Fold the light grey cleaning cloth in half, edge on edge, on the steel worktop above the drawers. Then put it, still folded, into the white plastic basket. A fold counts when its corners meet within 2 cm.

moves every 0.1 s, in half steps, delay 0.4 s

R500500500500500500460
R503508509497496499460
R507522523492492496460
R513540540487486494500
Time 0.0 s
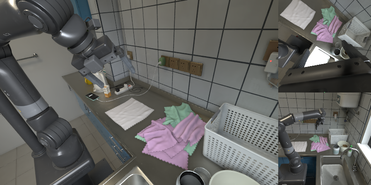C531 R477541344537585538592462494110e366509365

R517554556483480494460
R521566569478476491460
R523576579475472490460
R524582583475470490465
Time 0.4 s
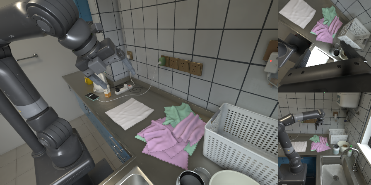C531 R478545348537586536592461500098e366509365

R527582584475470490500
R527580584473470491500
R524580583474470493500
R524580583474470495500
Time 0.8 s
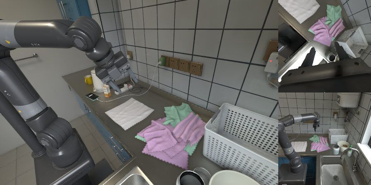C531 R483560364536589529587457524062e363509365

R526580582474470495500
R526580582474468495500
R525580585474468495500
R527580584475468496500
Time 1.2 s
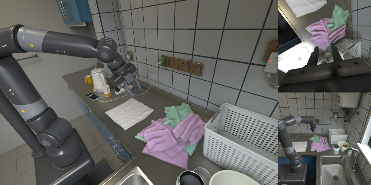C531 R489578382536591519576460552040e368508364

R526580582476468498500
R527580584478468498500
R526578586480468497500
R526578586482466498500
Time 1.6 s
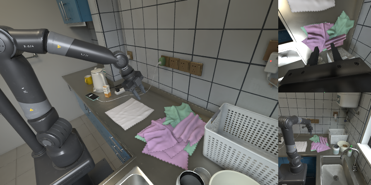C531 R495596401536593509559470575040e383507364

R526580586487466499500
R528580586489466500500e604540534
R528580586489466500500e601546541
R526576580489468498500e588550548
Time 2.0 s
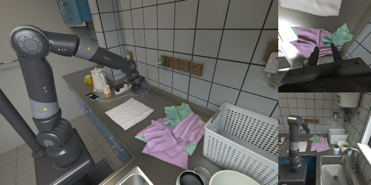C531 R501614420536593502538484591040e406509366

R524568574489470498500
R520554559491476499500
R514540544494484500500
R510524526497490499500
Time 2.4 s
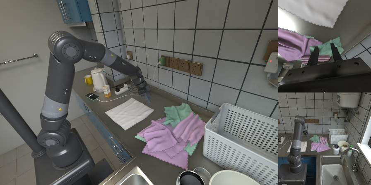C531 R506632439535594502513493599040e429518374

hold
R500500500
hold
hold
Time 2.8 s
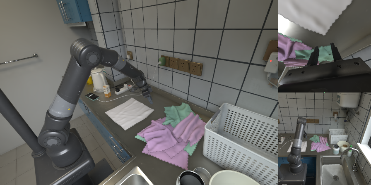C531 R510643451535594501497500600040e442528384

R502506499
R502518499
R502534499
R502546499
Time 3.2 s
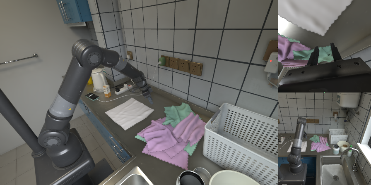C531 R510644451536593502496500600040e443528385

R502552499
R504550499
R504546499
R502536499e519518510
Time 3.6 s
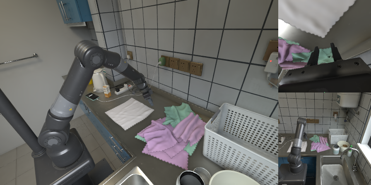C531 R511649451536593502496500600040e444530386

R502522499
hold
hold
R500500500
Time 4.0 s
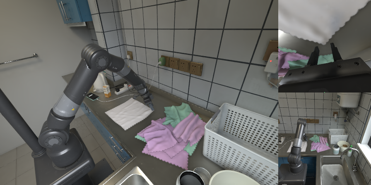C531 R511660451536593502496500600040e448535391

R500504500
R500508500
R499510498
R499510498
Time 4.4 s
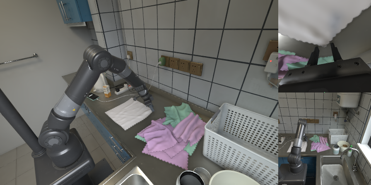C531 R511662451536593502496500600040e450536391

R500510500
R500500500
hold
hold
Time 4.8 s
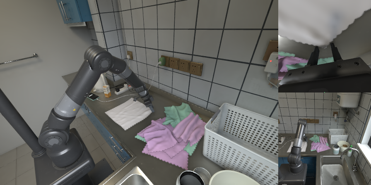C531 R511663451536593502496500600040e450537392

hold
R500500500
hold
R500500500500500500490
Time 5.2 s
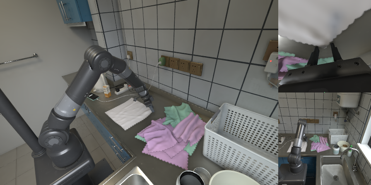C531 R511663451536593502496500600040e450537392

R500500500500500500490
R500500500500500500490
R500500500500500500490
R500500500500500500490
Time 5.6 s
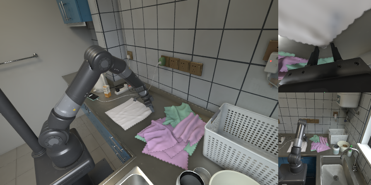C531 R511663451536593502496500600040e450537392

R500500500500500500490
R500500500500500500490
R500500500500500500490
R500500500500500500494
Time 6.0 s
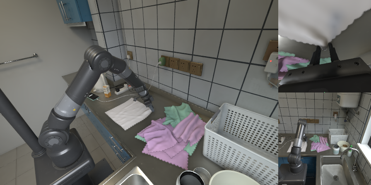C531 R511663451536593502496500600025e450537392

hold
hold
hold
hold
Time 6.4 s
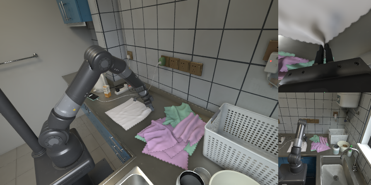C531 R511663451536593502496500600005e450537392

hold
hold
hold
hold
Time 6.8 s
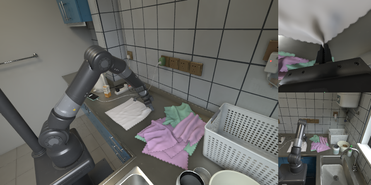C531 R511663451536593502496500600004e450537392

hold
hold
hold
hold
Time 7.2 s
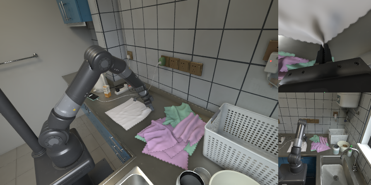C531 R511663451536593502496500600004e450537392

hold
hold
hold
hold
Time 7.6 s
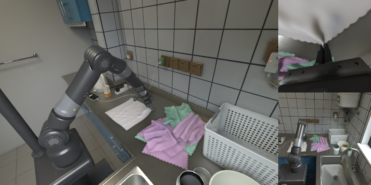C531 R511663451536593502496500600004e450537392

hold
hold
hold
hold
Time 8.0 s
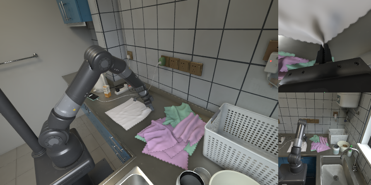C531 R511663451536593502496500600004e450537392

hold
hold
hold
hold
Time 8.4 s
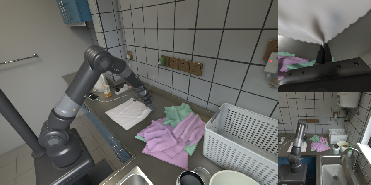C531 R511663451536593502496500600004e450537392

hold
hold
hold
hold
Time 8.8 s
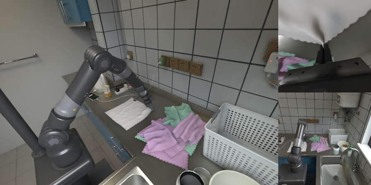C531 R511663451536593502496500600004e450537392

hold
hold
hold
hold
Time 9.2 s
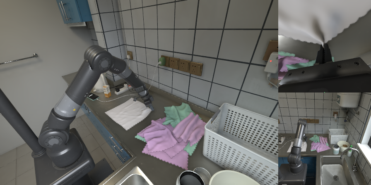C531 R511663451536593502496500600004e450537392

hold
hold
hold
hold
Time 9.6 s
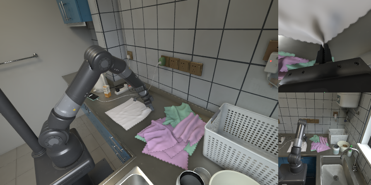C531 R511663451536593502496500600004e450537392

hold
hold
hold
hold
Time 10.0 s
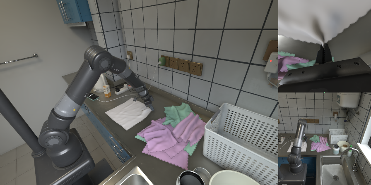C531 R511663451536593502496500600004e450537392

hold
hold
hold
R491484503498490501500
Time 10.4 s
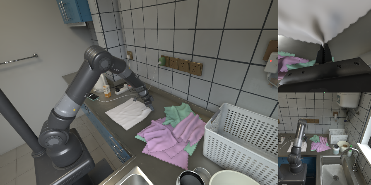C531 R511663451536593502496500600004e450537392

R479466506497478503500
R467448508497470503500
R460438513497464503500
R452438520497458503500
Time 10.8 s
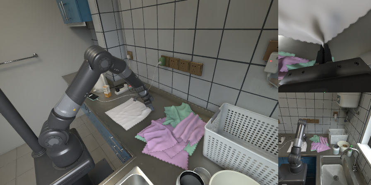C531 R511663451536593502495500600004e450537392

R448446526496456501500
R442452534498456501500
R439456538498458501500e482482475
R440456539497458499500e485486478
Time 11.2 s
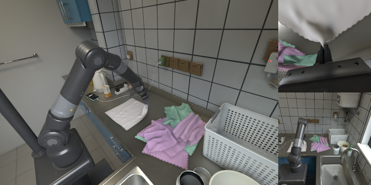C531 R503651453532594508471502596004e446531385

R441460541499456498500
R445478548499454498500
R454500555499452498500
R469524561501454497500
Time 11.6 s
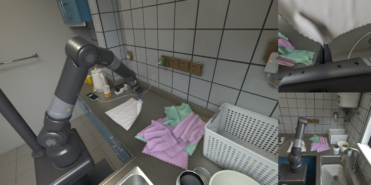C531 R491641461529595516441504581004e441525379

R482540560501458497500
R491542550501466497500
R494532536503476497500e532532518
R497516520501488497500e518518508
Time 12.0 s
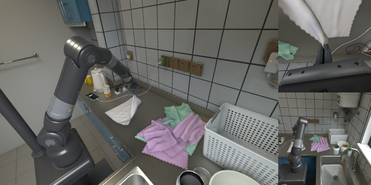C531 R480638472523594524417506555004e440525378

hold
hold
hold
hold
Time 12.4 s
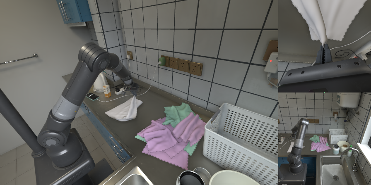C531 R477646482519594530407508535004e449533383

hold
hold
hold
R493512511500498500500
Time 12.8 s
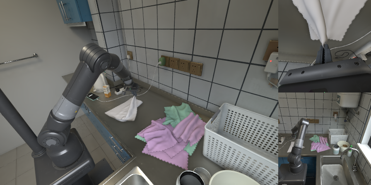C531 R477646482519594530407508535004e450534384

R488524524
R484532532
R484536532
R482538532
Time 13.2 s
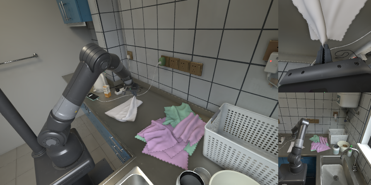C531 R477646482519593530407508535004e450534384

R483536534502500499500
R484532532
R488528526500500500526
R493516515
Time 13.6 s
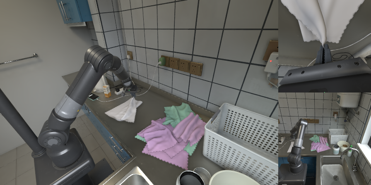C531 R474654489519594530406508534004e451537391

hold
hold
hold
hold
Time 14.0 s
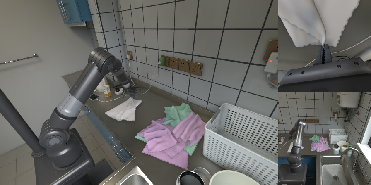C531 R471661495519593530406508534004e451541400

hold
hold
hold
hold
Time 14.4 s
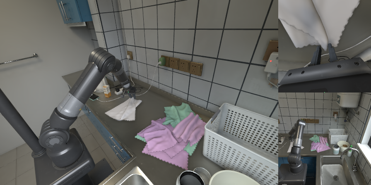C531 R471661495519593530406508534029e451542400

R500480500500512500500
R501456497502526499500e474474495
R502434493503540501500e460462491
R504428483501550502510e452456490
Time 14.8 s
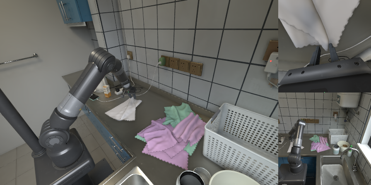C531 R471661495519593530406508534030e451542400

R503438469501554502500
R506460449501556502500
R506480430501558502500
R505494417501558502500
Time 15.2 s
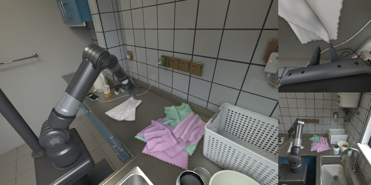C531 R471650494525593527417507555030e446537399

R505500411503556501500
R504502407503556501500
R504502402501556504500e472476472
R504502402501556504500e479480472
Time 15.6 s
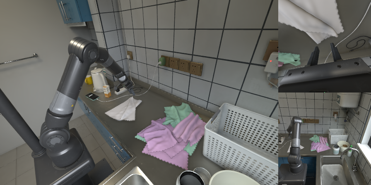C531 R473642482533593515448505585040e435527396

R505502404501556502500
R503502405501556502500
R503500405501558502500
R503502405501556502500
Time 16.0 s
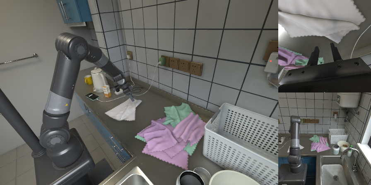C531 R474643461535594503488502599040e426521391

R501502410501552502500
R502500418501550502500
R500500436501540502500
R501500457501526502500
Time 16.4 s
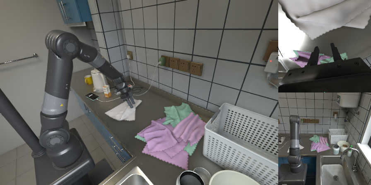C531 R474643440532594489531500595040e421517385

R501500478499512503500
R500500494
R500500500500500500500
hold
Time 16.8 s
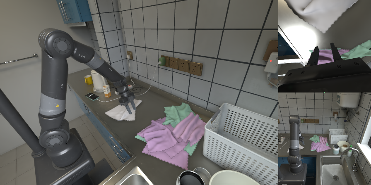C531 R475643424526595481560500580040e418515381

R501502502
R498512505500498500500
R496526512500496500500
R494542519500494500500
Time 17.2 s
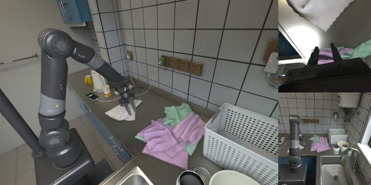C531 R475643422524595480563500578040e418515380

R493554522499492498500e538522528
R493556522500492500500
R494550519502494499500
R495536515502496499500
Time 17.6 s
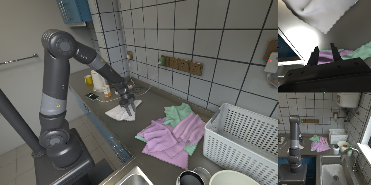C531 R474649425525595481561500579040e421517384

R496526508
R500520504
R501518502
R500510500
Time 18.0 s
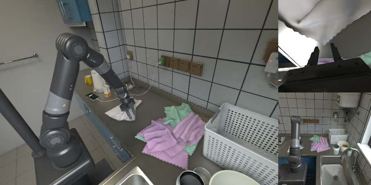C531 R473659429526595482557500582040e427521389

hold
hold
R500502500500498500490
R500502500500498500490
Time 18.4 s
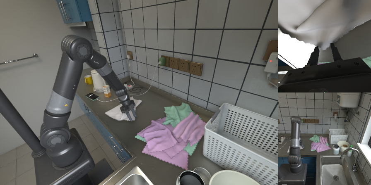C531 R473663429526595482557500582040e430523393

R500502500500500500490
R500502500500500500490
R499502498500500500490
R499502498500500500490
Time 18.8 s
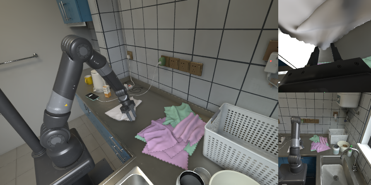C531 R473663430526595482556500583040e430523393

R500502500500500500490
R500502500500500500490
R499502498500500500493
R499502498500500500495
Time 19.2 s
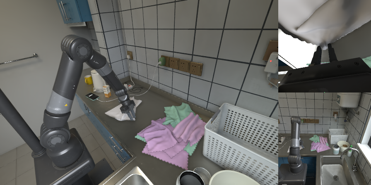C531 R473663429527595482556500583020e430523393

hold
hold
hold
hold
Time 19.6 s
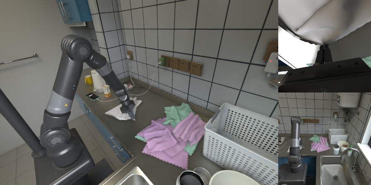C531 R473663430527595483556499583004e430523393

hold
hold
hold
hold
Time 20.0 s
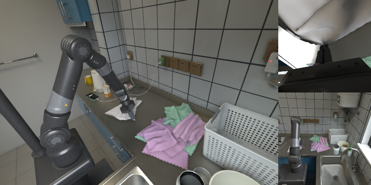C531 R473663430527595483556499583004e430523393

hold
hold
hold
hold
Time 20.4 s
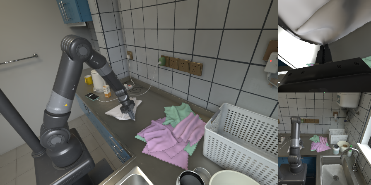C531 R473663430527595483556499583004e430523393

hold
hold
hold
hold
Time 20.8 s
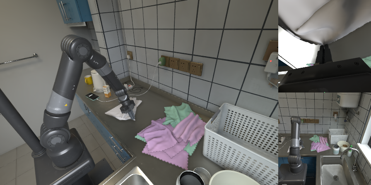C531 R473663430527595483556499583004e430523393

hold
hold
hold
hold
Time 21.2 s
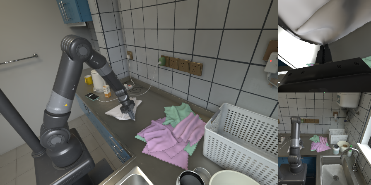C531 R473663430527595483556499583004e430523393

hold
hold
hold
hold
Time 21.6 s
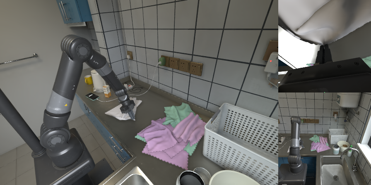C531 R473663430527595483556499583004e430523393

hold
hold
hold
hold
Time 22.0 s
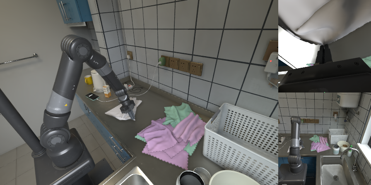C531 R473663430527595483556499583004e430523393

hold
hold
hold
hold
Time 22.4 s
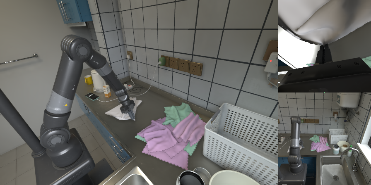C531 R473663430527595483556499583004e430523393

hold
hold
hold
hold
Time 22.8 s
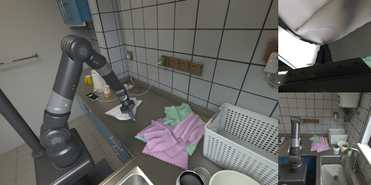C531 R473663430527595483556499583004e430523393

hold
hold
hold
hold
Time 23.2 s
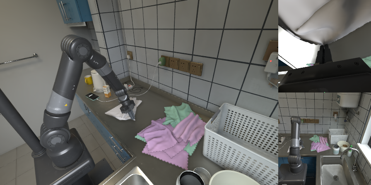C531 R473663430527595483556499583004e430523393

hold
hold
R489488506503498503500
R478472515506492504500
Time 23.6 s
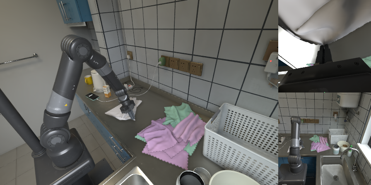C531 R473663430527595483556499583004e430523393

R464454524508488504500
R454442532508486505500
R448440537511484507500
R444446540514482508500
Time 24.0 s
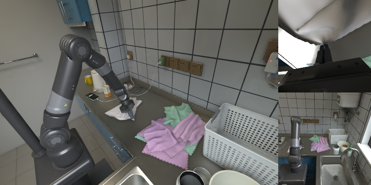C531 R471661431526595485555499583004e429523392

R441448543513482506500
R439454542513482506500
R437472538515482505500
R438494534515480505500
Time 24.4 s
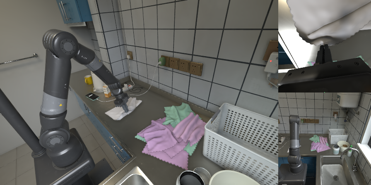C531 R461650438523597495545494589004e419516385

R443520525512482504500
R453540517511486502500
R457548512511488502500e522510519
R459550509511488502500e522510524
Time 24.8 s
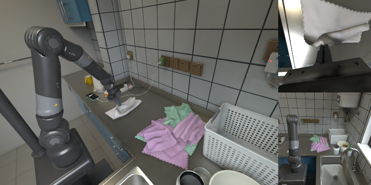C531 R447642447519598508533486593004e409512379

R460550508510486503500e511512536
R459548511510486503500e498512546
R465542509509490501500e486510548
R472532506507492502527
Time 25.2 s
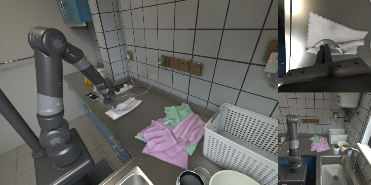C531 R437650450516597518523478595004e410512381

R484518504
hold
hold
hold
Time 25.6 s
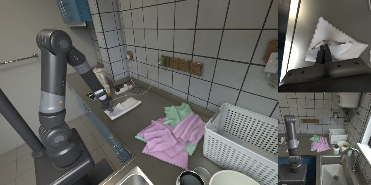C531 R429660452513596526514472595004e410515390

hold
hold
hold
hold
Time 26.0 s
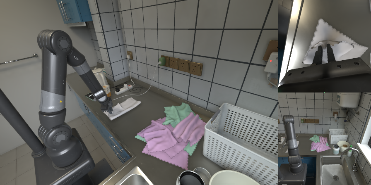C531 R427662453512596527513472595021e408516394

hold
R499486498495480493500
R501470497491462488500
R502462499490454485500
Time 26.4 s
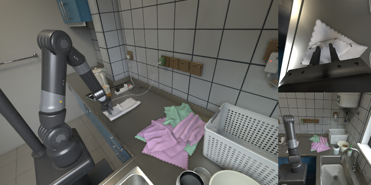C531 R427662453512596527513472595030e409516393

R500462500488452485500
R500464500488452485500
R501466497488452485513
R495470493488450485500
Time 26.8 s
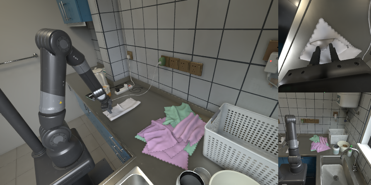C531 R428657452513596525494475597031e410515389

R492472490488452485500
R486476484488452485500
R482482481489456487500
R489490487493474492500
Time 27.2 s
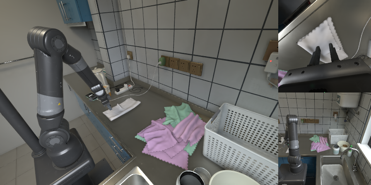C531 R427650452516596522457487589031e410512381

hold
hold
R509502512501496502497e524506502
R519502527502488499500e541510508
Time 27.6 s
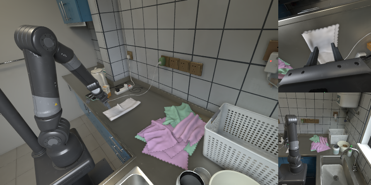C531 R424645448519596520429499570044e404510375

R534502545504482499500
R543502559504476499500
R552504570504470499500
R557506577504468499500
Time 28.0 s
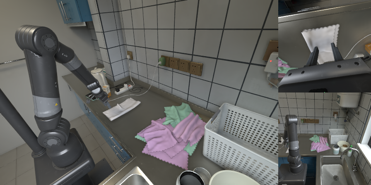C531 R426645450518596520426500568044e405510375

R560504580504466499500
R560504580506466498500e597554515
R560504580506466498500
R559504578506466498500
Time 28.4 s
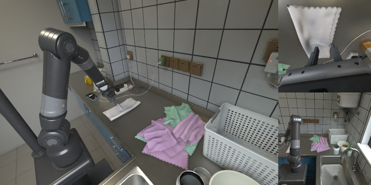C531 R435646464515595526414499551041e420515379

R555502573506470498500
R547502564506474498500
R535502549504480499500
R525502533502486499500e536538506
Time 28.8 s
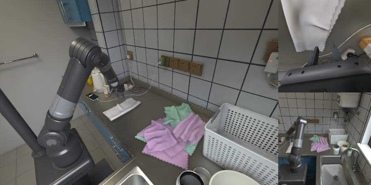C531 R450648484507594532403499524041e446531385

R511500517
R504500505502498499500
hold
hold
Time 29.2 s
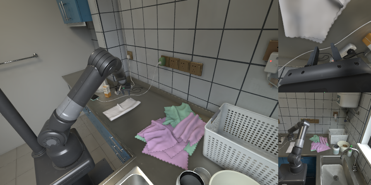C531 R458648494503594535400500510041e455540387

R499510498
R499522498
R498530501
R500532500
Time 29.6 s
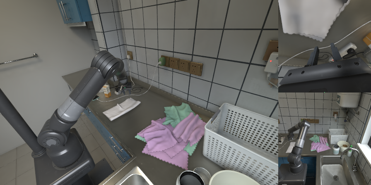C531 R459649495502593536400500507041e458543388

R502534499
R500534500
R500532500
R500524500
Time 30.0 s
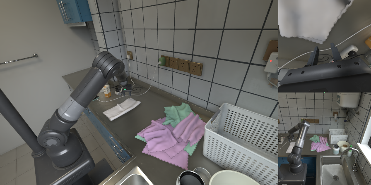C531 R458654495502593536400500508041e458544389

R499514498
hold
hold
R500498500500500500460
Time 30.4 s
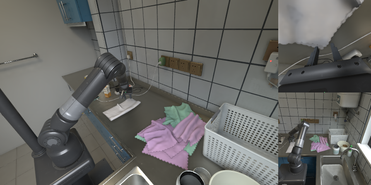C531 R459661495502593536400500508041e459546393

hold
hold
hold
hold
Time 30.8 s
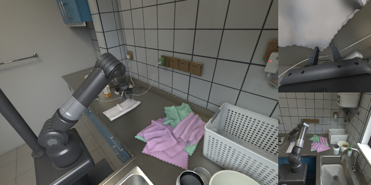C531 R459662495502593536400500508041e459547393

hold
hold
hold
hold
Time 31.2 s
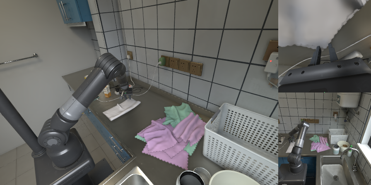C531 R459662495502593536400500508022e459547393

hold
R500500500500500500540
hold
hold
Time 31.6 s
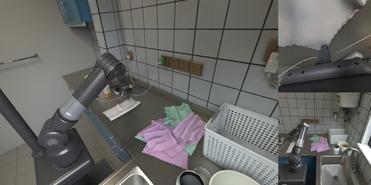C531 R459662495502593536400500508000e459547393

hold
hold
hold
hold
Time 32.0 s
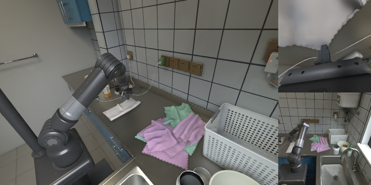C531 R459662495502593536400500508000e459547393

hold
hold
hold
R500500500
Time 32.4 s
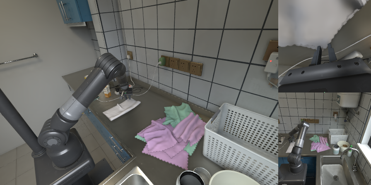C531 R459662495502593536400500508027e459547393

R500502500
R500502500500500500460
hold
hold
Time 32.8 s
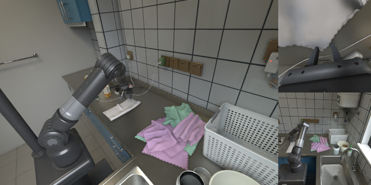C531 R459662495502593536400500508040e459547393

hold
hold
hold
hold
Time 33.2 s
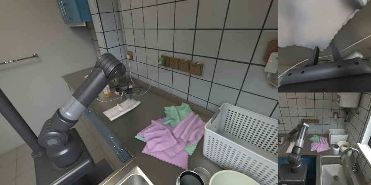C531 R459662495502593536400500508040e460547394

hold
hold
hold
hold
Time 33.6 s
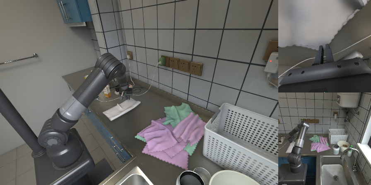C531 R459662495502593536400500508001e460547394

hold
R500500500
hold
R500502500
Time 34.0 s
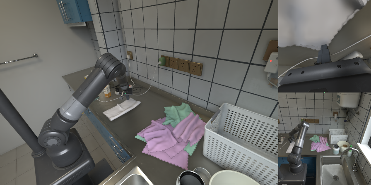C531 R459662495502593536400500508000e460547394

hold
R500502500
hold
R500502500
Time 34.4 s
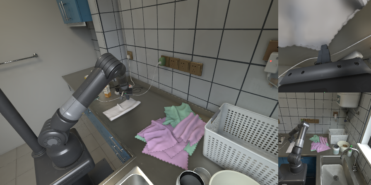C531 R459662495502593536400500508000e460547394

hold
hold
R500502500
hold
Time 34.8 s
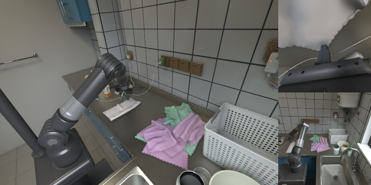C531 R459663495502593536400500508000e460547394

R500502500
R500500500
hold
hold
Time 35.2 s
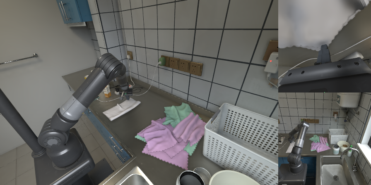C531 R459663495502593536400500508000e460547394

R500500500
hold
hold
R500496500
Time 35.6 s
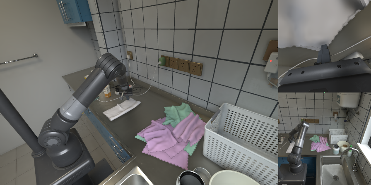C531 R459663495502593536400500508000e460547394

R500494500500500500540
R500496500500500500540
R500498500500500500540
R500500500500500500540
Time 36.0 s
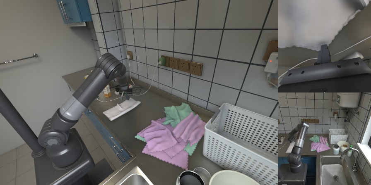C531 R459663495502593536400500508000e460547394

R500500500500500500540
R500500500500500500536
hold
hold
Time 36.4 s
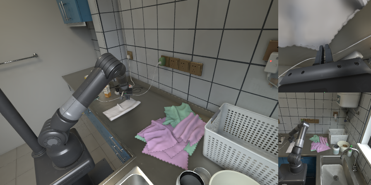C531 R459662495502593535400500507012e459547394

hold
hold
hold
R500500500
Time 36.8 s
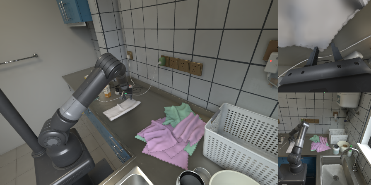C531 R459662495502593535400500507048e459547394

R500502500500500500460
R500502500500500500460
R500502500500500500460
R500500500
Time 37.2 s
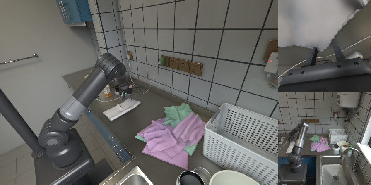C531 R459662495502593535400500507052e459547394

R500500500500500500460
R500500500500500500490
R500500500500500500490
R500498500500500500490
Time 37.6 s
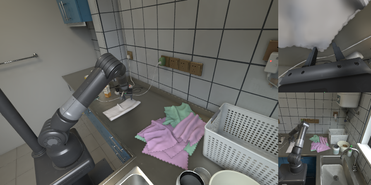C531 R459663495502593535400500507046e459547394

R500498500500500500490
R500500500500500500490
R500500500500500500490
R500500500500500500494
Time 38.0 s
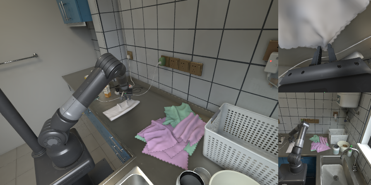C531 R459663495502593535400500507030e459547394

R500500500500500500494
R500500500500500500490
R500500500500500500490
R500500500500500500493
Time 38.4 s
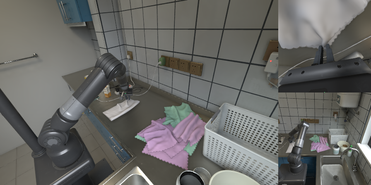C531 R459663495502593535400500507020e459547394

R500500500500500500495
R500500500500500500495
R500500500500500500495
hold
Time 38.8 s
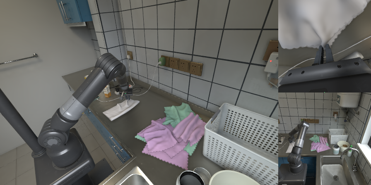C531 R459663495502593535400500507010e459547394

hold
hold
hold
hold
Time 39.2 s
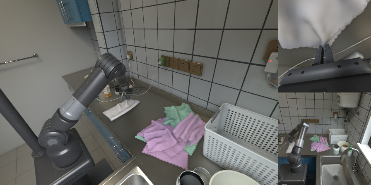C531 R459663495503593535400500507010e459547394

hold
R500498500500500500490
hold
hold
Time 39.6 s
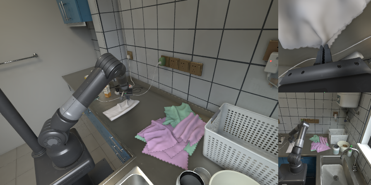C531 R459663495503593535400500507004e459547394

hold
hold
hold
hold
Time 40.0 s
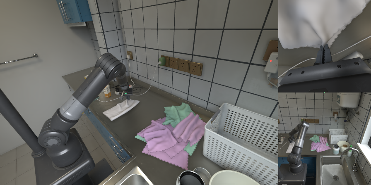C531 R459663495503593535400500507003e459547394

R503488501
R508476504
R512472508
R513476512
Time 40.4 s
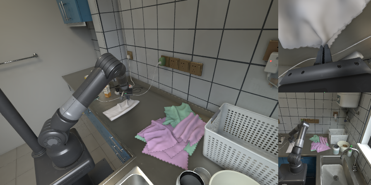C531 R459663495503593535400500508003e459547394

R510486509
R503494503
hold
hold
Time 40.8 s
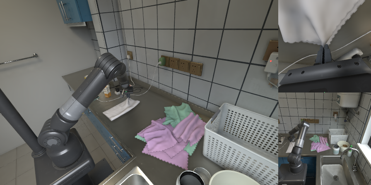C531 R461658497503593535400500508003e460547393

hold
R496508506
R491516510
R490520512
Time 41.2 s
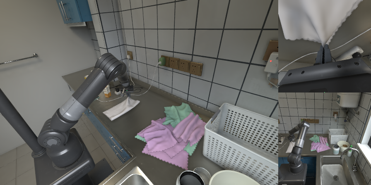C531 R461657497502594535400500508003e460547392

R493518509500500500527
R496510506
hold
R500500500
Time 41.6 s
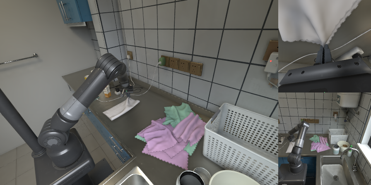C531 R460659499502593535400500507003e460548394

hold
hold
hold
hold
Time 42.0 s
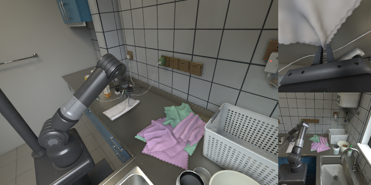C531 R459661500502593535400500507018e460549396

R500480500500506500500
R499456498500514500514
R491436488498520501500e467456480
R479430474496524501500e456444474
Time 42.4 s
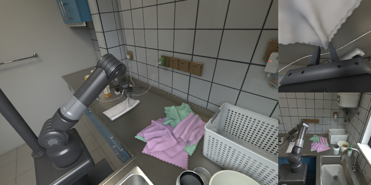C531 R459661500502593535400500507030e460549396

R461450453496530501500e435430475
R445478433498536501500e418426481
R437494423498534501500
R434498420496532501500
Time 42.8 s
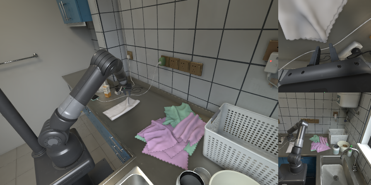C531 R458651498506594534402499519030e455543394

R433498418496530501500
R433498418496530501500
R433498418496530501500
R434498420496530501500
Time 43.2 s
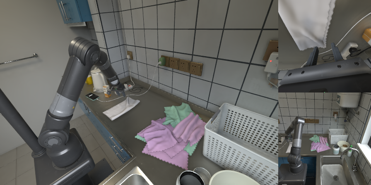C531 R446646483514594531410499543044e439527389

R440498426496528501500e430472473
R446500435496524501500
R460500451498518501500
R473500467498512501500
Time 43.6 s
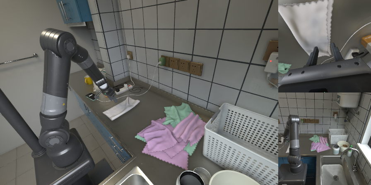C531 R432645465520595525422499563044e418516384

R486500484498506501500
hold
R500500500
hold
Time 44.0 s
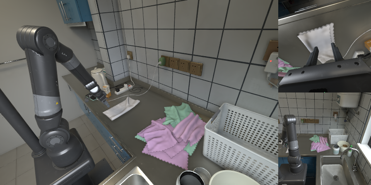C531 R422645453523595521434500575044e403510379

R500502500
R500512500
R500526500
R500540500
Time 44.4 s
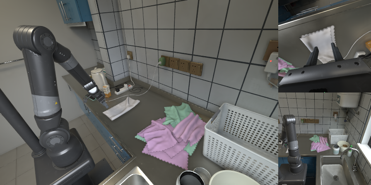C531 R420645451523595520435500576044e401510378

R499550498
R499550498
R499544498
R500532500
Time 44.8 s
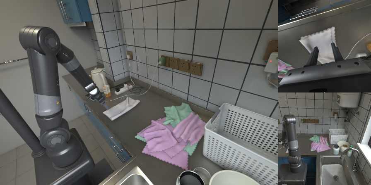C531 R420649451523595520435500576044e404511380

R500522500
R500518500
R500516500501500502500
R500510500
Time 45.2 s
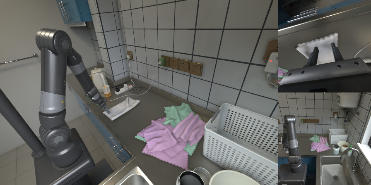C531 R420660451523595519435500576044e410516392

hold
R500504500500500500490
R500504500500500500490
R500504500500500500490
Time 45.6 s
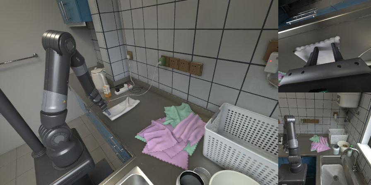C531 R420663451522595520435500576044e412517395

hold
hold
R500504500500500500490
R500504500500500500490
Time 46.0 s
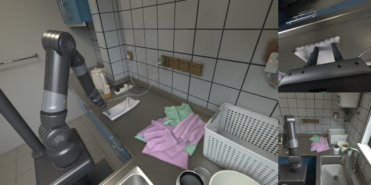C531 R420663451522595520435500576044e412517395

R500504500498500501490
R500504500498500501490
hold
hold
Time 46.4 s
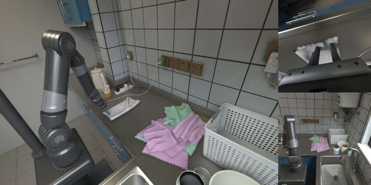C531 R420663451523595520435500576035e412517395

hold
hold
R500504500500500500490
R500504500500500500490
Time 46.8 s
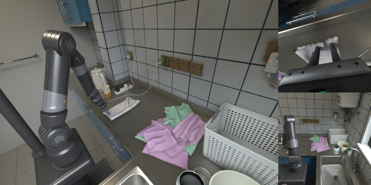C531 R420663451523596519435500576035e412517395

R500504500500500500491
R502504499500500500492
R500504500500500500495
R500504500500500500495
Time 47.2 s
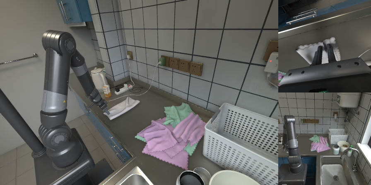C531 R420663451523595519435500576017e412517395

hold
hold
hold
R507488502501500502490
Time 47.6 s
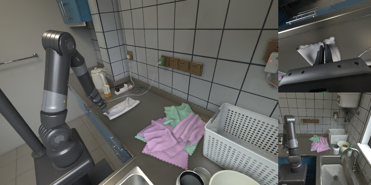C531 R420663451523595520435500576005e412517395

R515468507
R526446514501502502500e495482446
R533428515503504501500e492478433
R537416518503504503500e480478429
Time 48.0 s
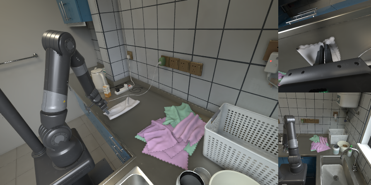C531 R420663451523595520435500576005e412517395

R540410521503502503500e471480434
R541406523504502505500
R542406521504502505500
R543408518503502503500
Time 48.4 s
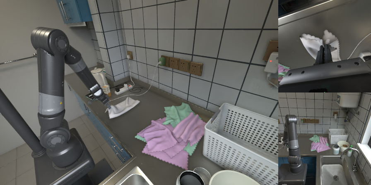C531 R426650454522595521436498577004e410513385

R546410515503504503500
R548410508505504502500
R552410502505504502500
R555412494503504503500
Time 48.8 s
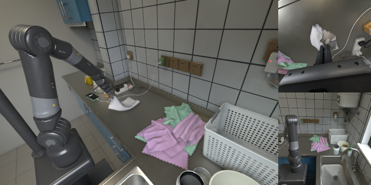C531 R436629459519595523438493578004e403509372

R559416487503504503500
R563420479504508500500
R567424473502514499500
R568430464500518496500
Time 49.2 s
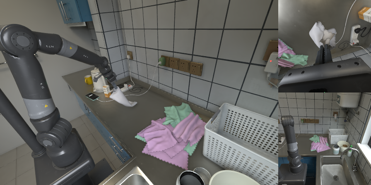C531 R447609460518595526440490580004e391508368

R571434456500520496500
R572438452502518495500
R571444446500518496500
R570448442500518496500
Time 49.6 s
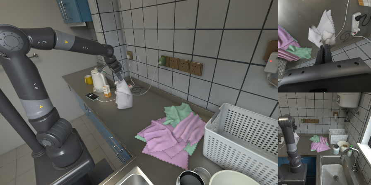C531 R461592455520594526447488584004e385507368

R571450439500518496500
R572450437500516496500
R571452437500516494500
R571452437500516494500
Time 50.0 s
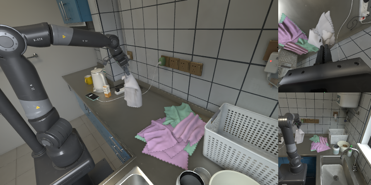C531 R476579444526593524458489590004e383507367

R571450437500516496500
R572450437500516496500
R569452438500516496500
R564456442500516496500
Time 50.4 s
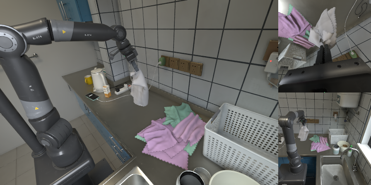C531 R492568430532592521469489594004e386507366

R558460449500514496500
R544470462501510497500
R529480474501508497500
R514490486
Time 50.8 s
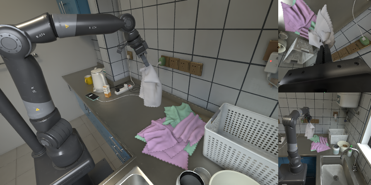C531 R507557416537591517480489597004e393507364

R505496496
hold
hold
hold
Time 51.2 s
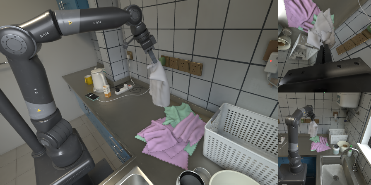C531 R516551409540590515487489599004e399508362

hold
hold
hold
hold
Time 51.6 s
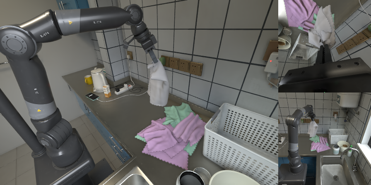C531 R516551409540590515487489599004e400508362

hold
hold
hold
hold
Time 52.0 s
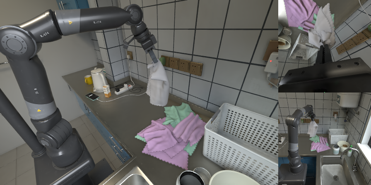C531 R516551409540590515487489599004e400508362

hold
hold
hold
hold
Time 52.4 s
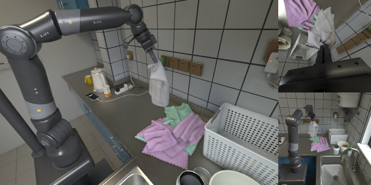C531 R516551409540590515487489599004e400508362

hold
hold
hold
hold
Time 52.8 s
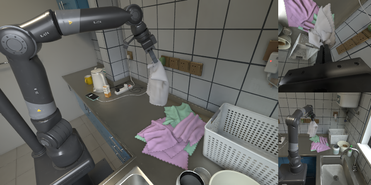C531 R516551409540590515487489599004e400508362

hold
hold
hold
hold
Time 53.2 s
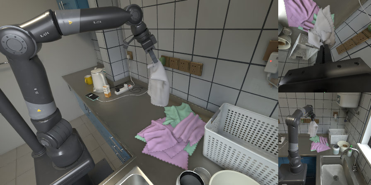C531 R516551409540590515487489599004e400508362

hold
hold
hold
hold
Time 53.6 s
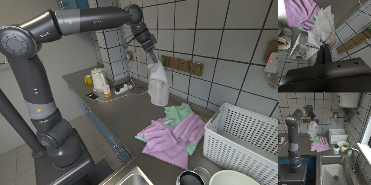C531 R516551409540590515487489599004e400508362

hold
hold
hold
hold
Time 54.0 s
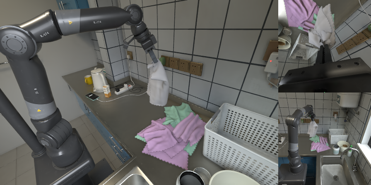C531 R516551409540590515487489599004e400508362

hold
hold
hold
hold
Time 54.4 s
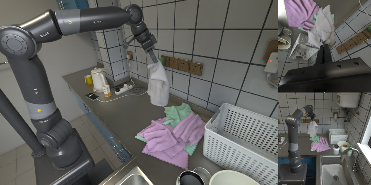C531 R516551409540590515487489599004e400508362

R498502511500498500500
R495508527498496501500
R495514549498492501500e519504495
R494520569498488501500
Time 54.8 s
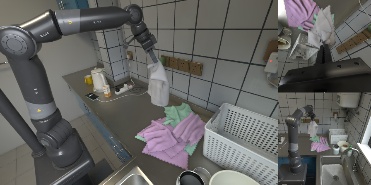C531 R516551409540590515487489599004e400508362

R491526580498484501500
R486528595497482499500
R488528594497482499500
R489528596498482501500
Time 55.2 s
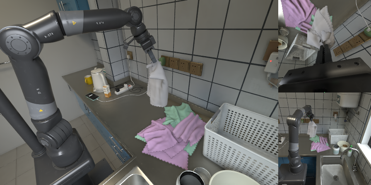C531 R515554417539591516482490598004e402508362

R488528594498482501500
R488528594498482501500
R489530596498482501500
R489530596498480501500e560526529
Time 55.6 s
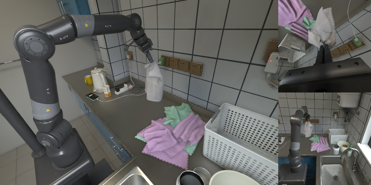C531 R512560437537591519469492595004e410510363

R488528594497480499500
R490528593497482499500
R488530594498482501500
R487534590498480501500
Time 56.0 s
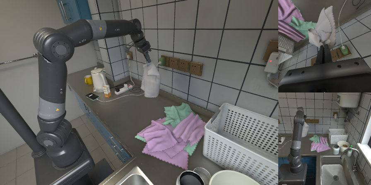C531 R510567458533592522457494590004e422515369

R479542574498482501500
R468552552498486501500
R463558522500492500500
R461562498500496500500e492490484
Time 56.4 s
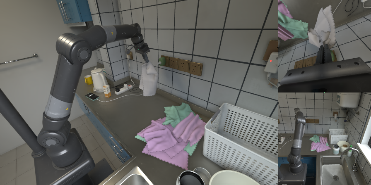C531 R507573478529593524444496583004e434521378

R459560481
R459562477499498503500
R457558476499496503500
R459560475
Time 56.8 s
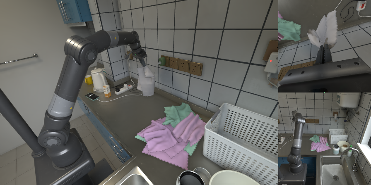C531 R500585487527593525438497578004e437525385

R458556473498498501500
R457556469
R453556466
R452558462499500503500
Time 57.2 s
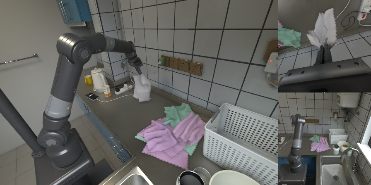C531 R491599483526593525436497577004e434522380

R449554459
R448554458499498503500e477488485
R448552458e478490487
R449554455499500503500e478490491
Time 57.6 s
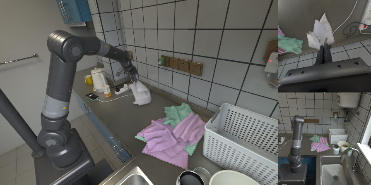C531 R481612476526593525436497577004e428518377

R445552456
R447552456497500503500
R448552458
R448554458
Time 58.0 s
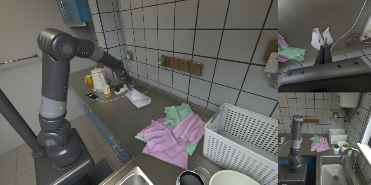C531 R470624466524594525435497576004e422515374

R448554458
R448554458499500503500
R450550459
R454546462497500503500
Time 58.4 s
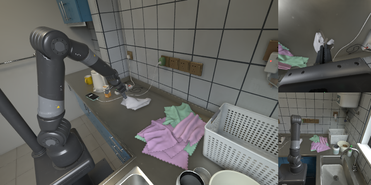C531 R459636457523595523436496576003e417513374

R460538468495498504500
R466530472495498504500
R469528473494500507500
R469526473492500507500
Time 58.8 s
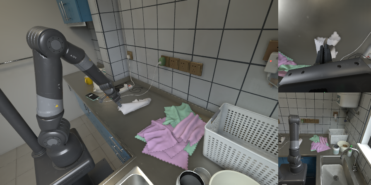C531 R448647448522595523436496577003e413512376

R469526475491500510500
R469524473489500511500e526508501
R471522474489500511500
R473520478491500510537
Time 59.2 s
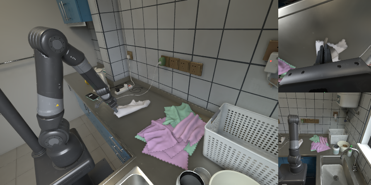C531 R440654441518597519436497576003e412513379

R482514487
R494504496
hold
hold
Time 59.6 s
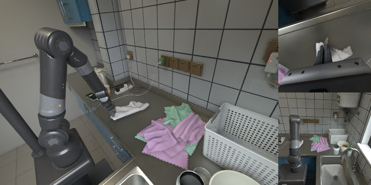C531 R434659436511599511436498577003e417514379

R500500500
hold
hold
hold
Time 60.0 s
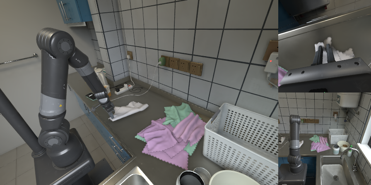C531 R432660435509599510436498577019e418515380

hold
R500482500
R501460502
R500438506
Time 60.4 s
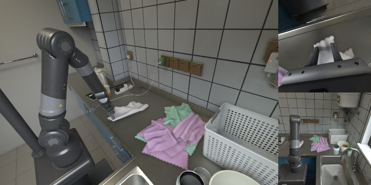C531 R432660435509599510436498577040e418515380

R502424516
R504422539504498499500
R505428558508498499500
R506434573508500499500
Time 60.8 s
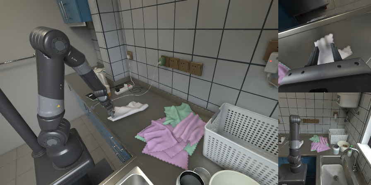C531 R432652435509599510436498577040e412512374

R505438577508500499500
R505444575510500498500
R506450566510500498500
R504462552506500500500e518504502
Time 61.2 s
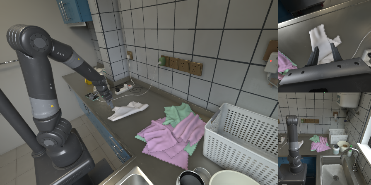C531 R433638444510599514435496576040e403509370

R503474537504500500500
R503486518
hold
R500500500
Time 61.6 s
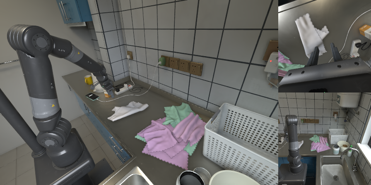C531 R434626460511597520435491576040e402509371

hold
R500502500502496499500
R498508494502480499500
R495516487502462499500
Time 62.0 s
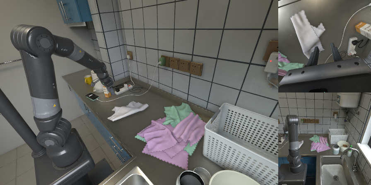C531 R434624463511597522435490576040e405510371

R494520483504450499500
R493522481503444497500
R493522481503444497500e550512473
R493522481504444499500e565516469
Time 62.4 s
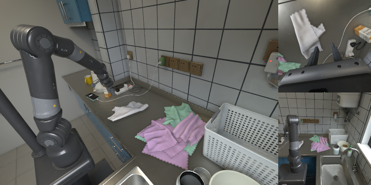C531 R434626462508597524425490565040e406510370

R495522481504444499500
R492522479504442499500
R492522478504442499500
R492522479503444497500
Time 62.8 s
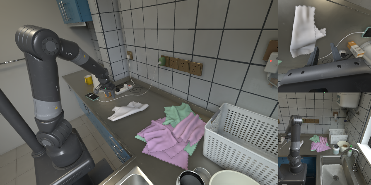C531 R432630459500596528406490533040e412511366

R492522479501444497500
R494522479502444499500
R494522479504444499500
R493522477504444499500
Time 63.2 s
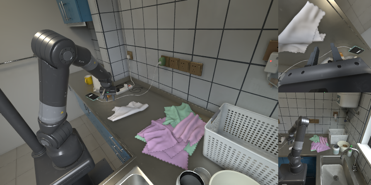C531 R431635454489595528401492490040e428516359

R493522477503444497500
R493524477503444497500
R493524477501444497500e558552489
R495522476502446499500
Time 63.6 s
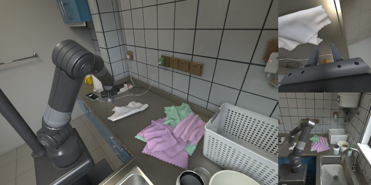C531 R429641449478595522417494444040e447528353

R496520478504444499500
R497520480503444497500
R496518484503444497500
R497518486503448497500
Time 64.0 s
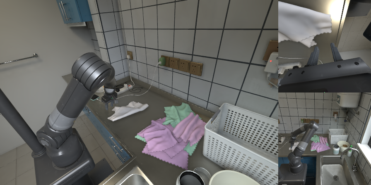C531 R428646444473595514444496418040e456536351

R499526485502462499500
R499534485500478500500
R498538488500490500500
R497540493
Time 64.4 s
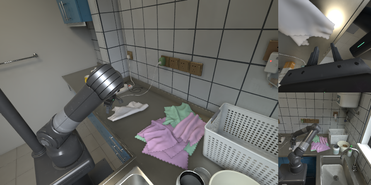C531 R427650440470595505483499401040e465546351

R499540498
R500536500499500498460
R500520500
R500506500
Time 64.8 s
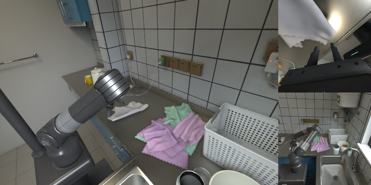C531 R427658437470595500498500400040e470552353

hold
hold
hold
hold
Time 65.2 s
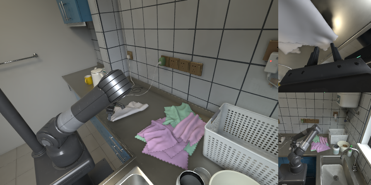C531 R426664437471596500498500400034e472554357

hold
hold
hold
hold
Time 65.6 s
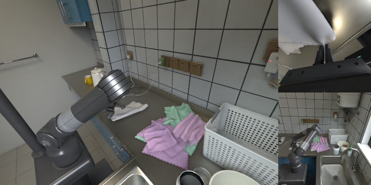C531 R426664437471596500498500400004e472554357

hold
R507486495495520498500e489484487
R515474488490538495500e471460481
R518468485487546494500
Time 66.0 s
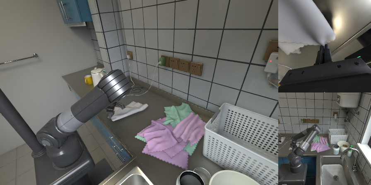C531 R426664437471596500498500400003e472554357

R517466483487548494500
R519464482486550492500
R520466480486550492500
R520468480489550493500
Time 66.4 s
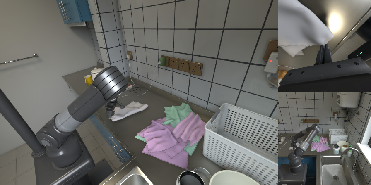C531 R429659435474597501475494403003e466546354

R519470478489552493500
R519474476489552493500
R518482474489550493500e444460493
R518494474491550493500e449464500
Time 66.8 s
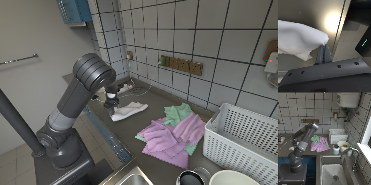C531 R433653431479598501445489418003e457536351

R515506473493552492500e450466508
R514516474495552491500
R514524474495552491500
R512528474495552493500
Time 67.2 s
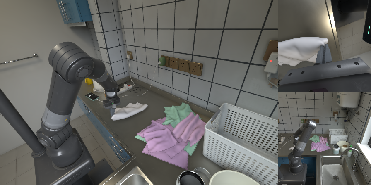C531 R437648426485599500417487446003e444526349

R511530472495552493500
R512530470495552491500
R513530472495550491500
R512528474495546493500
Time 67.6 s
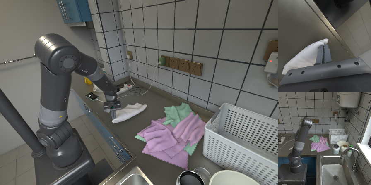C531 R440652420491600501402491484003e433520352

R509524478496542495529
R505514485499526496500
R502504495499508498500
hold
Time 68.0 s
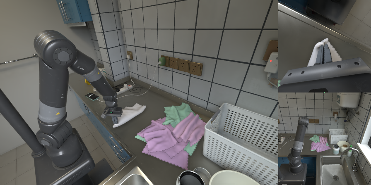C531 R443659414497600500403497522003e428517359

hold
hold
hold
hold
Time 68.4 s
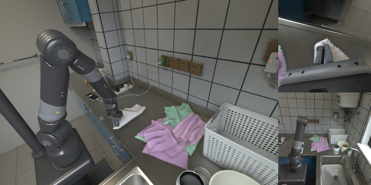C531 R444661412499600499407499537017e428516363

hold
hold
R500478500502498499500
R501454504506498498508e453480471
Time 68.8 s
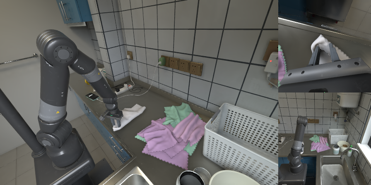C531 R444661412499600499407499537032e428516363

R508436521509496497500
R515430541511496496500
R527448571513494495500
R535472594516492496500
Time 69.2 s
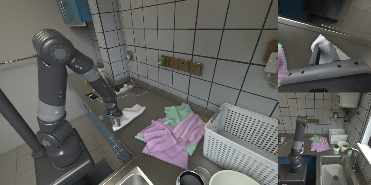C531 R444658412499600500407499536032e426515362

R539486605516494496500
R541490604515494494500
R541490604515494494500
R539490605515494494500e561530533
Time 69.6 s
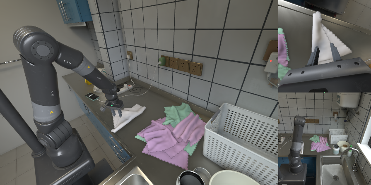C531 R449646424503600509405499533040e416512358

R539492605515496494500
R540492602513496495500
R536490596513494495500
R532492586513496495500
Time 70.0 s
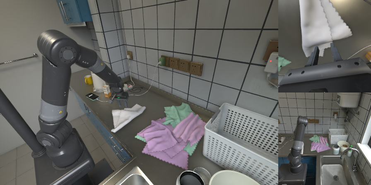C531 R457643447505598520404499528040e429517364

R526494565509498497500
R518496542506498498500
R508496521504498499500
R503498507
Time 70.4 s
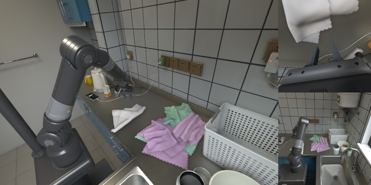C531 R465642468507595530403500524040e440524373

hold
hold
R489506489500482500500
R482516479500464500500
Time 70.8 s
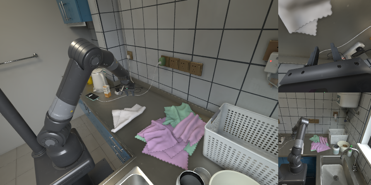C531 R468641476508594533403500523040e444527377

R477522472500454500500
R474522469500446500500e556540451
R473524467500444500500e560548450
R473524467498444501500
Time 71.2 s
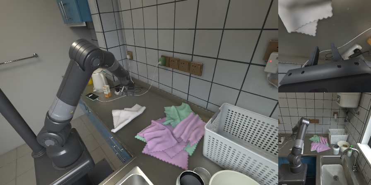C531 R467642475505594534401500514040e445528376

R474524469498444501500
R478524474500448500500
R482528479500460500500
R485532482498472501500
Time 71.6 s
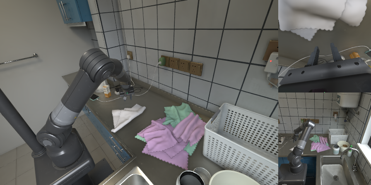C531 R461648468492594533404500474040e456536366

R491536486500486500500
R495540493500496500500
R497540497
R497534499500500500460e512518510
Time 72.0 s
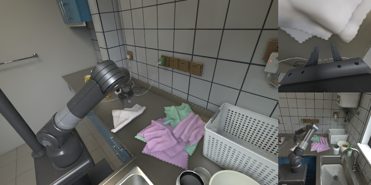C531 R456655462480594526420500440040e467547360

R502520499
hold
hold
hold
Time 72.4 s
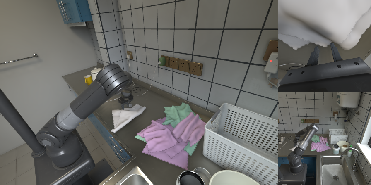C531 R455662461480594526421500439040e469550362

hold
hold
hold
hold
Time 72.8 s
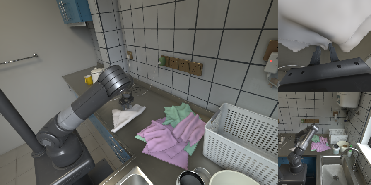C531 R455664461480594526421500439024e470552363

hold
hold
hold
R508486493499504498500
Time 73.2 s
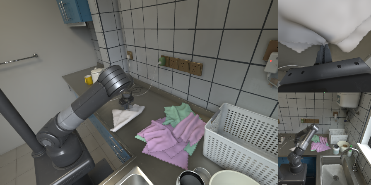C531 R455664461480594526421500439003e470552363

R517470483498508494500
R528454472495512491500
R539444466494514489500
R547442459495516487500
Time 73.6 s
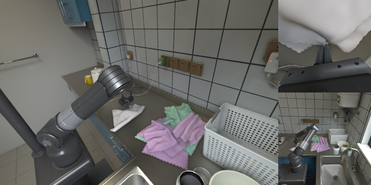C531 R456664461480594526421500439003e470552363

R550446456495518487500
R553450453495518487500
R555454452495516487500e455464466
R555464452497516486500
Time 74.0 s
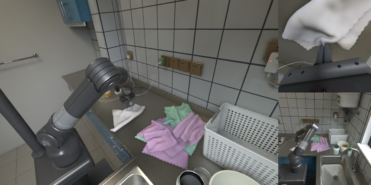C531 R463653455489596525415504447003e463542358

R555478452497518486500
R547500459498516488500
R537522467498514490500
R531536474500512489500
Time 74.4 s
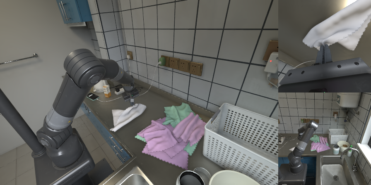C531 R475642444502597522410512458003e452532350

R527542475500512489500
R525544476498512490500
R526542478499512492500
R526542478501510491500
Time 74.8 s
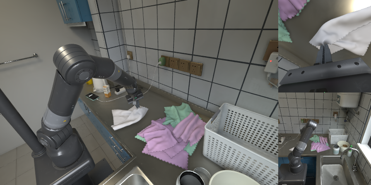C531 R484644436513597520407519468003e446528348

R527542475500510489500e505502530
R524536478499510492500
R517530483500508494529
R509516490
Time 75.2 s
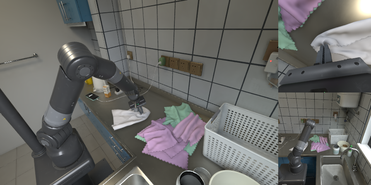C531 R491655430522596519406526477003e446527355

R503504497499502498500
hold
hold
hold
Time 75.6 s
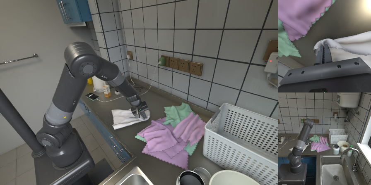C531 R495661427528595517407531482003e447528360

hold
hold
hold
hold
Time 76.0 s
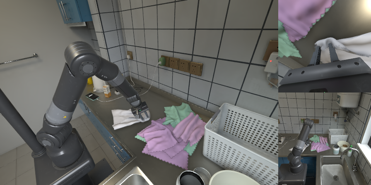C531 R495661426528594517407531482032e447528361

R498482501503502503500
R498460501504506505500
R498438507505508509500
R492426520509510512508
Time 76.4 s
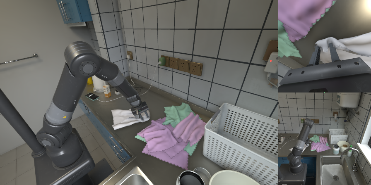C531 R495661427528594517407531482032e447528361

R483438547512514515500
R472462574513516519500e517512500
R468482591513516519500e531520520
R465494596512514515500e532520539
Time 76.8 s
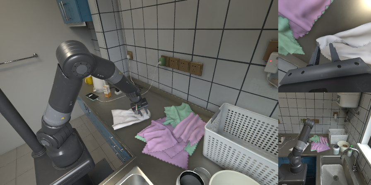C531 R494651428524595519404527488032e444526355

R466500598510512515500
R467500595510512515500
R470498590511512513500
R472498581511512511500
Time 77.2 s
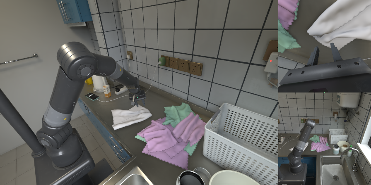C531 R488644444515595526401515501040e446527354

R478500562507508508500
R486500542505506507500
R493498522
hold
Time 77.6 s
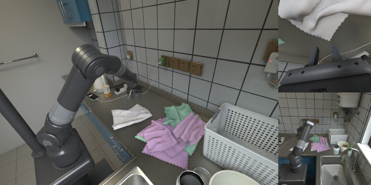C531 R481644465508595532401504511040e451531365

hold
hold
R502514499502498499500
R502530499
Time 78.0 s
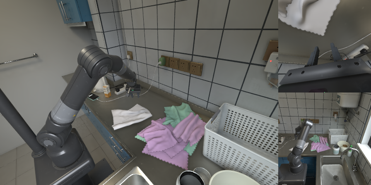C531 R478644472505594534401500515040e453534371

R503544497500496500500e522522509
R505554496500496500500e526526512
R503556497500496500500e523526515
R502548499e518522515
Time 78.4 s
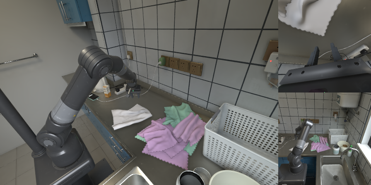C531 R479646472505594535401500515040e454534371

R503536497500498500500e513516512
R501526497e508510510
R500520500
R500518500
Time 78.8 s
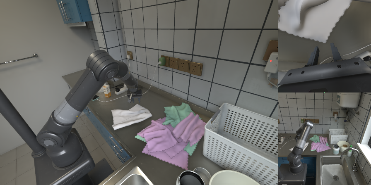C531 R479657472504594535401500511040e459539374

R500510500
hold
hold
R500500500500500500490
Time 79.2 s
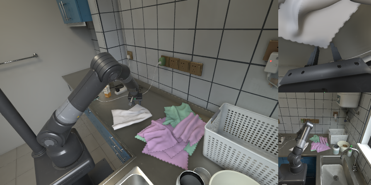C531 R480663471504594535401500511040e461542376

R500500500500500500490
R500500500500500500490
hold
hold
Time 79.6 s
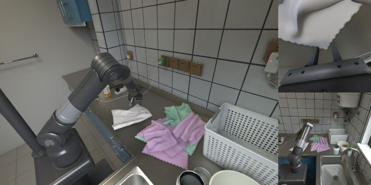C531 R480664471504594535401500511040e461543377

R500500500500500500490
R500500500500500500490
R500500500500500500490
hold
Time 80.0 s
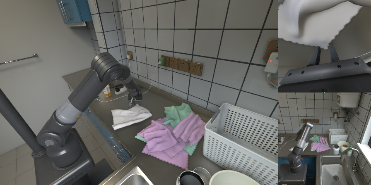C531 R480664471504594535401500511030e461543377

R500500500500500500490
R500500500500500500490
R500500500500500500491
R500500500500500500495
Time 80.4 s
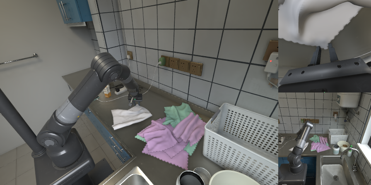C531 R480664471504594535401500511022e461543377

hold
hold
hold
hold
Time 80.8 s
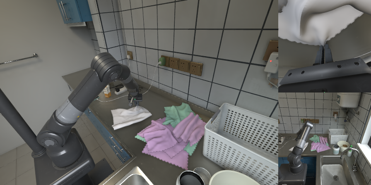C531 R480664471504594535401500511004e461543377

hold
hold
hold
hold
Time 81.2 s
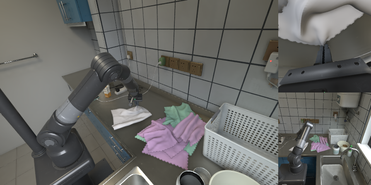C531 R480664471504594535401500511004e461543377

hold
hold
hold
hold
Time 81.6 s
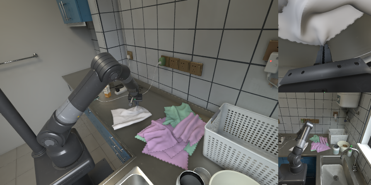C531 R480664471504594535401500511004e461543377

hold
hold
hold
hold
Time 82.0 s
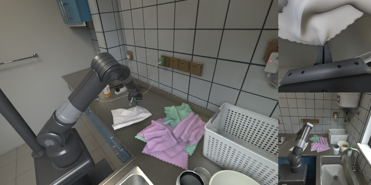C531 R480664471504594535401500511004e461543377

hold
hold
hold
hold
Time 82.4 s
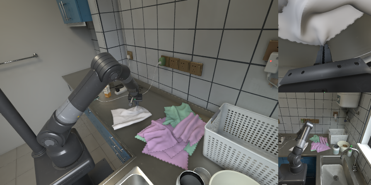C531 R480664471504594535401500511004e461543377

hold
hold
hold
hold
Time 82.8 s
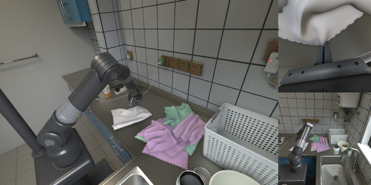C531 R480664471504594535401500511004e461543377

hold
hold
hold
hold
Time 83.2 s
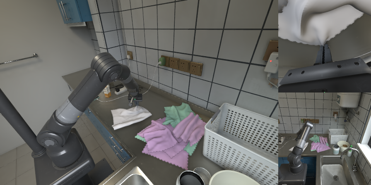C531 R480664471504594535401500511004e461543377

hold
hold
hold
hold
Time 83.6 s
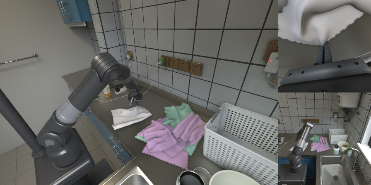C531 R480664471504594535401500511004e461543377

hold
hold
hold
hold
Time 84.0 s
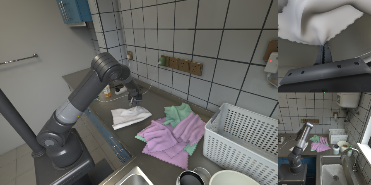C531 R480664471504594535401500511004e461543377

hold
hold
hold
R502488512499500498500
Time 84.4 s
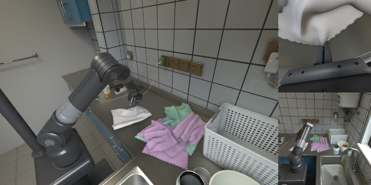C531 R480664471504594535401500511004e461543377

R503474525500500496500
R500462534500500494500
R500458540498502494500
R494464551498502494500
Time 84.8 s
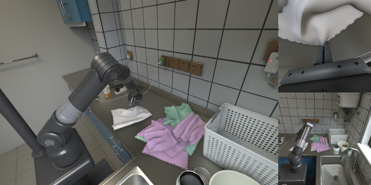C531 R480663472504594535401500511003e461543377

R485476557498500494500
R479488559499500492500
R477494558499502492500
R473502555498502494500e484506553
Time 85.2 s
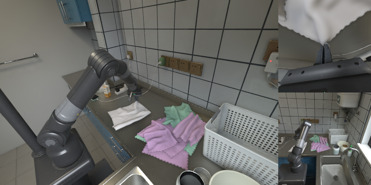C531 R480655480508594534401504512003e458540381

R477512551498502494500e488512549
R479526542500502494500
R481532535500500494500
R485532529
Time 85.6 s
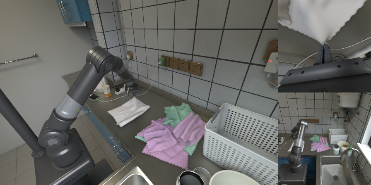C531 R475653493513594533401510512003e452539392

R488528524499500496529
R492516514
hold
hold
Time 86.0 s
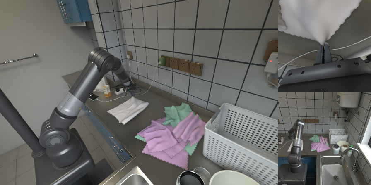C531 R470659502517593532402514513003e449542403

hold
hold
hold
R500500500
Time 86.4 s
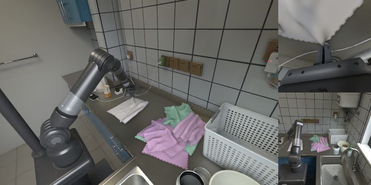C531 R469662504518593531402515513008e448544408

hold
hold
R500480500501506502500
R501460497501510502500
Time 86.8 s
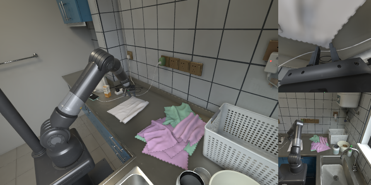C531 R469662504518593531402515513032e448544408

R502438493501514504500
R500426483501520504500
R497432456502526506500
R494450427503528507500
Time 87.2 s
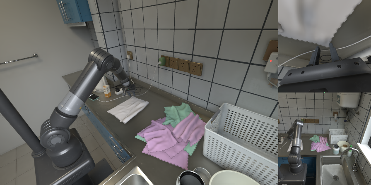C531 R469659504519593531402514516032e448543407

R496468410502528506500
R494480404502526506500e462452439
R493486402502524506500
R495486401500522506500
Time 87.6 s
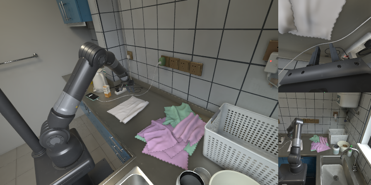C531 R469645497520593529406510532032e442534400

R493486402500524506500
R496488403500524506500
R494488410500522506500
R496488420502518506500
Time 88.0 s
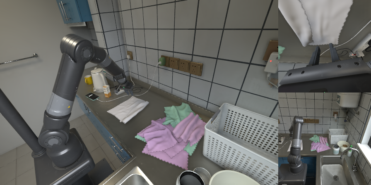C531 R468640476522594528413506550032e433523387

R497492439501514504500
R498496460499510503500
R499496479
R500498494
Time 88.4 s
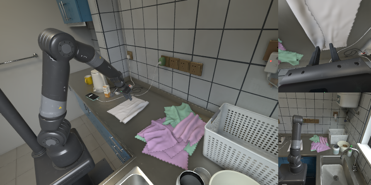C531 R467637456522594525423501564032e422515375

hold
hold
R495514515500498500468
R490532529500496500500
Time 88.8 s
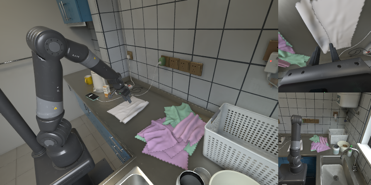C531 R466636448522595524427500568032e416512370

R485550546500494500500
R482560556502492499500
R485562551502492499500
R490556536500494500500e533528554
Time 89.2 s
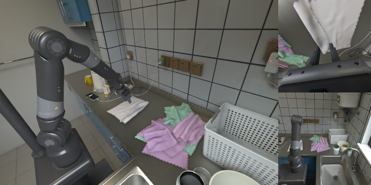C531 R466638450522595524426500568032e417513371

R499552515500496500500e526524541
R509548497e518520532
R517540483e514514520
R525530476e516512509
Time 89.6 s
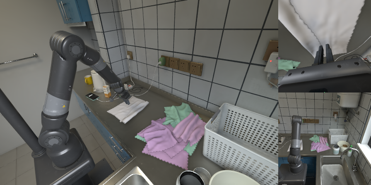C531 R462651461521595525423500563006e426519383

R531514474e516506492
R532504471e518502478
R533500468e517502472
R534498470e519502471
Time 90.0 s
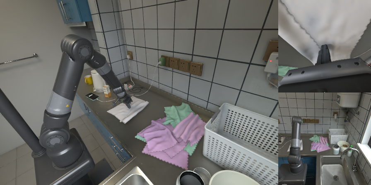C531 R465661460520595526422500562000e431523391

R534498470e519502470
R534498470e519504470
R534498470e518504468
R533498468e518504468
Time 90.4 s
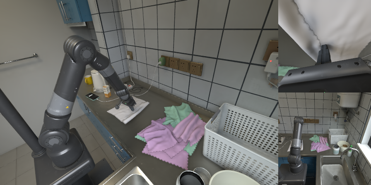C531 R472662453520595526422500562000e435524387

R531498469e517504466
R532496471e517504466
R534496470e516506464
R534496470e516506464
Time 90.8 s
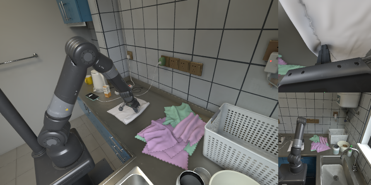C531 R480662447520595526422500562000e439525381

R534496470e515506465
R532494471e515506465
R531492469e512506464
R532488471e509504460
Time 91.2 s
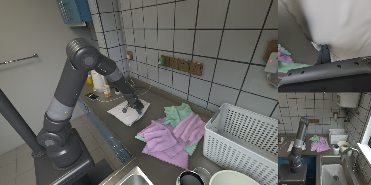C531 R488661439520595525422500562000e444527371

R530470476e498498456
R524452478e488492451
R517448483e481488456
R514454486e483490466
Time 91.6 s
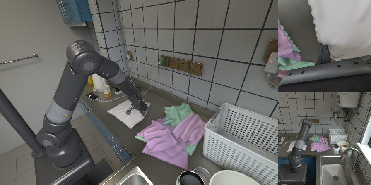C531 R494660434520595525422500562000e446528365

R508474493e490494480
R504492499
hold
R500500500
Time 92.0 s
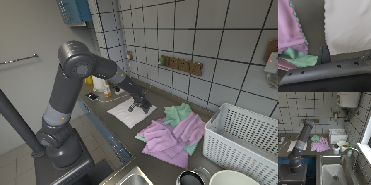C531 R499651429520595525422500562000e445526355

R501500502502502499540
R507498514502510499500
R518498530499522498500
R529496549499536498500
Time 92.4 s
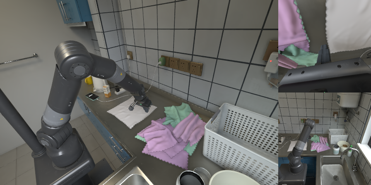C531 R499648429520595525422500562000e444526353

R538494563501546497500
R541494570501552497500
R542494572501554497500e504516590
R541494570500554496500e508522585
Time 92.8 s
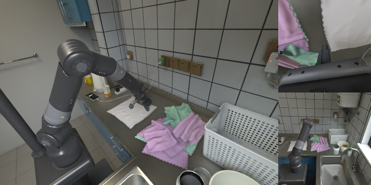C531 R502648433524594523430500571000e443525358

R539494564500550496500
R530494553501540497500
R522498537501528497500
R511498519499514498500
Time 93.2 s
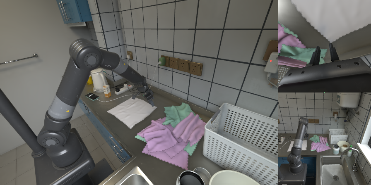C531 R511647449533594513462500593035e444527378

R503498507500504500500
hold
hold
R499512498
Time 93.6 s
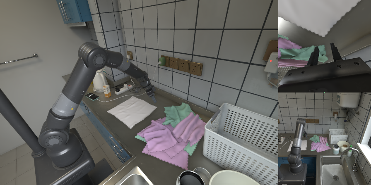C531 R517646459537593504488500599040e445533391

R499526498
R499542498
R499550498
R499548498
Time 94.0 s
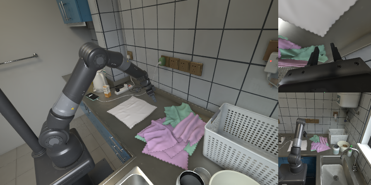C531 R517646459537593504489500599040e446533392

R499540498
R499530498
R498522501
R500518500
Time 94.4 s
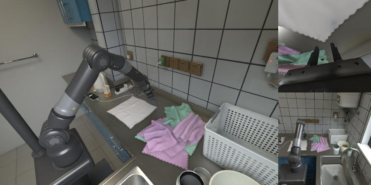C531 R517655459537593504489500599040e448536395

R500516500
R500510500
hold
hold
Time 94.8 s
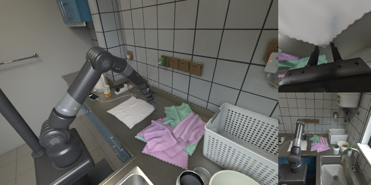C531 R517662459537593504489500599040e449539398

R500504500500500500490
R500504500500500500490
R500504500500500500490
hold
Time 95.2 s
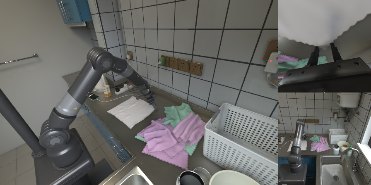C531 R517663459537593504489500599040e450540399

hold
R498504501500500500490
R497504499500500500490
R499504498501500502490
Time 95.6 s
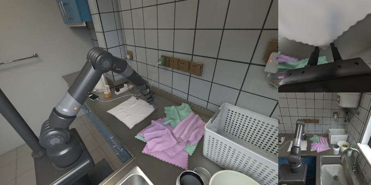C531 R517663459537593504489500599037e450540399

R500504500501500502490
hold
R498504501500500500490
R500504500500500500490
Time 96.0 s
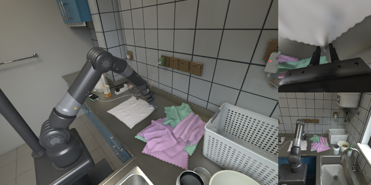C531 R517663459537593505489500599030e450540399

R500504500498500501494
R500504500498500501495
hold
hold
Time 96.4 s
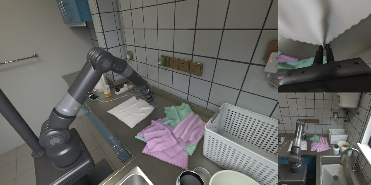C531 R517663459537593505489499599011e450540399

hold
hold
hold
hold
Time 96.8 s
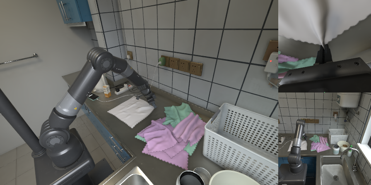C531 R517663459537593504489500599004e450540399

hold
hold
hold
hold
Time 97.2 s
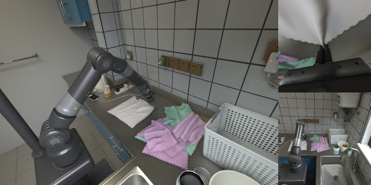C531 R517663459537593504489500599004e450540399

hold
hold
hold
hold
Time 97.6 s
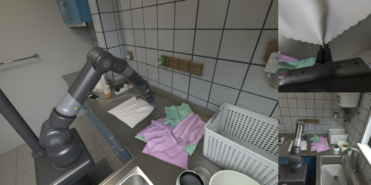C531 R517663459537593504489500599004e450540399

hold
hold
hold
hold
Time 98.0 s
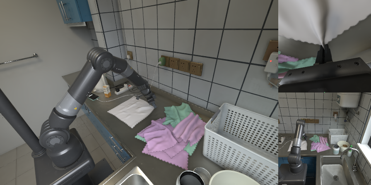C531 R517663459537593504489500599004e450540399

hold
hold
hold
hold
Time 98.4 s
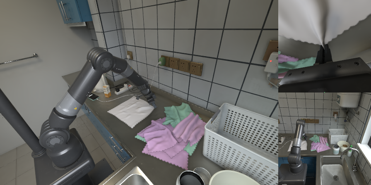C531 R517663459537593504489500599004e450540399

hold
hold
hold
hold
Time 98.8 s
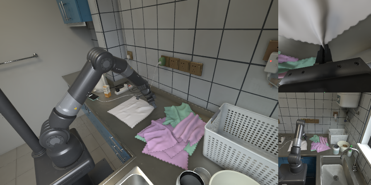C531 R517663459537593504489500599004e450540399

hold
hold
hold
hold
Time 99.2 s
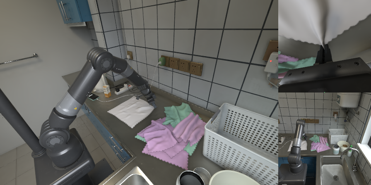C531 R517663459537593504489500599004e450540399

hold
hold
hold
hold
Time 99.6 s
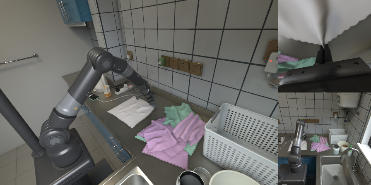C531 R517663459537593504489500599004e450540399

hold
hold
hold
hold
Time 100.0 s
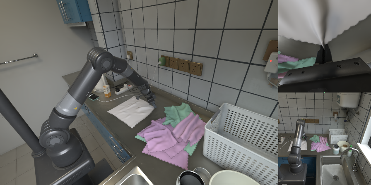C531 R517663459537593504489500599004e450540399

R488486502500490500500
R476466505498478501500
R467446508497470503500e488470456
R457438512495464504500e487468449
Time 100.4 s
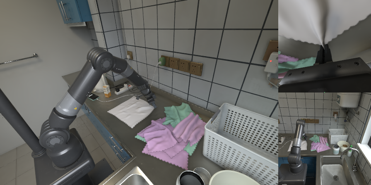C531 R517663459537593504489500599004e450540399

R450438521496458501500
R445444529496456501500
R441450537496456500500
R439456542497458499500
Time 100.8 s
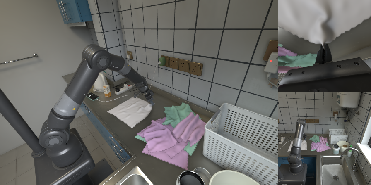C531 R510653460534594509468502595004e447534391

R438460545498458501500
R440464544497458499500
R442476551497454499500
R450496559499452498500e522516502
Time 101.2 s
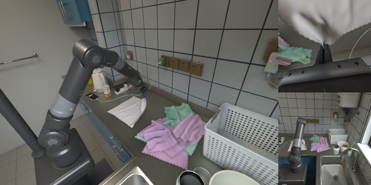C531 R499643467531594516442505582004e443529386

R467524561500454496500
R478540562500460496500
R485540552500468496500
R491532538501474497500
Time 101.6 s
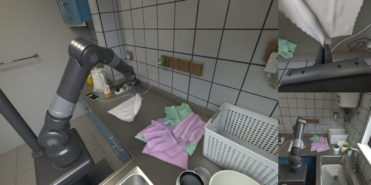C531 R486637478524594524419507558004e441527384

R496518518
R498506507502496499500
hold
hold
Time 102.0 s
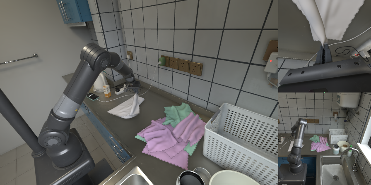C531 R481645490520593530406510533004e448534390

hold
hold
R497510510
R492522520
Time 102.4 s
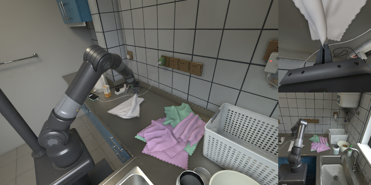C531 R481646491519593531405510529004e450536391

R491532527
R490536529500502500500
R490536529
R488536530e505526537
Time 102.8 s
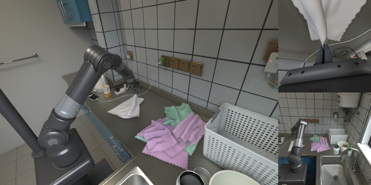C531 R480648493519593531405510529004e450537392

R492532529500502500500e506524532
R492526524500502500526e502520529
R494514513e500510517
hold
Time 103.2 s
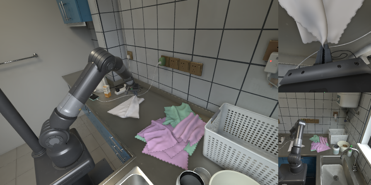C531 R478656499519593531405510530004e451541400

hold
hold
hold
hold
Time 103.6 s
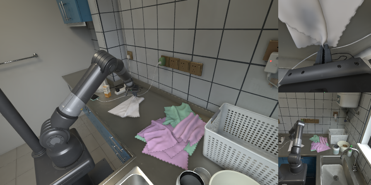C531 R476661503520593531405510531008e452546406

hold
R502480499500512500500
R502458499500524500500
R502438495503536501500
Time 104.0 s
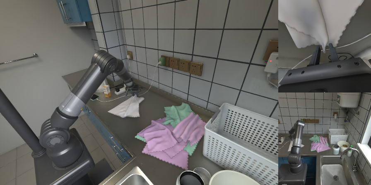C531 R476661503520593531405510531030e451546406

R503428486503548501510
R506436470501552502500
R508456452501554502500e460460483
R511478432503556501500
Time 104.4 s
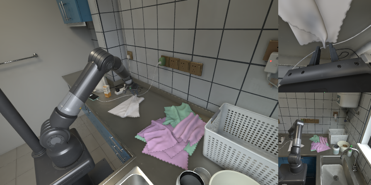C531 R477655503523593529410509542030e448543406

R510494419503554501500
R510500411501554504500
R510502407501554504500
R512502406501554502500
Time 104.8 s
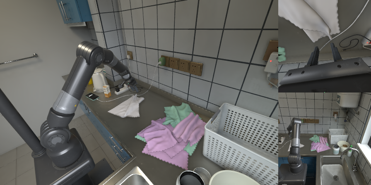C531 R478642495532593520434507574040e438533403

R511502404501554502500
R509502405503554501500
R507502405503554501500
R508502407501554504500e490486474
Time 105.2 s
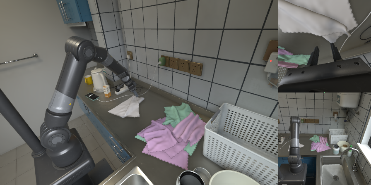C531 R481642475535593508469504595040e430526398

R508502407501554504500e495488474
R508502412501552502500
R507502421501546502500
R505502438501536502500
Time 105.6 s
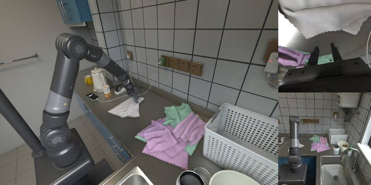C531 R483643452534594494515501599040e424520392

R504500458501524502500
R501500478500512500500
hold
hold
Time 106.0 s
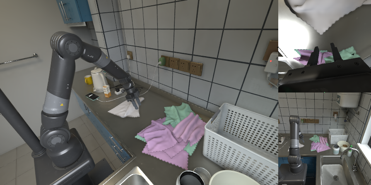C531 R485643436529594485545500589040e423519388

hold
R498512505
R493528511
R490542514500498500500
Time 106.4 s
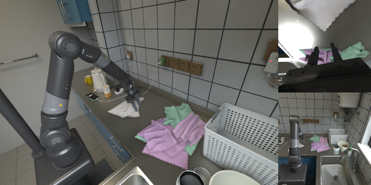C531 R485644432528595483553500585040e422518387

R487552518
R488554519500498500500
R489550517
R492538514
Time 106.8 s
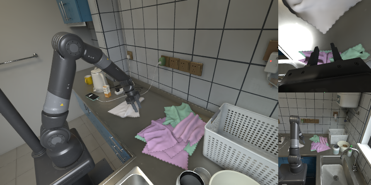C531 R484648434528594483552500585040e424519389

R495526508500498500500
R499520503
R500518500e514510503
Re511506500
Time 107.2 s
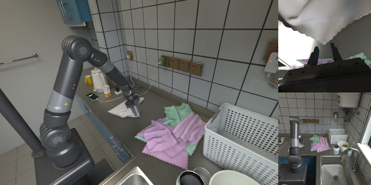C531 R481660438528594483551500586040e429525398

R500502500
hold
R500502500501500502490
R500502500501500502490
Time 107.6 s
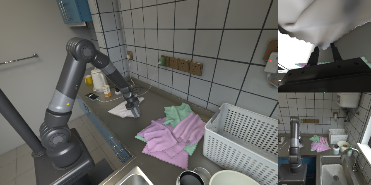C531 R481663438528594483551500586040e431527400

R500502500500500500490
hold
R499502498500500500490
R499502498500500500490
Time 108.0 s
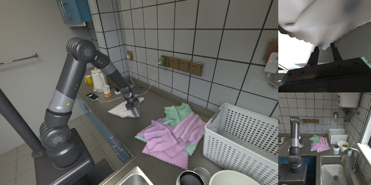C531 R481663438528595483551500586040e431527399

R500502500500500500490
R500502500500500500490
R499502498500500500494
R499502498498500501494
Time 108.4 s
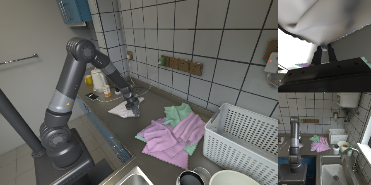C531 R481663438528595484550500586021e431527399

hold
R500502500
hold
hold
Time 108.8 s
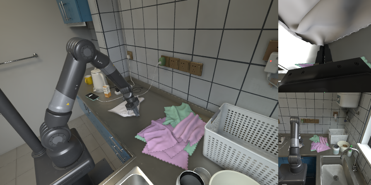C531 R481663438528595483550500586004e431526399

hold
hold
hold
hold
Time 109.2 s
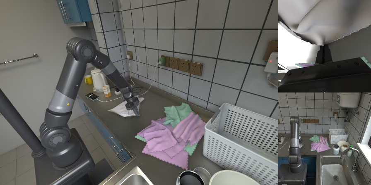C531 R481663438528594483550501586004e431527399

hold
hold
hold
hold
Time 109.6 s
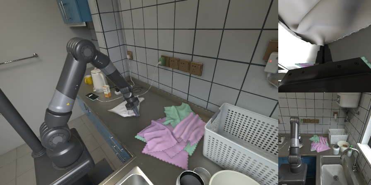C531 R481663438528594483550501586004e431527399

hold
hold
hold
hold
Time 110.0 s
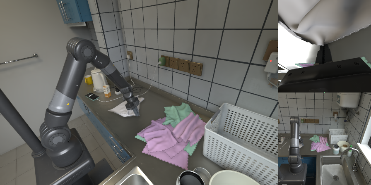C531 R481663438528594483550501586004e431527399

hold
hold
hold
hold
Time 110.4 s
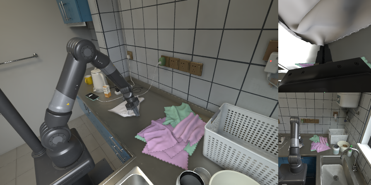C531 R481663438528594483550501586004e431527399

hold
hold
hold
hold
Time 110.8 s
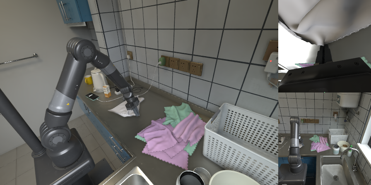C531 R481663438528594483550501586004e431527399

hold
hold
hold
hold
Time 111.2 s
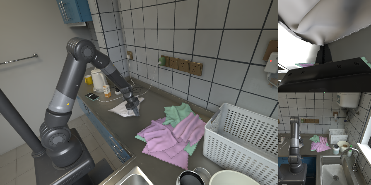C531 R481663438528594483550501586004e431527399

hold
hold
hold
hold
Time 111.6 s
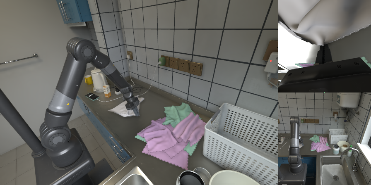C531 R481663438528594483550501586004e431527399

hold
hold
hold
hold
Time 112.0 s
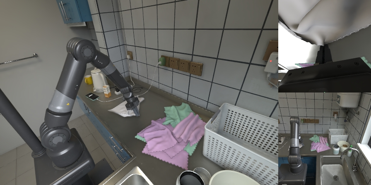C531 R481663438528594483550501586004e431527399

hold
hold
hold
hold
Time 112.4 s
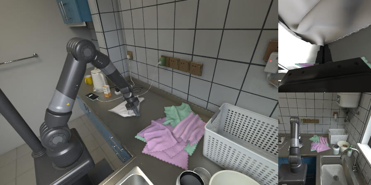C531 R481663438528594483550501586004e431527399

hold
hold
R489488506503498503500
R475470514508492504500
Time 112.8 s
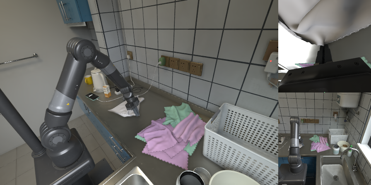C531 R481663438528594483550501586004e431527399

R463452522508488504500
R453442528510486505500
R446442533513484506500
R440444535514482508500
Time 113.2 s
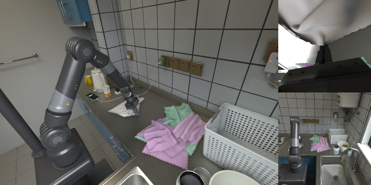C531 R480661439527595485549500587004e430526399

R437448538513480506500
R437454536513482506500
R433472533513482506500
R436494528513482506500
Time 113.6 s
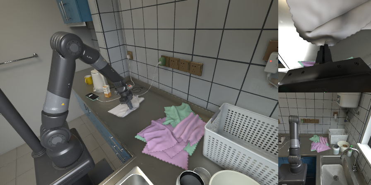C531 R469650445525597496539494592004e422519390

R443522519512484504500
R452540514511486502500
R456548508511486502500
R458550507511486502500
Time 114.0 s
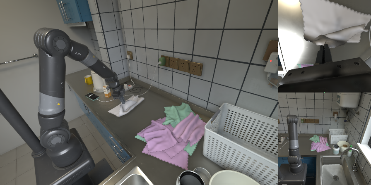C531 R455642453521597509526486596004e413514384

R458550507510486503500
R458548507509488501500
R463540505509490501500
R472532504507492502527
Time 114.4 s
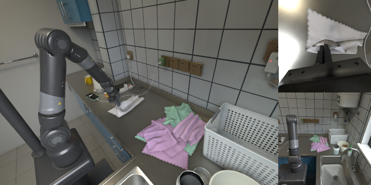C531 R444650456517597519516478596004e412514386

R485518501
R494504500502498499500
hold
hold
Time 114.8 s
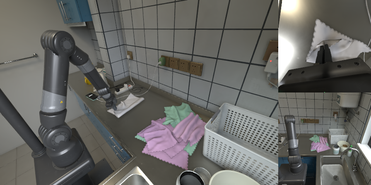C531 R436660457514595527508472596004e412516394

hold
hold
hold
hold
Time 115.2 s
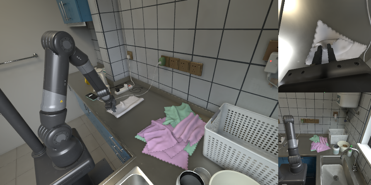C531 R434661457514595528506471595028e410517396

hold
hold
hold
hold
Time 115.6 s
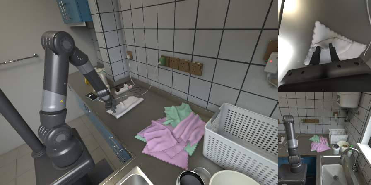C531 R434661457514595528506471595030e410517396

hold
hold
hold
hold
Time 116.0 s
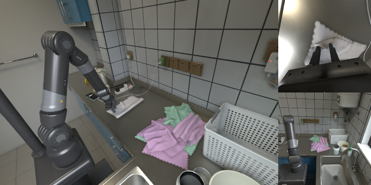C531 R434661457514595528506471595030e410517396

hold
hold
hold
hold
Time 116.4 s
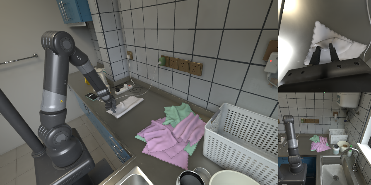C531 R434661457514595528506471595030e410517396

hold
hold
hold
hold
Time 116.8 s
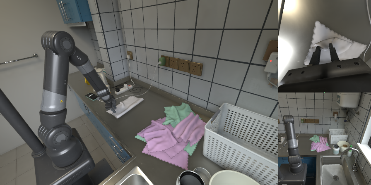C531 R434661457514595528506471595030e410517396

hold
hold
hold
hold
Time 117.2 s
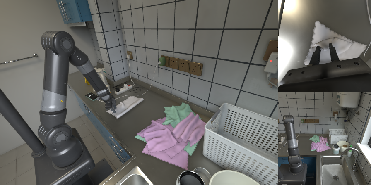C531 R434661457514595528506471595030e410517396

hold
hold
hold
hold
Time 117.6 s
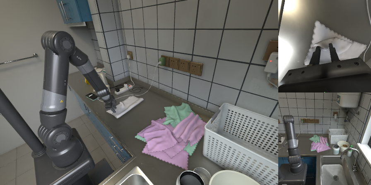C531 R434661457514595528506471595030e410517396

hold
hold
hold
hold
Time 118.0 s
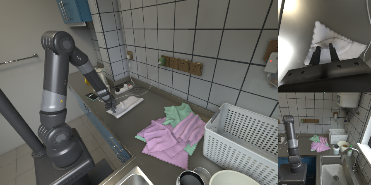C531 R434661457514595528506471595030e410517396

hold
hold
hold
hold
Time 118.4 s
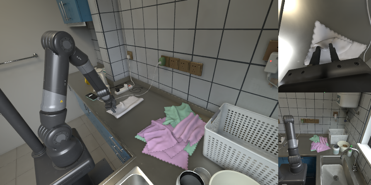C531 R434661457514595528506471595030e410517396

hold
hold
hold
hold
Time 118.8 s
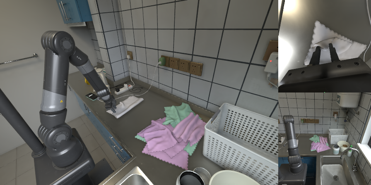C531 R434661457514595528506471595030e410517396

hold
hold
hold
hold
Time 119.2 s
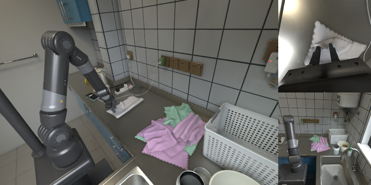C531 R434661457514595528506471595030e410517396

hold
hold
hold
R503486501495482493500
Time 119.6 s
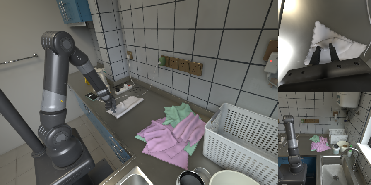C531 R434661457514595528506471595030e410517396

R502472499491464488500e518492461
R502464499488456485500
R502462499488452485500
R500462500490452485500
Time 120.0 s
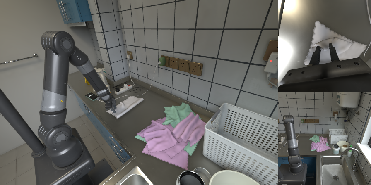C531 R434661457514595528504471596030e410517396

R500466500490454485529
R497470497488454485500
R495474493488454485500
R488478490490454485500
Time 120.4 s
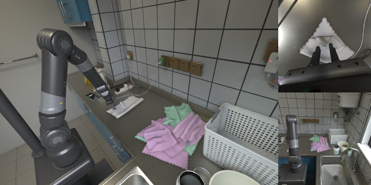C531 R435653457516596525469481593031e413515388

R482482485490458485500
R488488490495476491500
hold
R499500498498500501500
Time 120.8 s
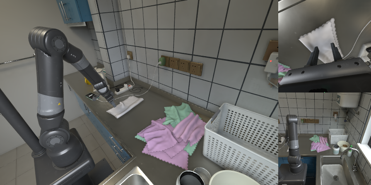C531 R434647456519595523437494577046e411513382

hold
R500500500500500500500
hold
R501500502500500500491
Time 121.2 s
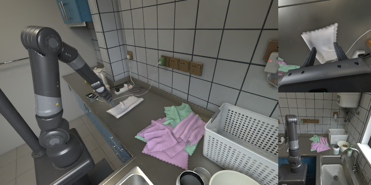C531 R432645454521595523426500567060e407511379

R505500509500496500500
R512502521502492499500
R525504540502484499500
R536506557502478499500e565524520
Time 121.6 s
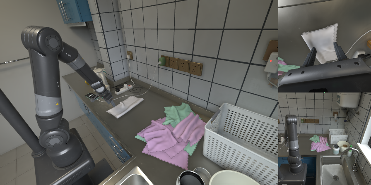C531 R431645454520595522426500567060e407511379

R546508572504470499500
R552510583504466499500
R557510590504464500500
R557508590504464500500
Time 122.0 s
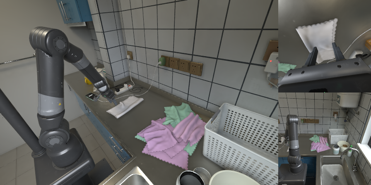C531 R435646461519595525420500560051e412513381

R557508590506464498500e599568521
R554510589506464498500
R553510580506466498500
R546510571504468499500
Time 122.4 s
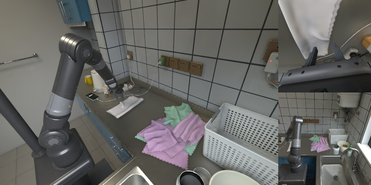C531 R449649481511594531406499534051e437526388

R534516551504476499500
R521522535504486499500
R512530521502494499500
R507538512
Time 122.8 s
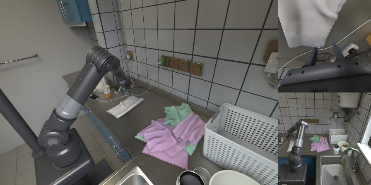C531 R460651499503593535400500508051e456543393

R502540506
R501532502e510518509
R500520500e508512504
Re503504501
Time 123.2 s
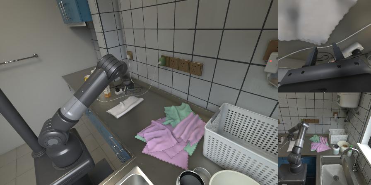C531 R463658505500593536400500501051e461550398

hold
R500500500500500500460
R500500500500500500460
R500500500500500500460
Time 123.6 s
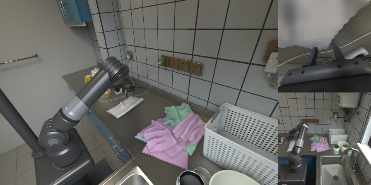C531 R463663505501593537400500502051e462553399

hold
hold
R500498500500500500490
R500498500500500500490
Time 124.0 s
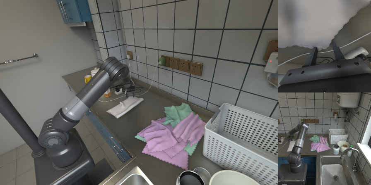C531 R463663505501593537400500502051e462553399

R500500500500500500490
R500500500500500500493
R500500500500500500495
hold
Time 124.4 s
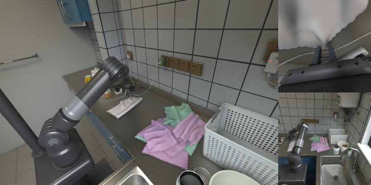C531 R463663505501593537400500501019e462553399

hold
hold
hold
hold
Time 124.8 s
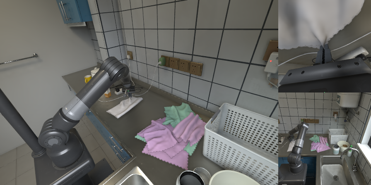C531 R463663505501593537400500502004e462553399

hold
hold
hold
hold
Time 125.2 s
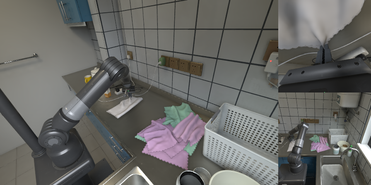C531 R463663505501593537400500502004e462553399

hold
hold
hold
hold
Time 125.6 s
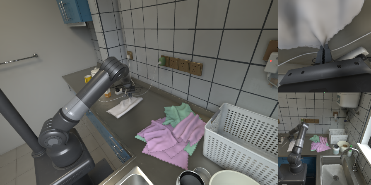C531 R463663505501593537400500502004e462553399

hold
hold
hold
hold
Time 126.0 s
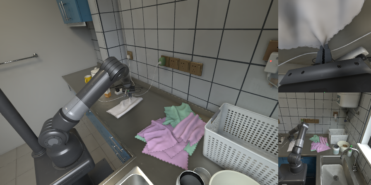C531 R463663505501593537400500502004e462553399

hold
hold
hold
hold
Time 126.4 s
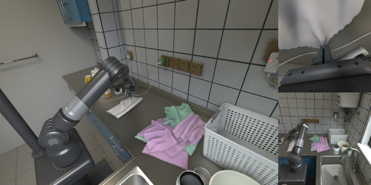C531 R463663505501593537400500502004e462553399

hold
hold
hold
hold
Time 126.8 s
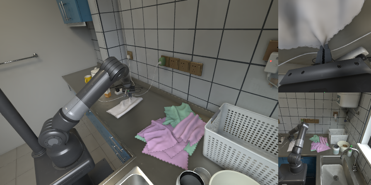C531 R463663505501593537400500502004e462553399

hold
hold
hold
hold
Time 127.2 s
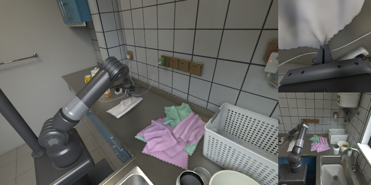C531 R463663505501593537400500502004e462553399

hold
hold
hold
hold
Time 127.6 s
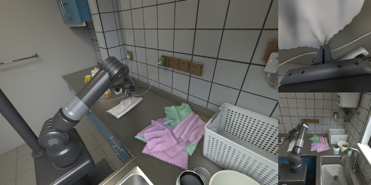C531 R463663505501593537400500502004e462553399

hold
hold
hold
hold
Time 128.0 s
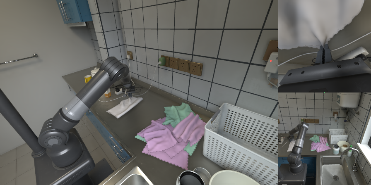C531 R463663505501593537400500502004e462553399

hold
hold
hold
hold
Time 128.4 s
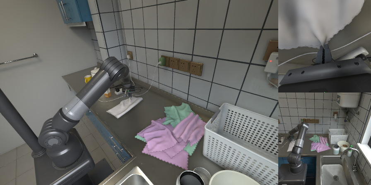C531 R463663505501593537400500502004e462553399

hold
R504486500
R509474501
R515472505
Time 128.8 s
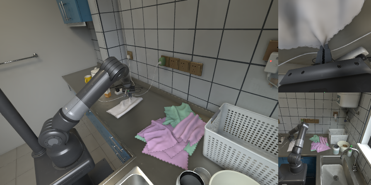C531 R463663505501593537400500502004e462553399

R517476511
R511486507
hold
hold
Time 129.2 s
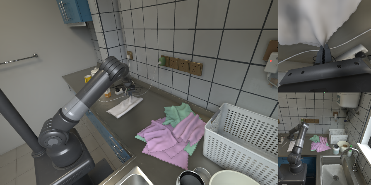C531 R465659506501593537400500501004e462552398

hold
R497508503
R496516506
R496520506
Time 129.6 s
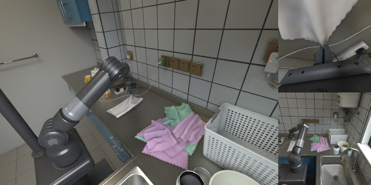C531 R466657506501593537400500502004e462553397

R496518506500500500526
hold
hold
R500500500
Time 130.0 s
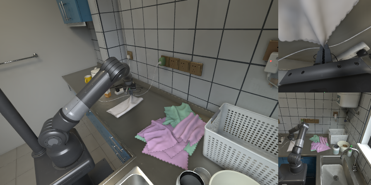C531 R466659507501593537400500502004e462553399

hold
hold
hold
hold
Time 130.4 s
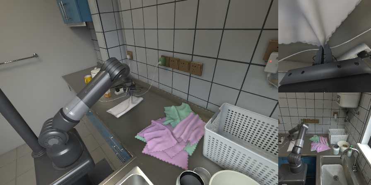C531 R465661508501593537400500501013e462554400

hold
hold
R500480500500506500500
R499456496500512500530
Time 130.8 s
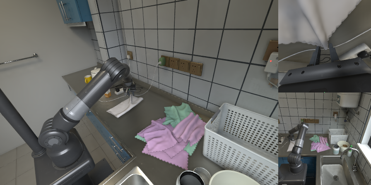C531 R465661508501593537400500502030e462554400

R493436486498518501500
R484430470496524501500
R466450449496530501500e444426470
R451478426496534501500e431424470
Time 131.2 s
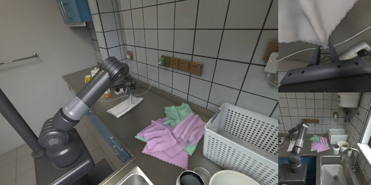C531 R465658508502593537400500505030e461553400

R445494416498534501500e421424472
R442496413498530501500
R441498411496530501500
R441498411496530501500
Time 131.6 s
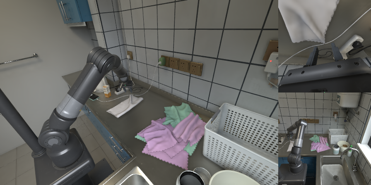C531 R460646499508594534403500524049e452540395

R442498413496528501500
R444498414496528501500
R447500420496528501500
R454500428496524501500
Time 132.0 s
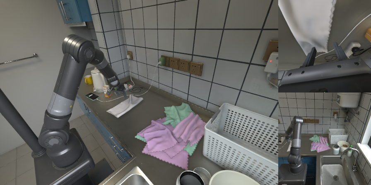C531 R446645477516594530413499550060e428521387

R465498445496518501500
R475498462498512501500
R487500481
hold
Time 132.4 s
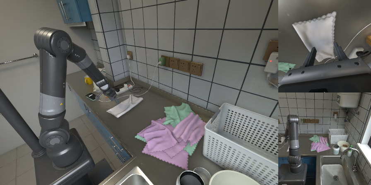C531 R436645461521595525424500565060e414514383

hold
hold
R501514502498502501500e521506509
R501528504
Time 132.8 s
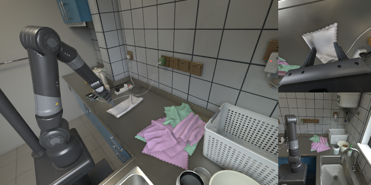C531 R431645455522595523429500570060e405511379

R504542505500502500500
R504552505500502500500
R502552506501504502500
R503544503
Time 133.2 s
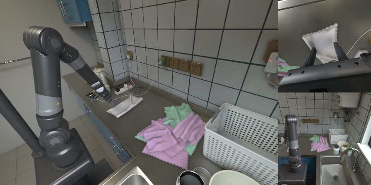C531 R431647455522595521429500571060e407512380

R503532501500502500500
R501522502
R501518502
R500516500
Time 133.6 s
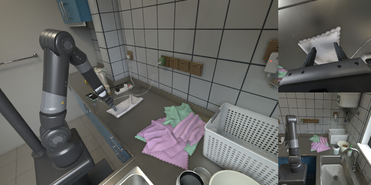C531 R432658456521595521431500572060e413516390

R499510498
hold
R500506500498500501490
R500506500498500501490
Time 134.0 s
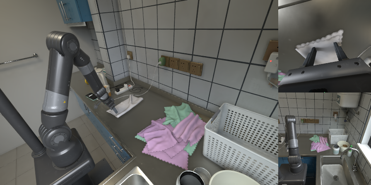C531 R433663456522595521431500572060e415518396

R499506498500500500490
hold
hold
R500506500498500501490
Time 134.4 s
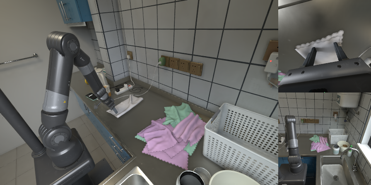C531 R432663456522595520431500573060e415519397

R500506500498500501490
R500506500501500502490
R500506500501500502490
hold
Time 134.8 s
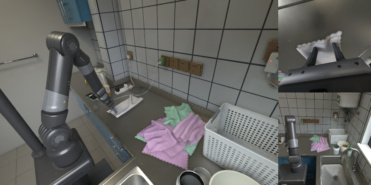C531 R432663456522595521431500572051e415519397

R500506500500500500490
R500506500500500500490
R500506500500500500490
R500506500498500501490
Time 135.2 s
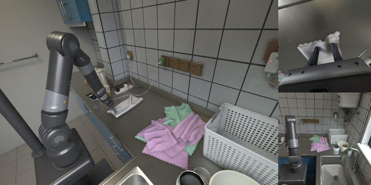C531 R432663456522595521431500573041e415519397

R499506498498500501490
R499506498500500500490
R500506500500500500492
R500506500500500500492
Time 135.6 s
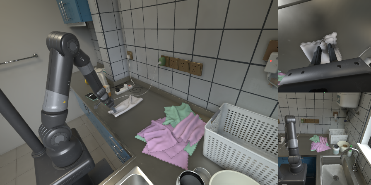C531 R432663456522595521431500573023e415519397

R501506497500500500493
R501506497499500503493
R501506497498500501494
R502506499500500500494
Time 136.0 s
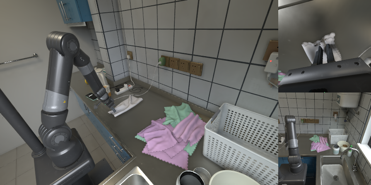C531 R432663456522595521431500573014e415519397

R502506499500500500494
hold
hold
R508488504
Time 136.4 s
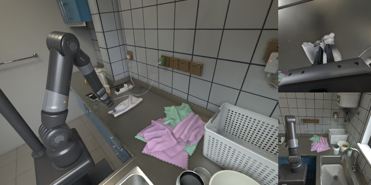C531 R432663456522595521431500573012e415519397

R516468509
R527444515501502502500
R535424519503504503500
R538410522e500482432
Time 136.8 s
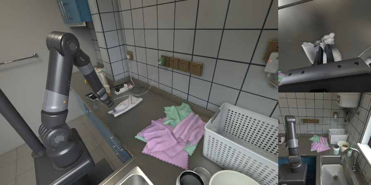C531 R433662456522595521431500573012e415518396

R539404524503502501500
R541404523503504503500
R543404523503504503500
R546404519503504503500
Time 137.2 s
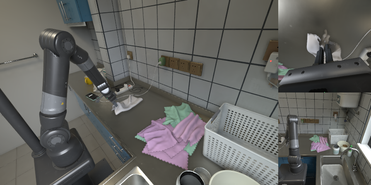C531 R439649460521595522433498574008e415515387

R546404515503504503500
R549404505503502503500
R552406496504502500500
R555410486504506500500
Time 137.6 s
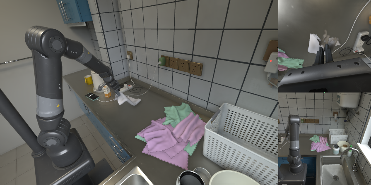C531 R449625465520595524435495576008e411511374

R556412477503508501500
R558416466502514499500
R560422456503520497500
R560428448502522495500
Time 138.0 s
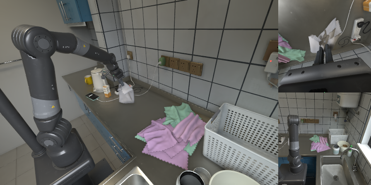C531 R459607465519595526436492577008e406510370

R560432437502522495500
R560438431501522497500
R560442426501520497500
R557446425502520495500
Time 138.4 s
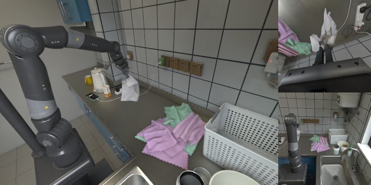C531 R472589457523594525446491584008e398508367

R557448423502520495500
R559448423500520496500
R559448423500520496500
R556448421500520496500
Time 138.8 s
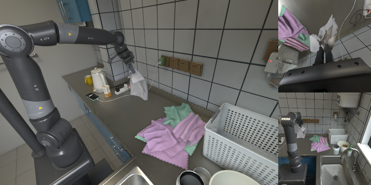C531 R485575442529593523459491591008e390507366

R556448421501518497500
R553450429501518497500
R548456435500516496500
R537468450500512496500
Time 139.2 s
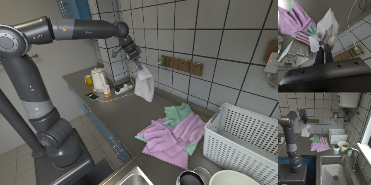C531 R497564425535592519473491596008e388507366

R525478465501508497500
R513488484
R502496495500502500500
hold
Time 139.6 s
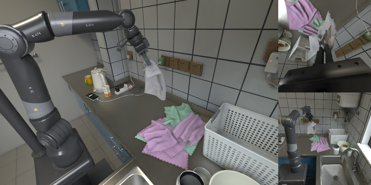C531 R508554410540590515484490598008e391507364

hold
hold
hold
hold
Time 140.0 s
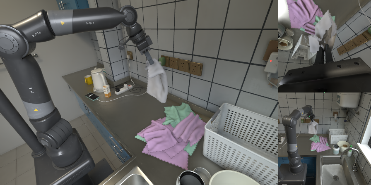C531 R511552406540590515487490599008e393507363

hold
hold
hold
hold
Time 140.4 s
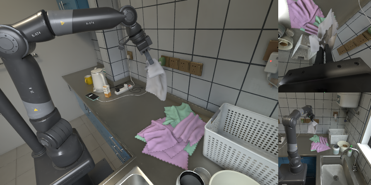C531 R510552406540590515487490599008e393507363

hold
hold
hold
hold
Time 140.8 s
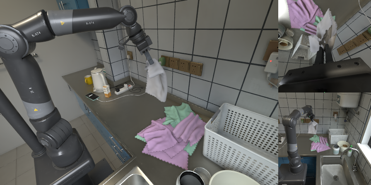C531 R510552406540590515487490599008e393507363

hold
hold
hold
hold
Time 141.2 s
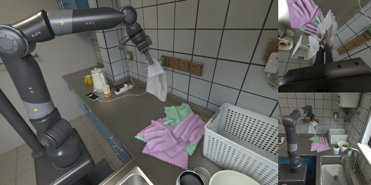C531 R510552406540590515487490599008e393507363

hold
hold
hold
hold
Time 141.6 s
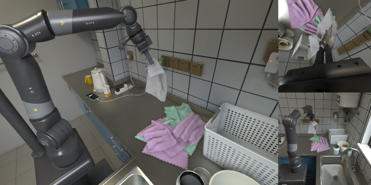C531 R510552406540590515487490599008e393507363

hold
hold
hold
hold
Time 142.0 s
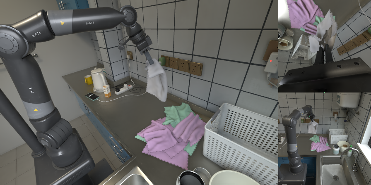C531 R510552406540590515487490599008e393507363

hold
hold
hold
hold
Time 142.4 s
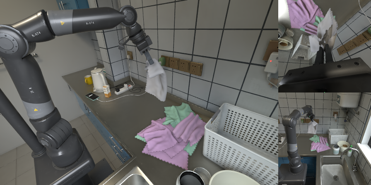C531 R510552406540590515487490599008e393507363

hold
hold
hold
hold
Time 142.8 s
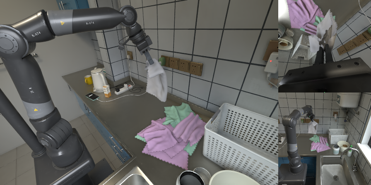C531 R510552406540590515487490599008e393507363

hold
hold
hold
hold
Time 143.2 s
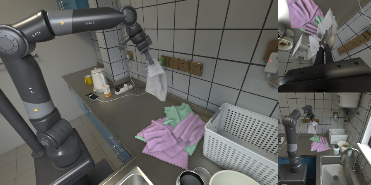C531 R510552406540590515487490599008e393507363

hold
hold
hold
hold
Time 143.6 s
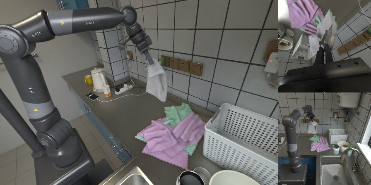C531 R510552406540590515487490599008e393507363

R512500493502506499500
R529498485504512499500
R549498471506520500500
R564500461510528498500
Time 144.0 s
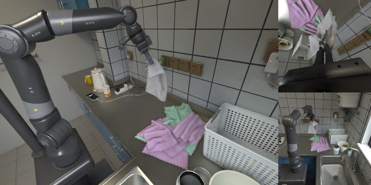C531 R510552406540590515487490599008e393507363

R577500454512534498500
R581498455512536498500
R584498451512536498500
R582498452512536498500
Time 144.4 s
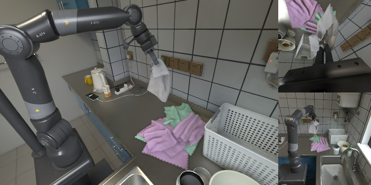C531 R518551402542590513498486599007e397508362

R582500450512536498500
R582500450512536498500
R582498450512536498500
R582498450512536498500e572534488
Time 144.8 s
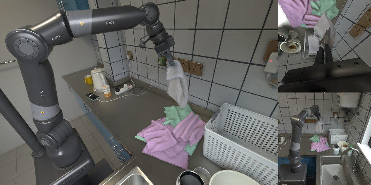C531 R536551392546588510524477594007e411511358

R582500452512536498500
R581502448511536496500
R578508452511534496500
R575514449512534498500
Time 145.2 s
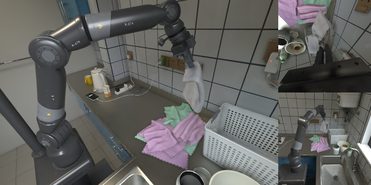C531 R554551381549587504548469582007e427516356

R570524448509528497500
R565532450504520494500
R560542450499512492500
R558552450496506489500
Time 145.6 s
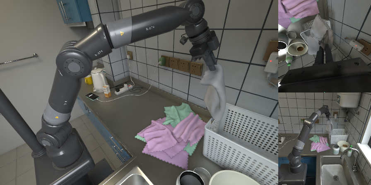C531 R572552370551586499567461563007e444526356

R552556451494502489500
R546562453495502491500
R545564453495502491500
R543564454494502489500e519524476
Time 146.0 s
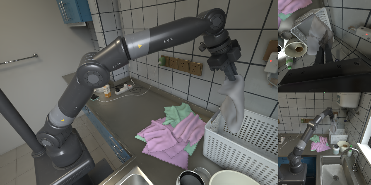C531 R586560359554584494573457553007e457536355

R543564454494500489500e519526476
R542562452495500491500
R543564454497502491500
R544564452496502489500
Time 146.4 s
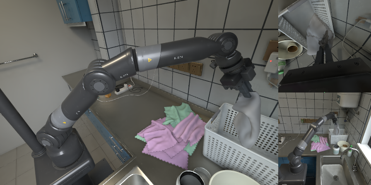C531 R597574349559580490571454554007e462542352

R545564453495502491500
R543562454495502491500
R543564454494502489500
R541562455495502491500
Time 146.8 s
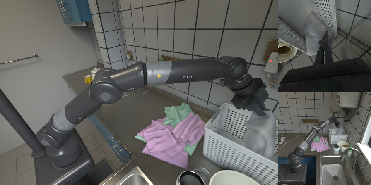C531 R606588339565575487568451555007e467549347

R525560476497500499500
R506554498498498507500
R484544525500496513500
R470538545501494519500
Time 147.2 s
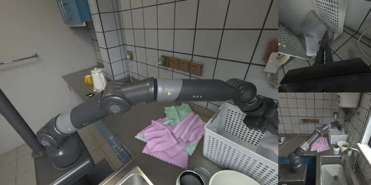C531 R616603329569570483565450556007e474559345

R461528555503492525500
R459530556504492528500
R456526555503492526500
R459526556505492526500
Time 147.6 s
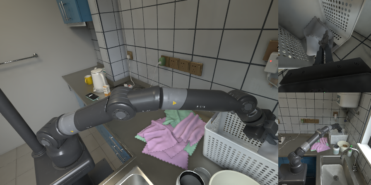C531 R615614330565575484567454558007e477566344

R461528551505492526500e505508507
R466532545505494524500e507514506
R471536536503496518500
R479540529502496512500
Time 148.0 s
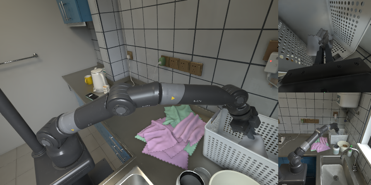C531 R606620342550586489572467561007e477564348

R481542522502496510500
R482542522502496510500
R484540521502496510500
R487536518502498510533
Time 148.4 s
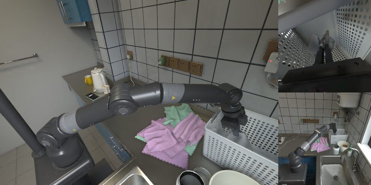C531 R600628352537593493573476564007e478566350

R492520512
hold
hold
hold
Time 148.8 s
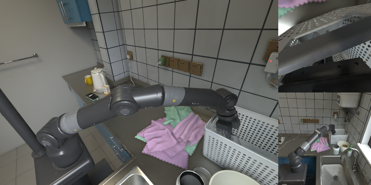C531 R596637356530595495573480565007e479567350

hold
hold
hold
hold
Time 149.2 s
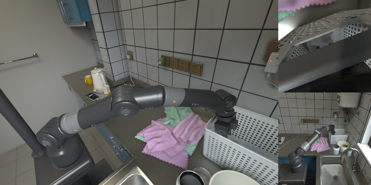C531 R595639357528596495574481565034e479568351

hold
R500480500
R500458500501500497500
R500432500500500494500
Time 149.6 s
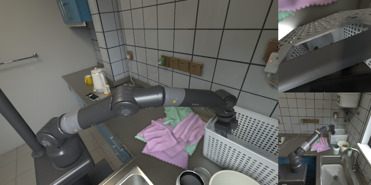C531 R595639357528596495574481565040e479568351

R502414499497500493500
R500400500497500493500
R497396499499498492500
R494392500499498492500
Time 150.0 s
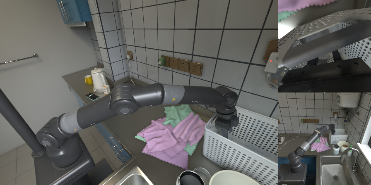C531 R595633357530595496573480565040e479567351

R487394500498494494500e480468497
R475398501497484499500
R461404499495476504500
R455408504495472504500
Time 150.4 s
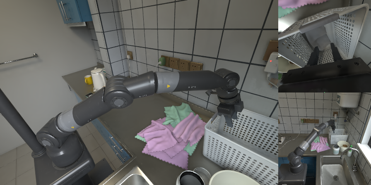C531 R595608357536593495571476566040e473557353

R456418502495472504500
R464436501497478503500
R474456503499484503500
R485476501499492503500
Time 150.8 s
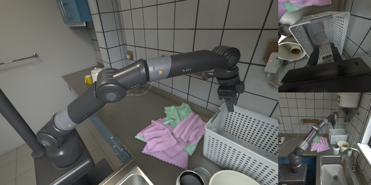C531 R588589357536593497562478576040e469551351

R496492500
hold
hold
hold
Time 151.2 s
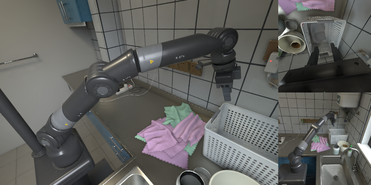C531 R581576358535594500550481584040e463544350

hold
hold
hold
hold
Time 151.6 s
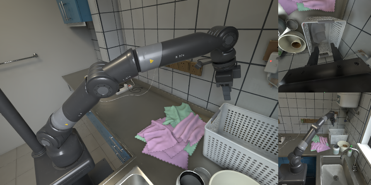C531 R581576358534594500550482585040e463544350

hold
hold
hold
hold
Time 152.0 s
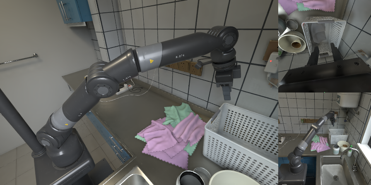C531 R581576358534594500550482585040e464544350

hold
hold
hold
hold
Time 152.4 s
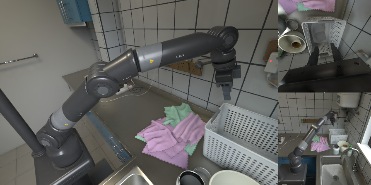C531 R581576358534594500550482585040e464544350

hold
hold
hold
hold
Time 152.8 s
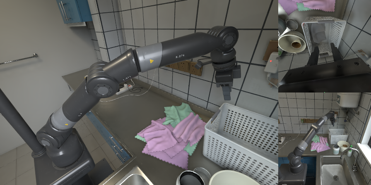C531 R581576358534594500550482585040e464544350

done
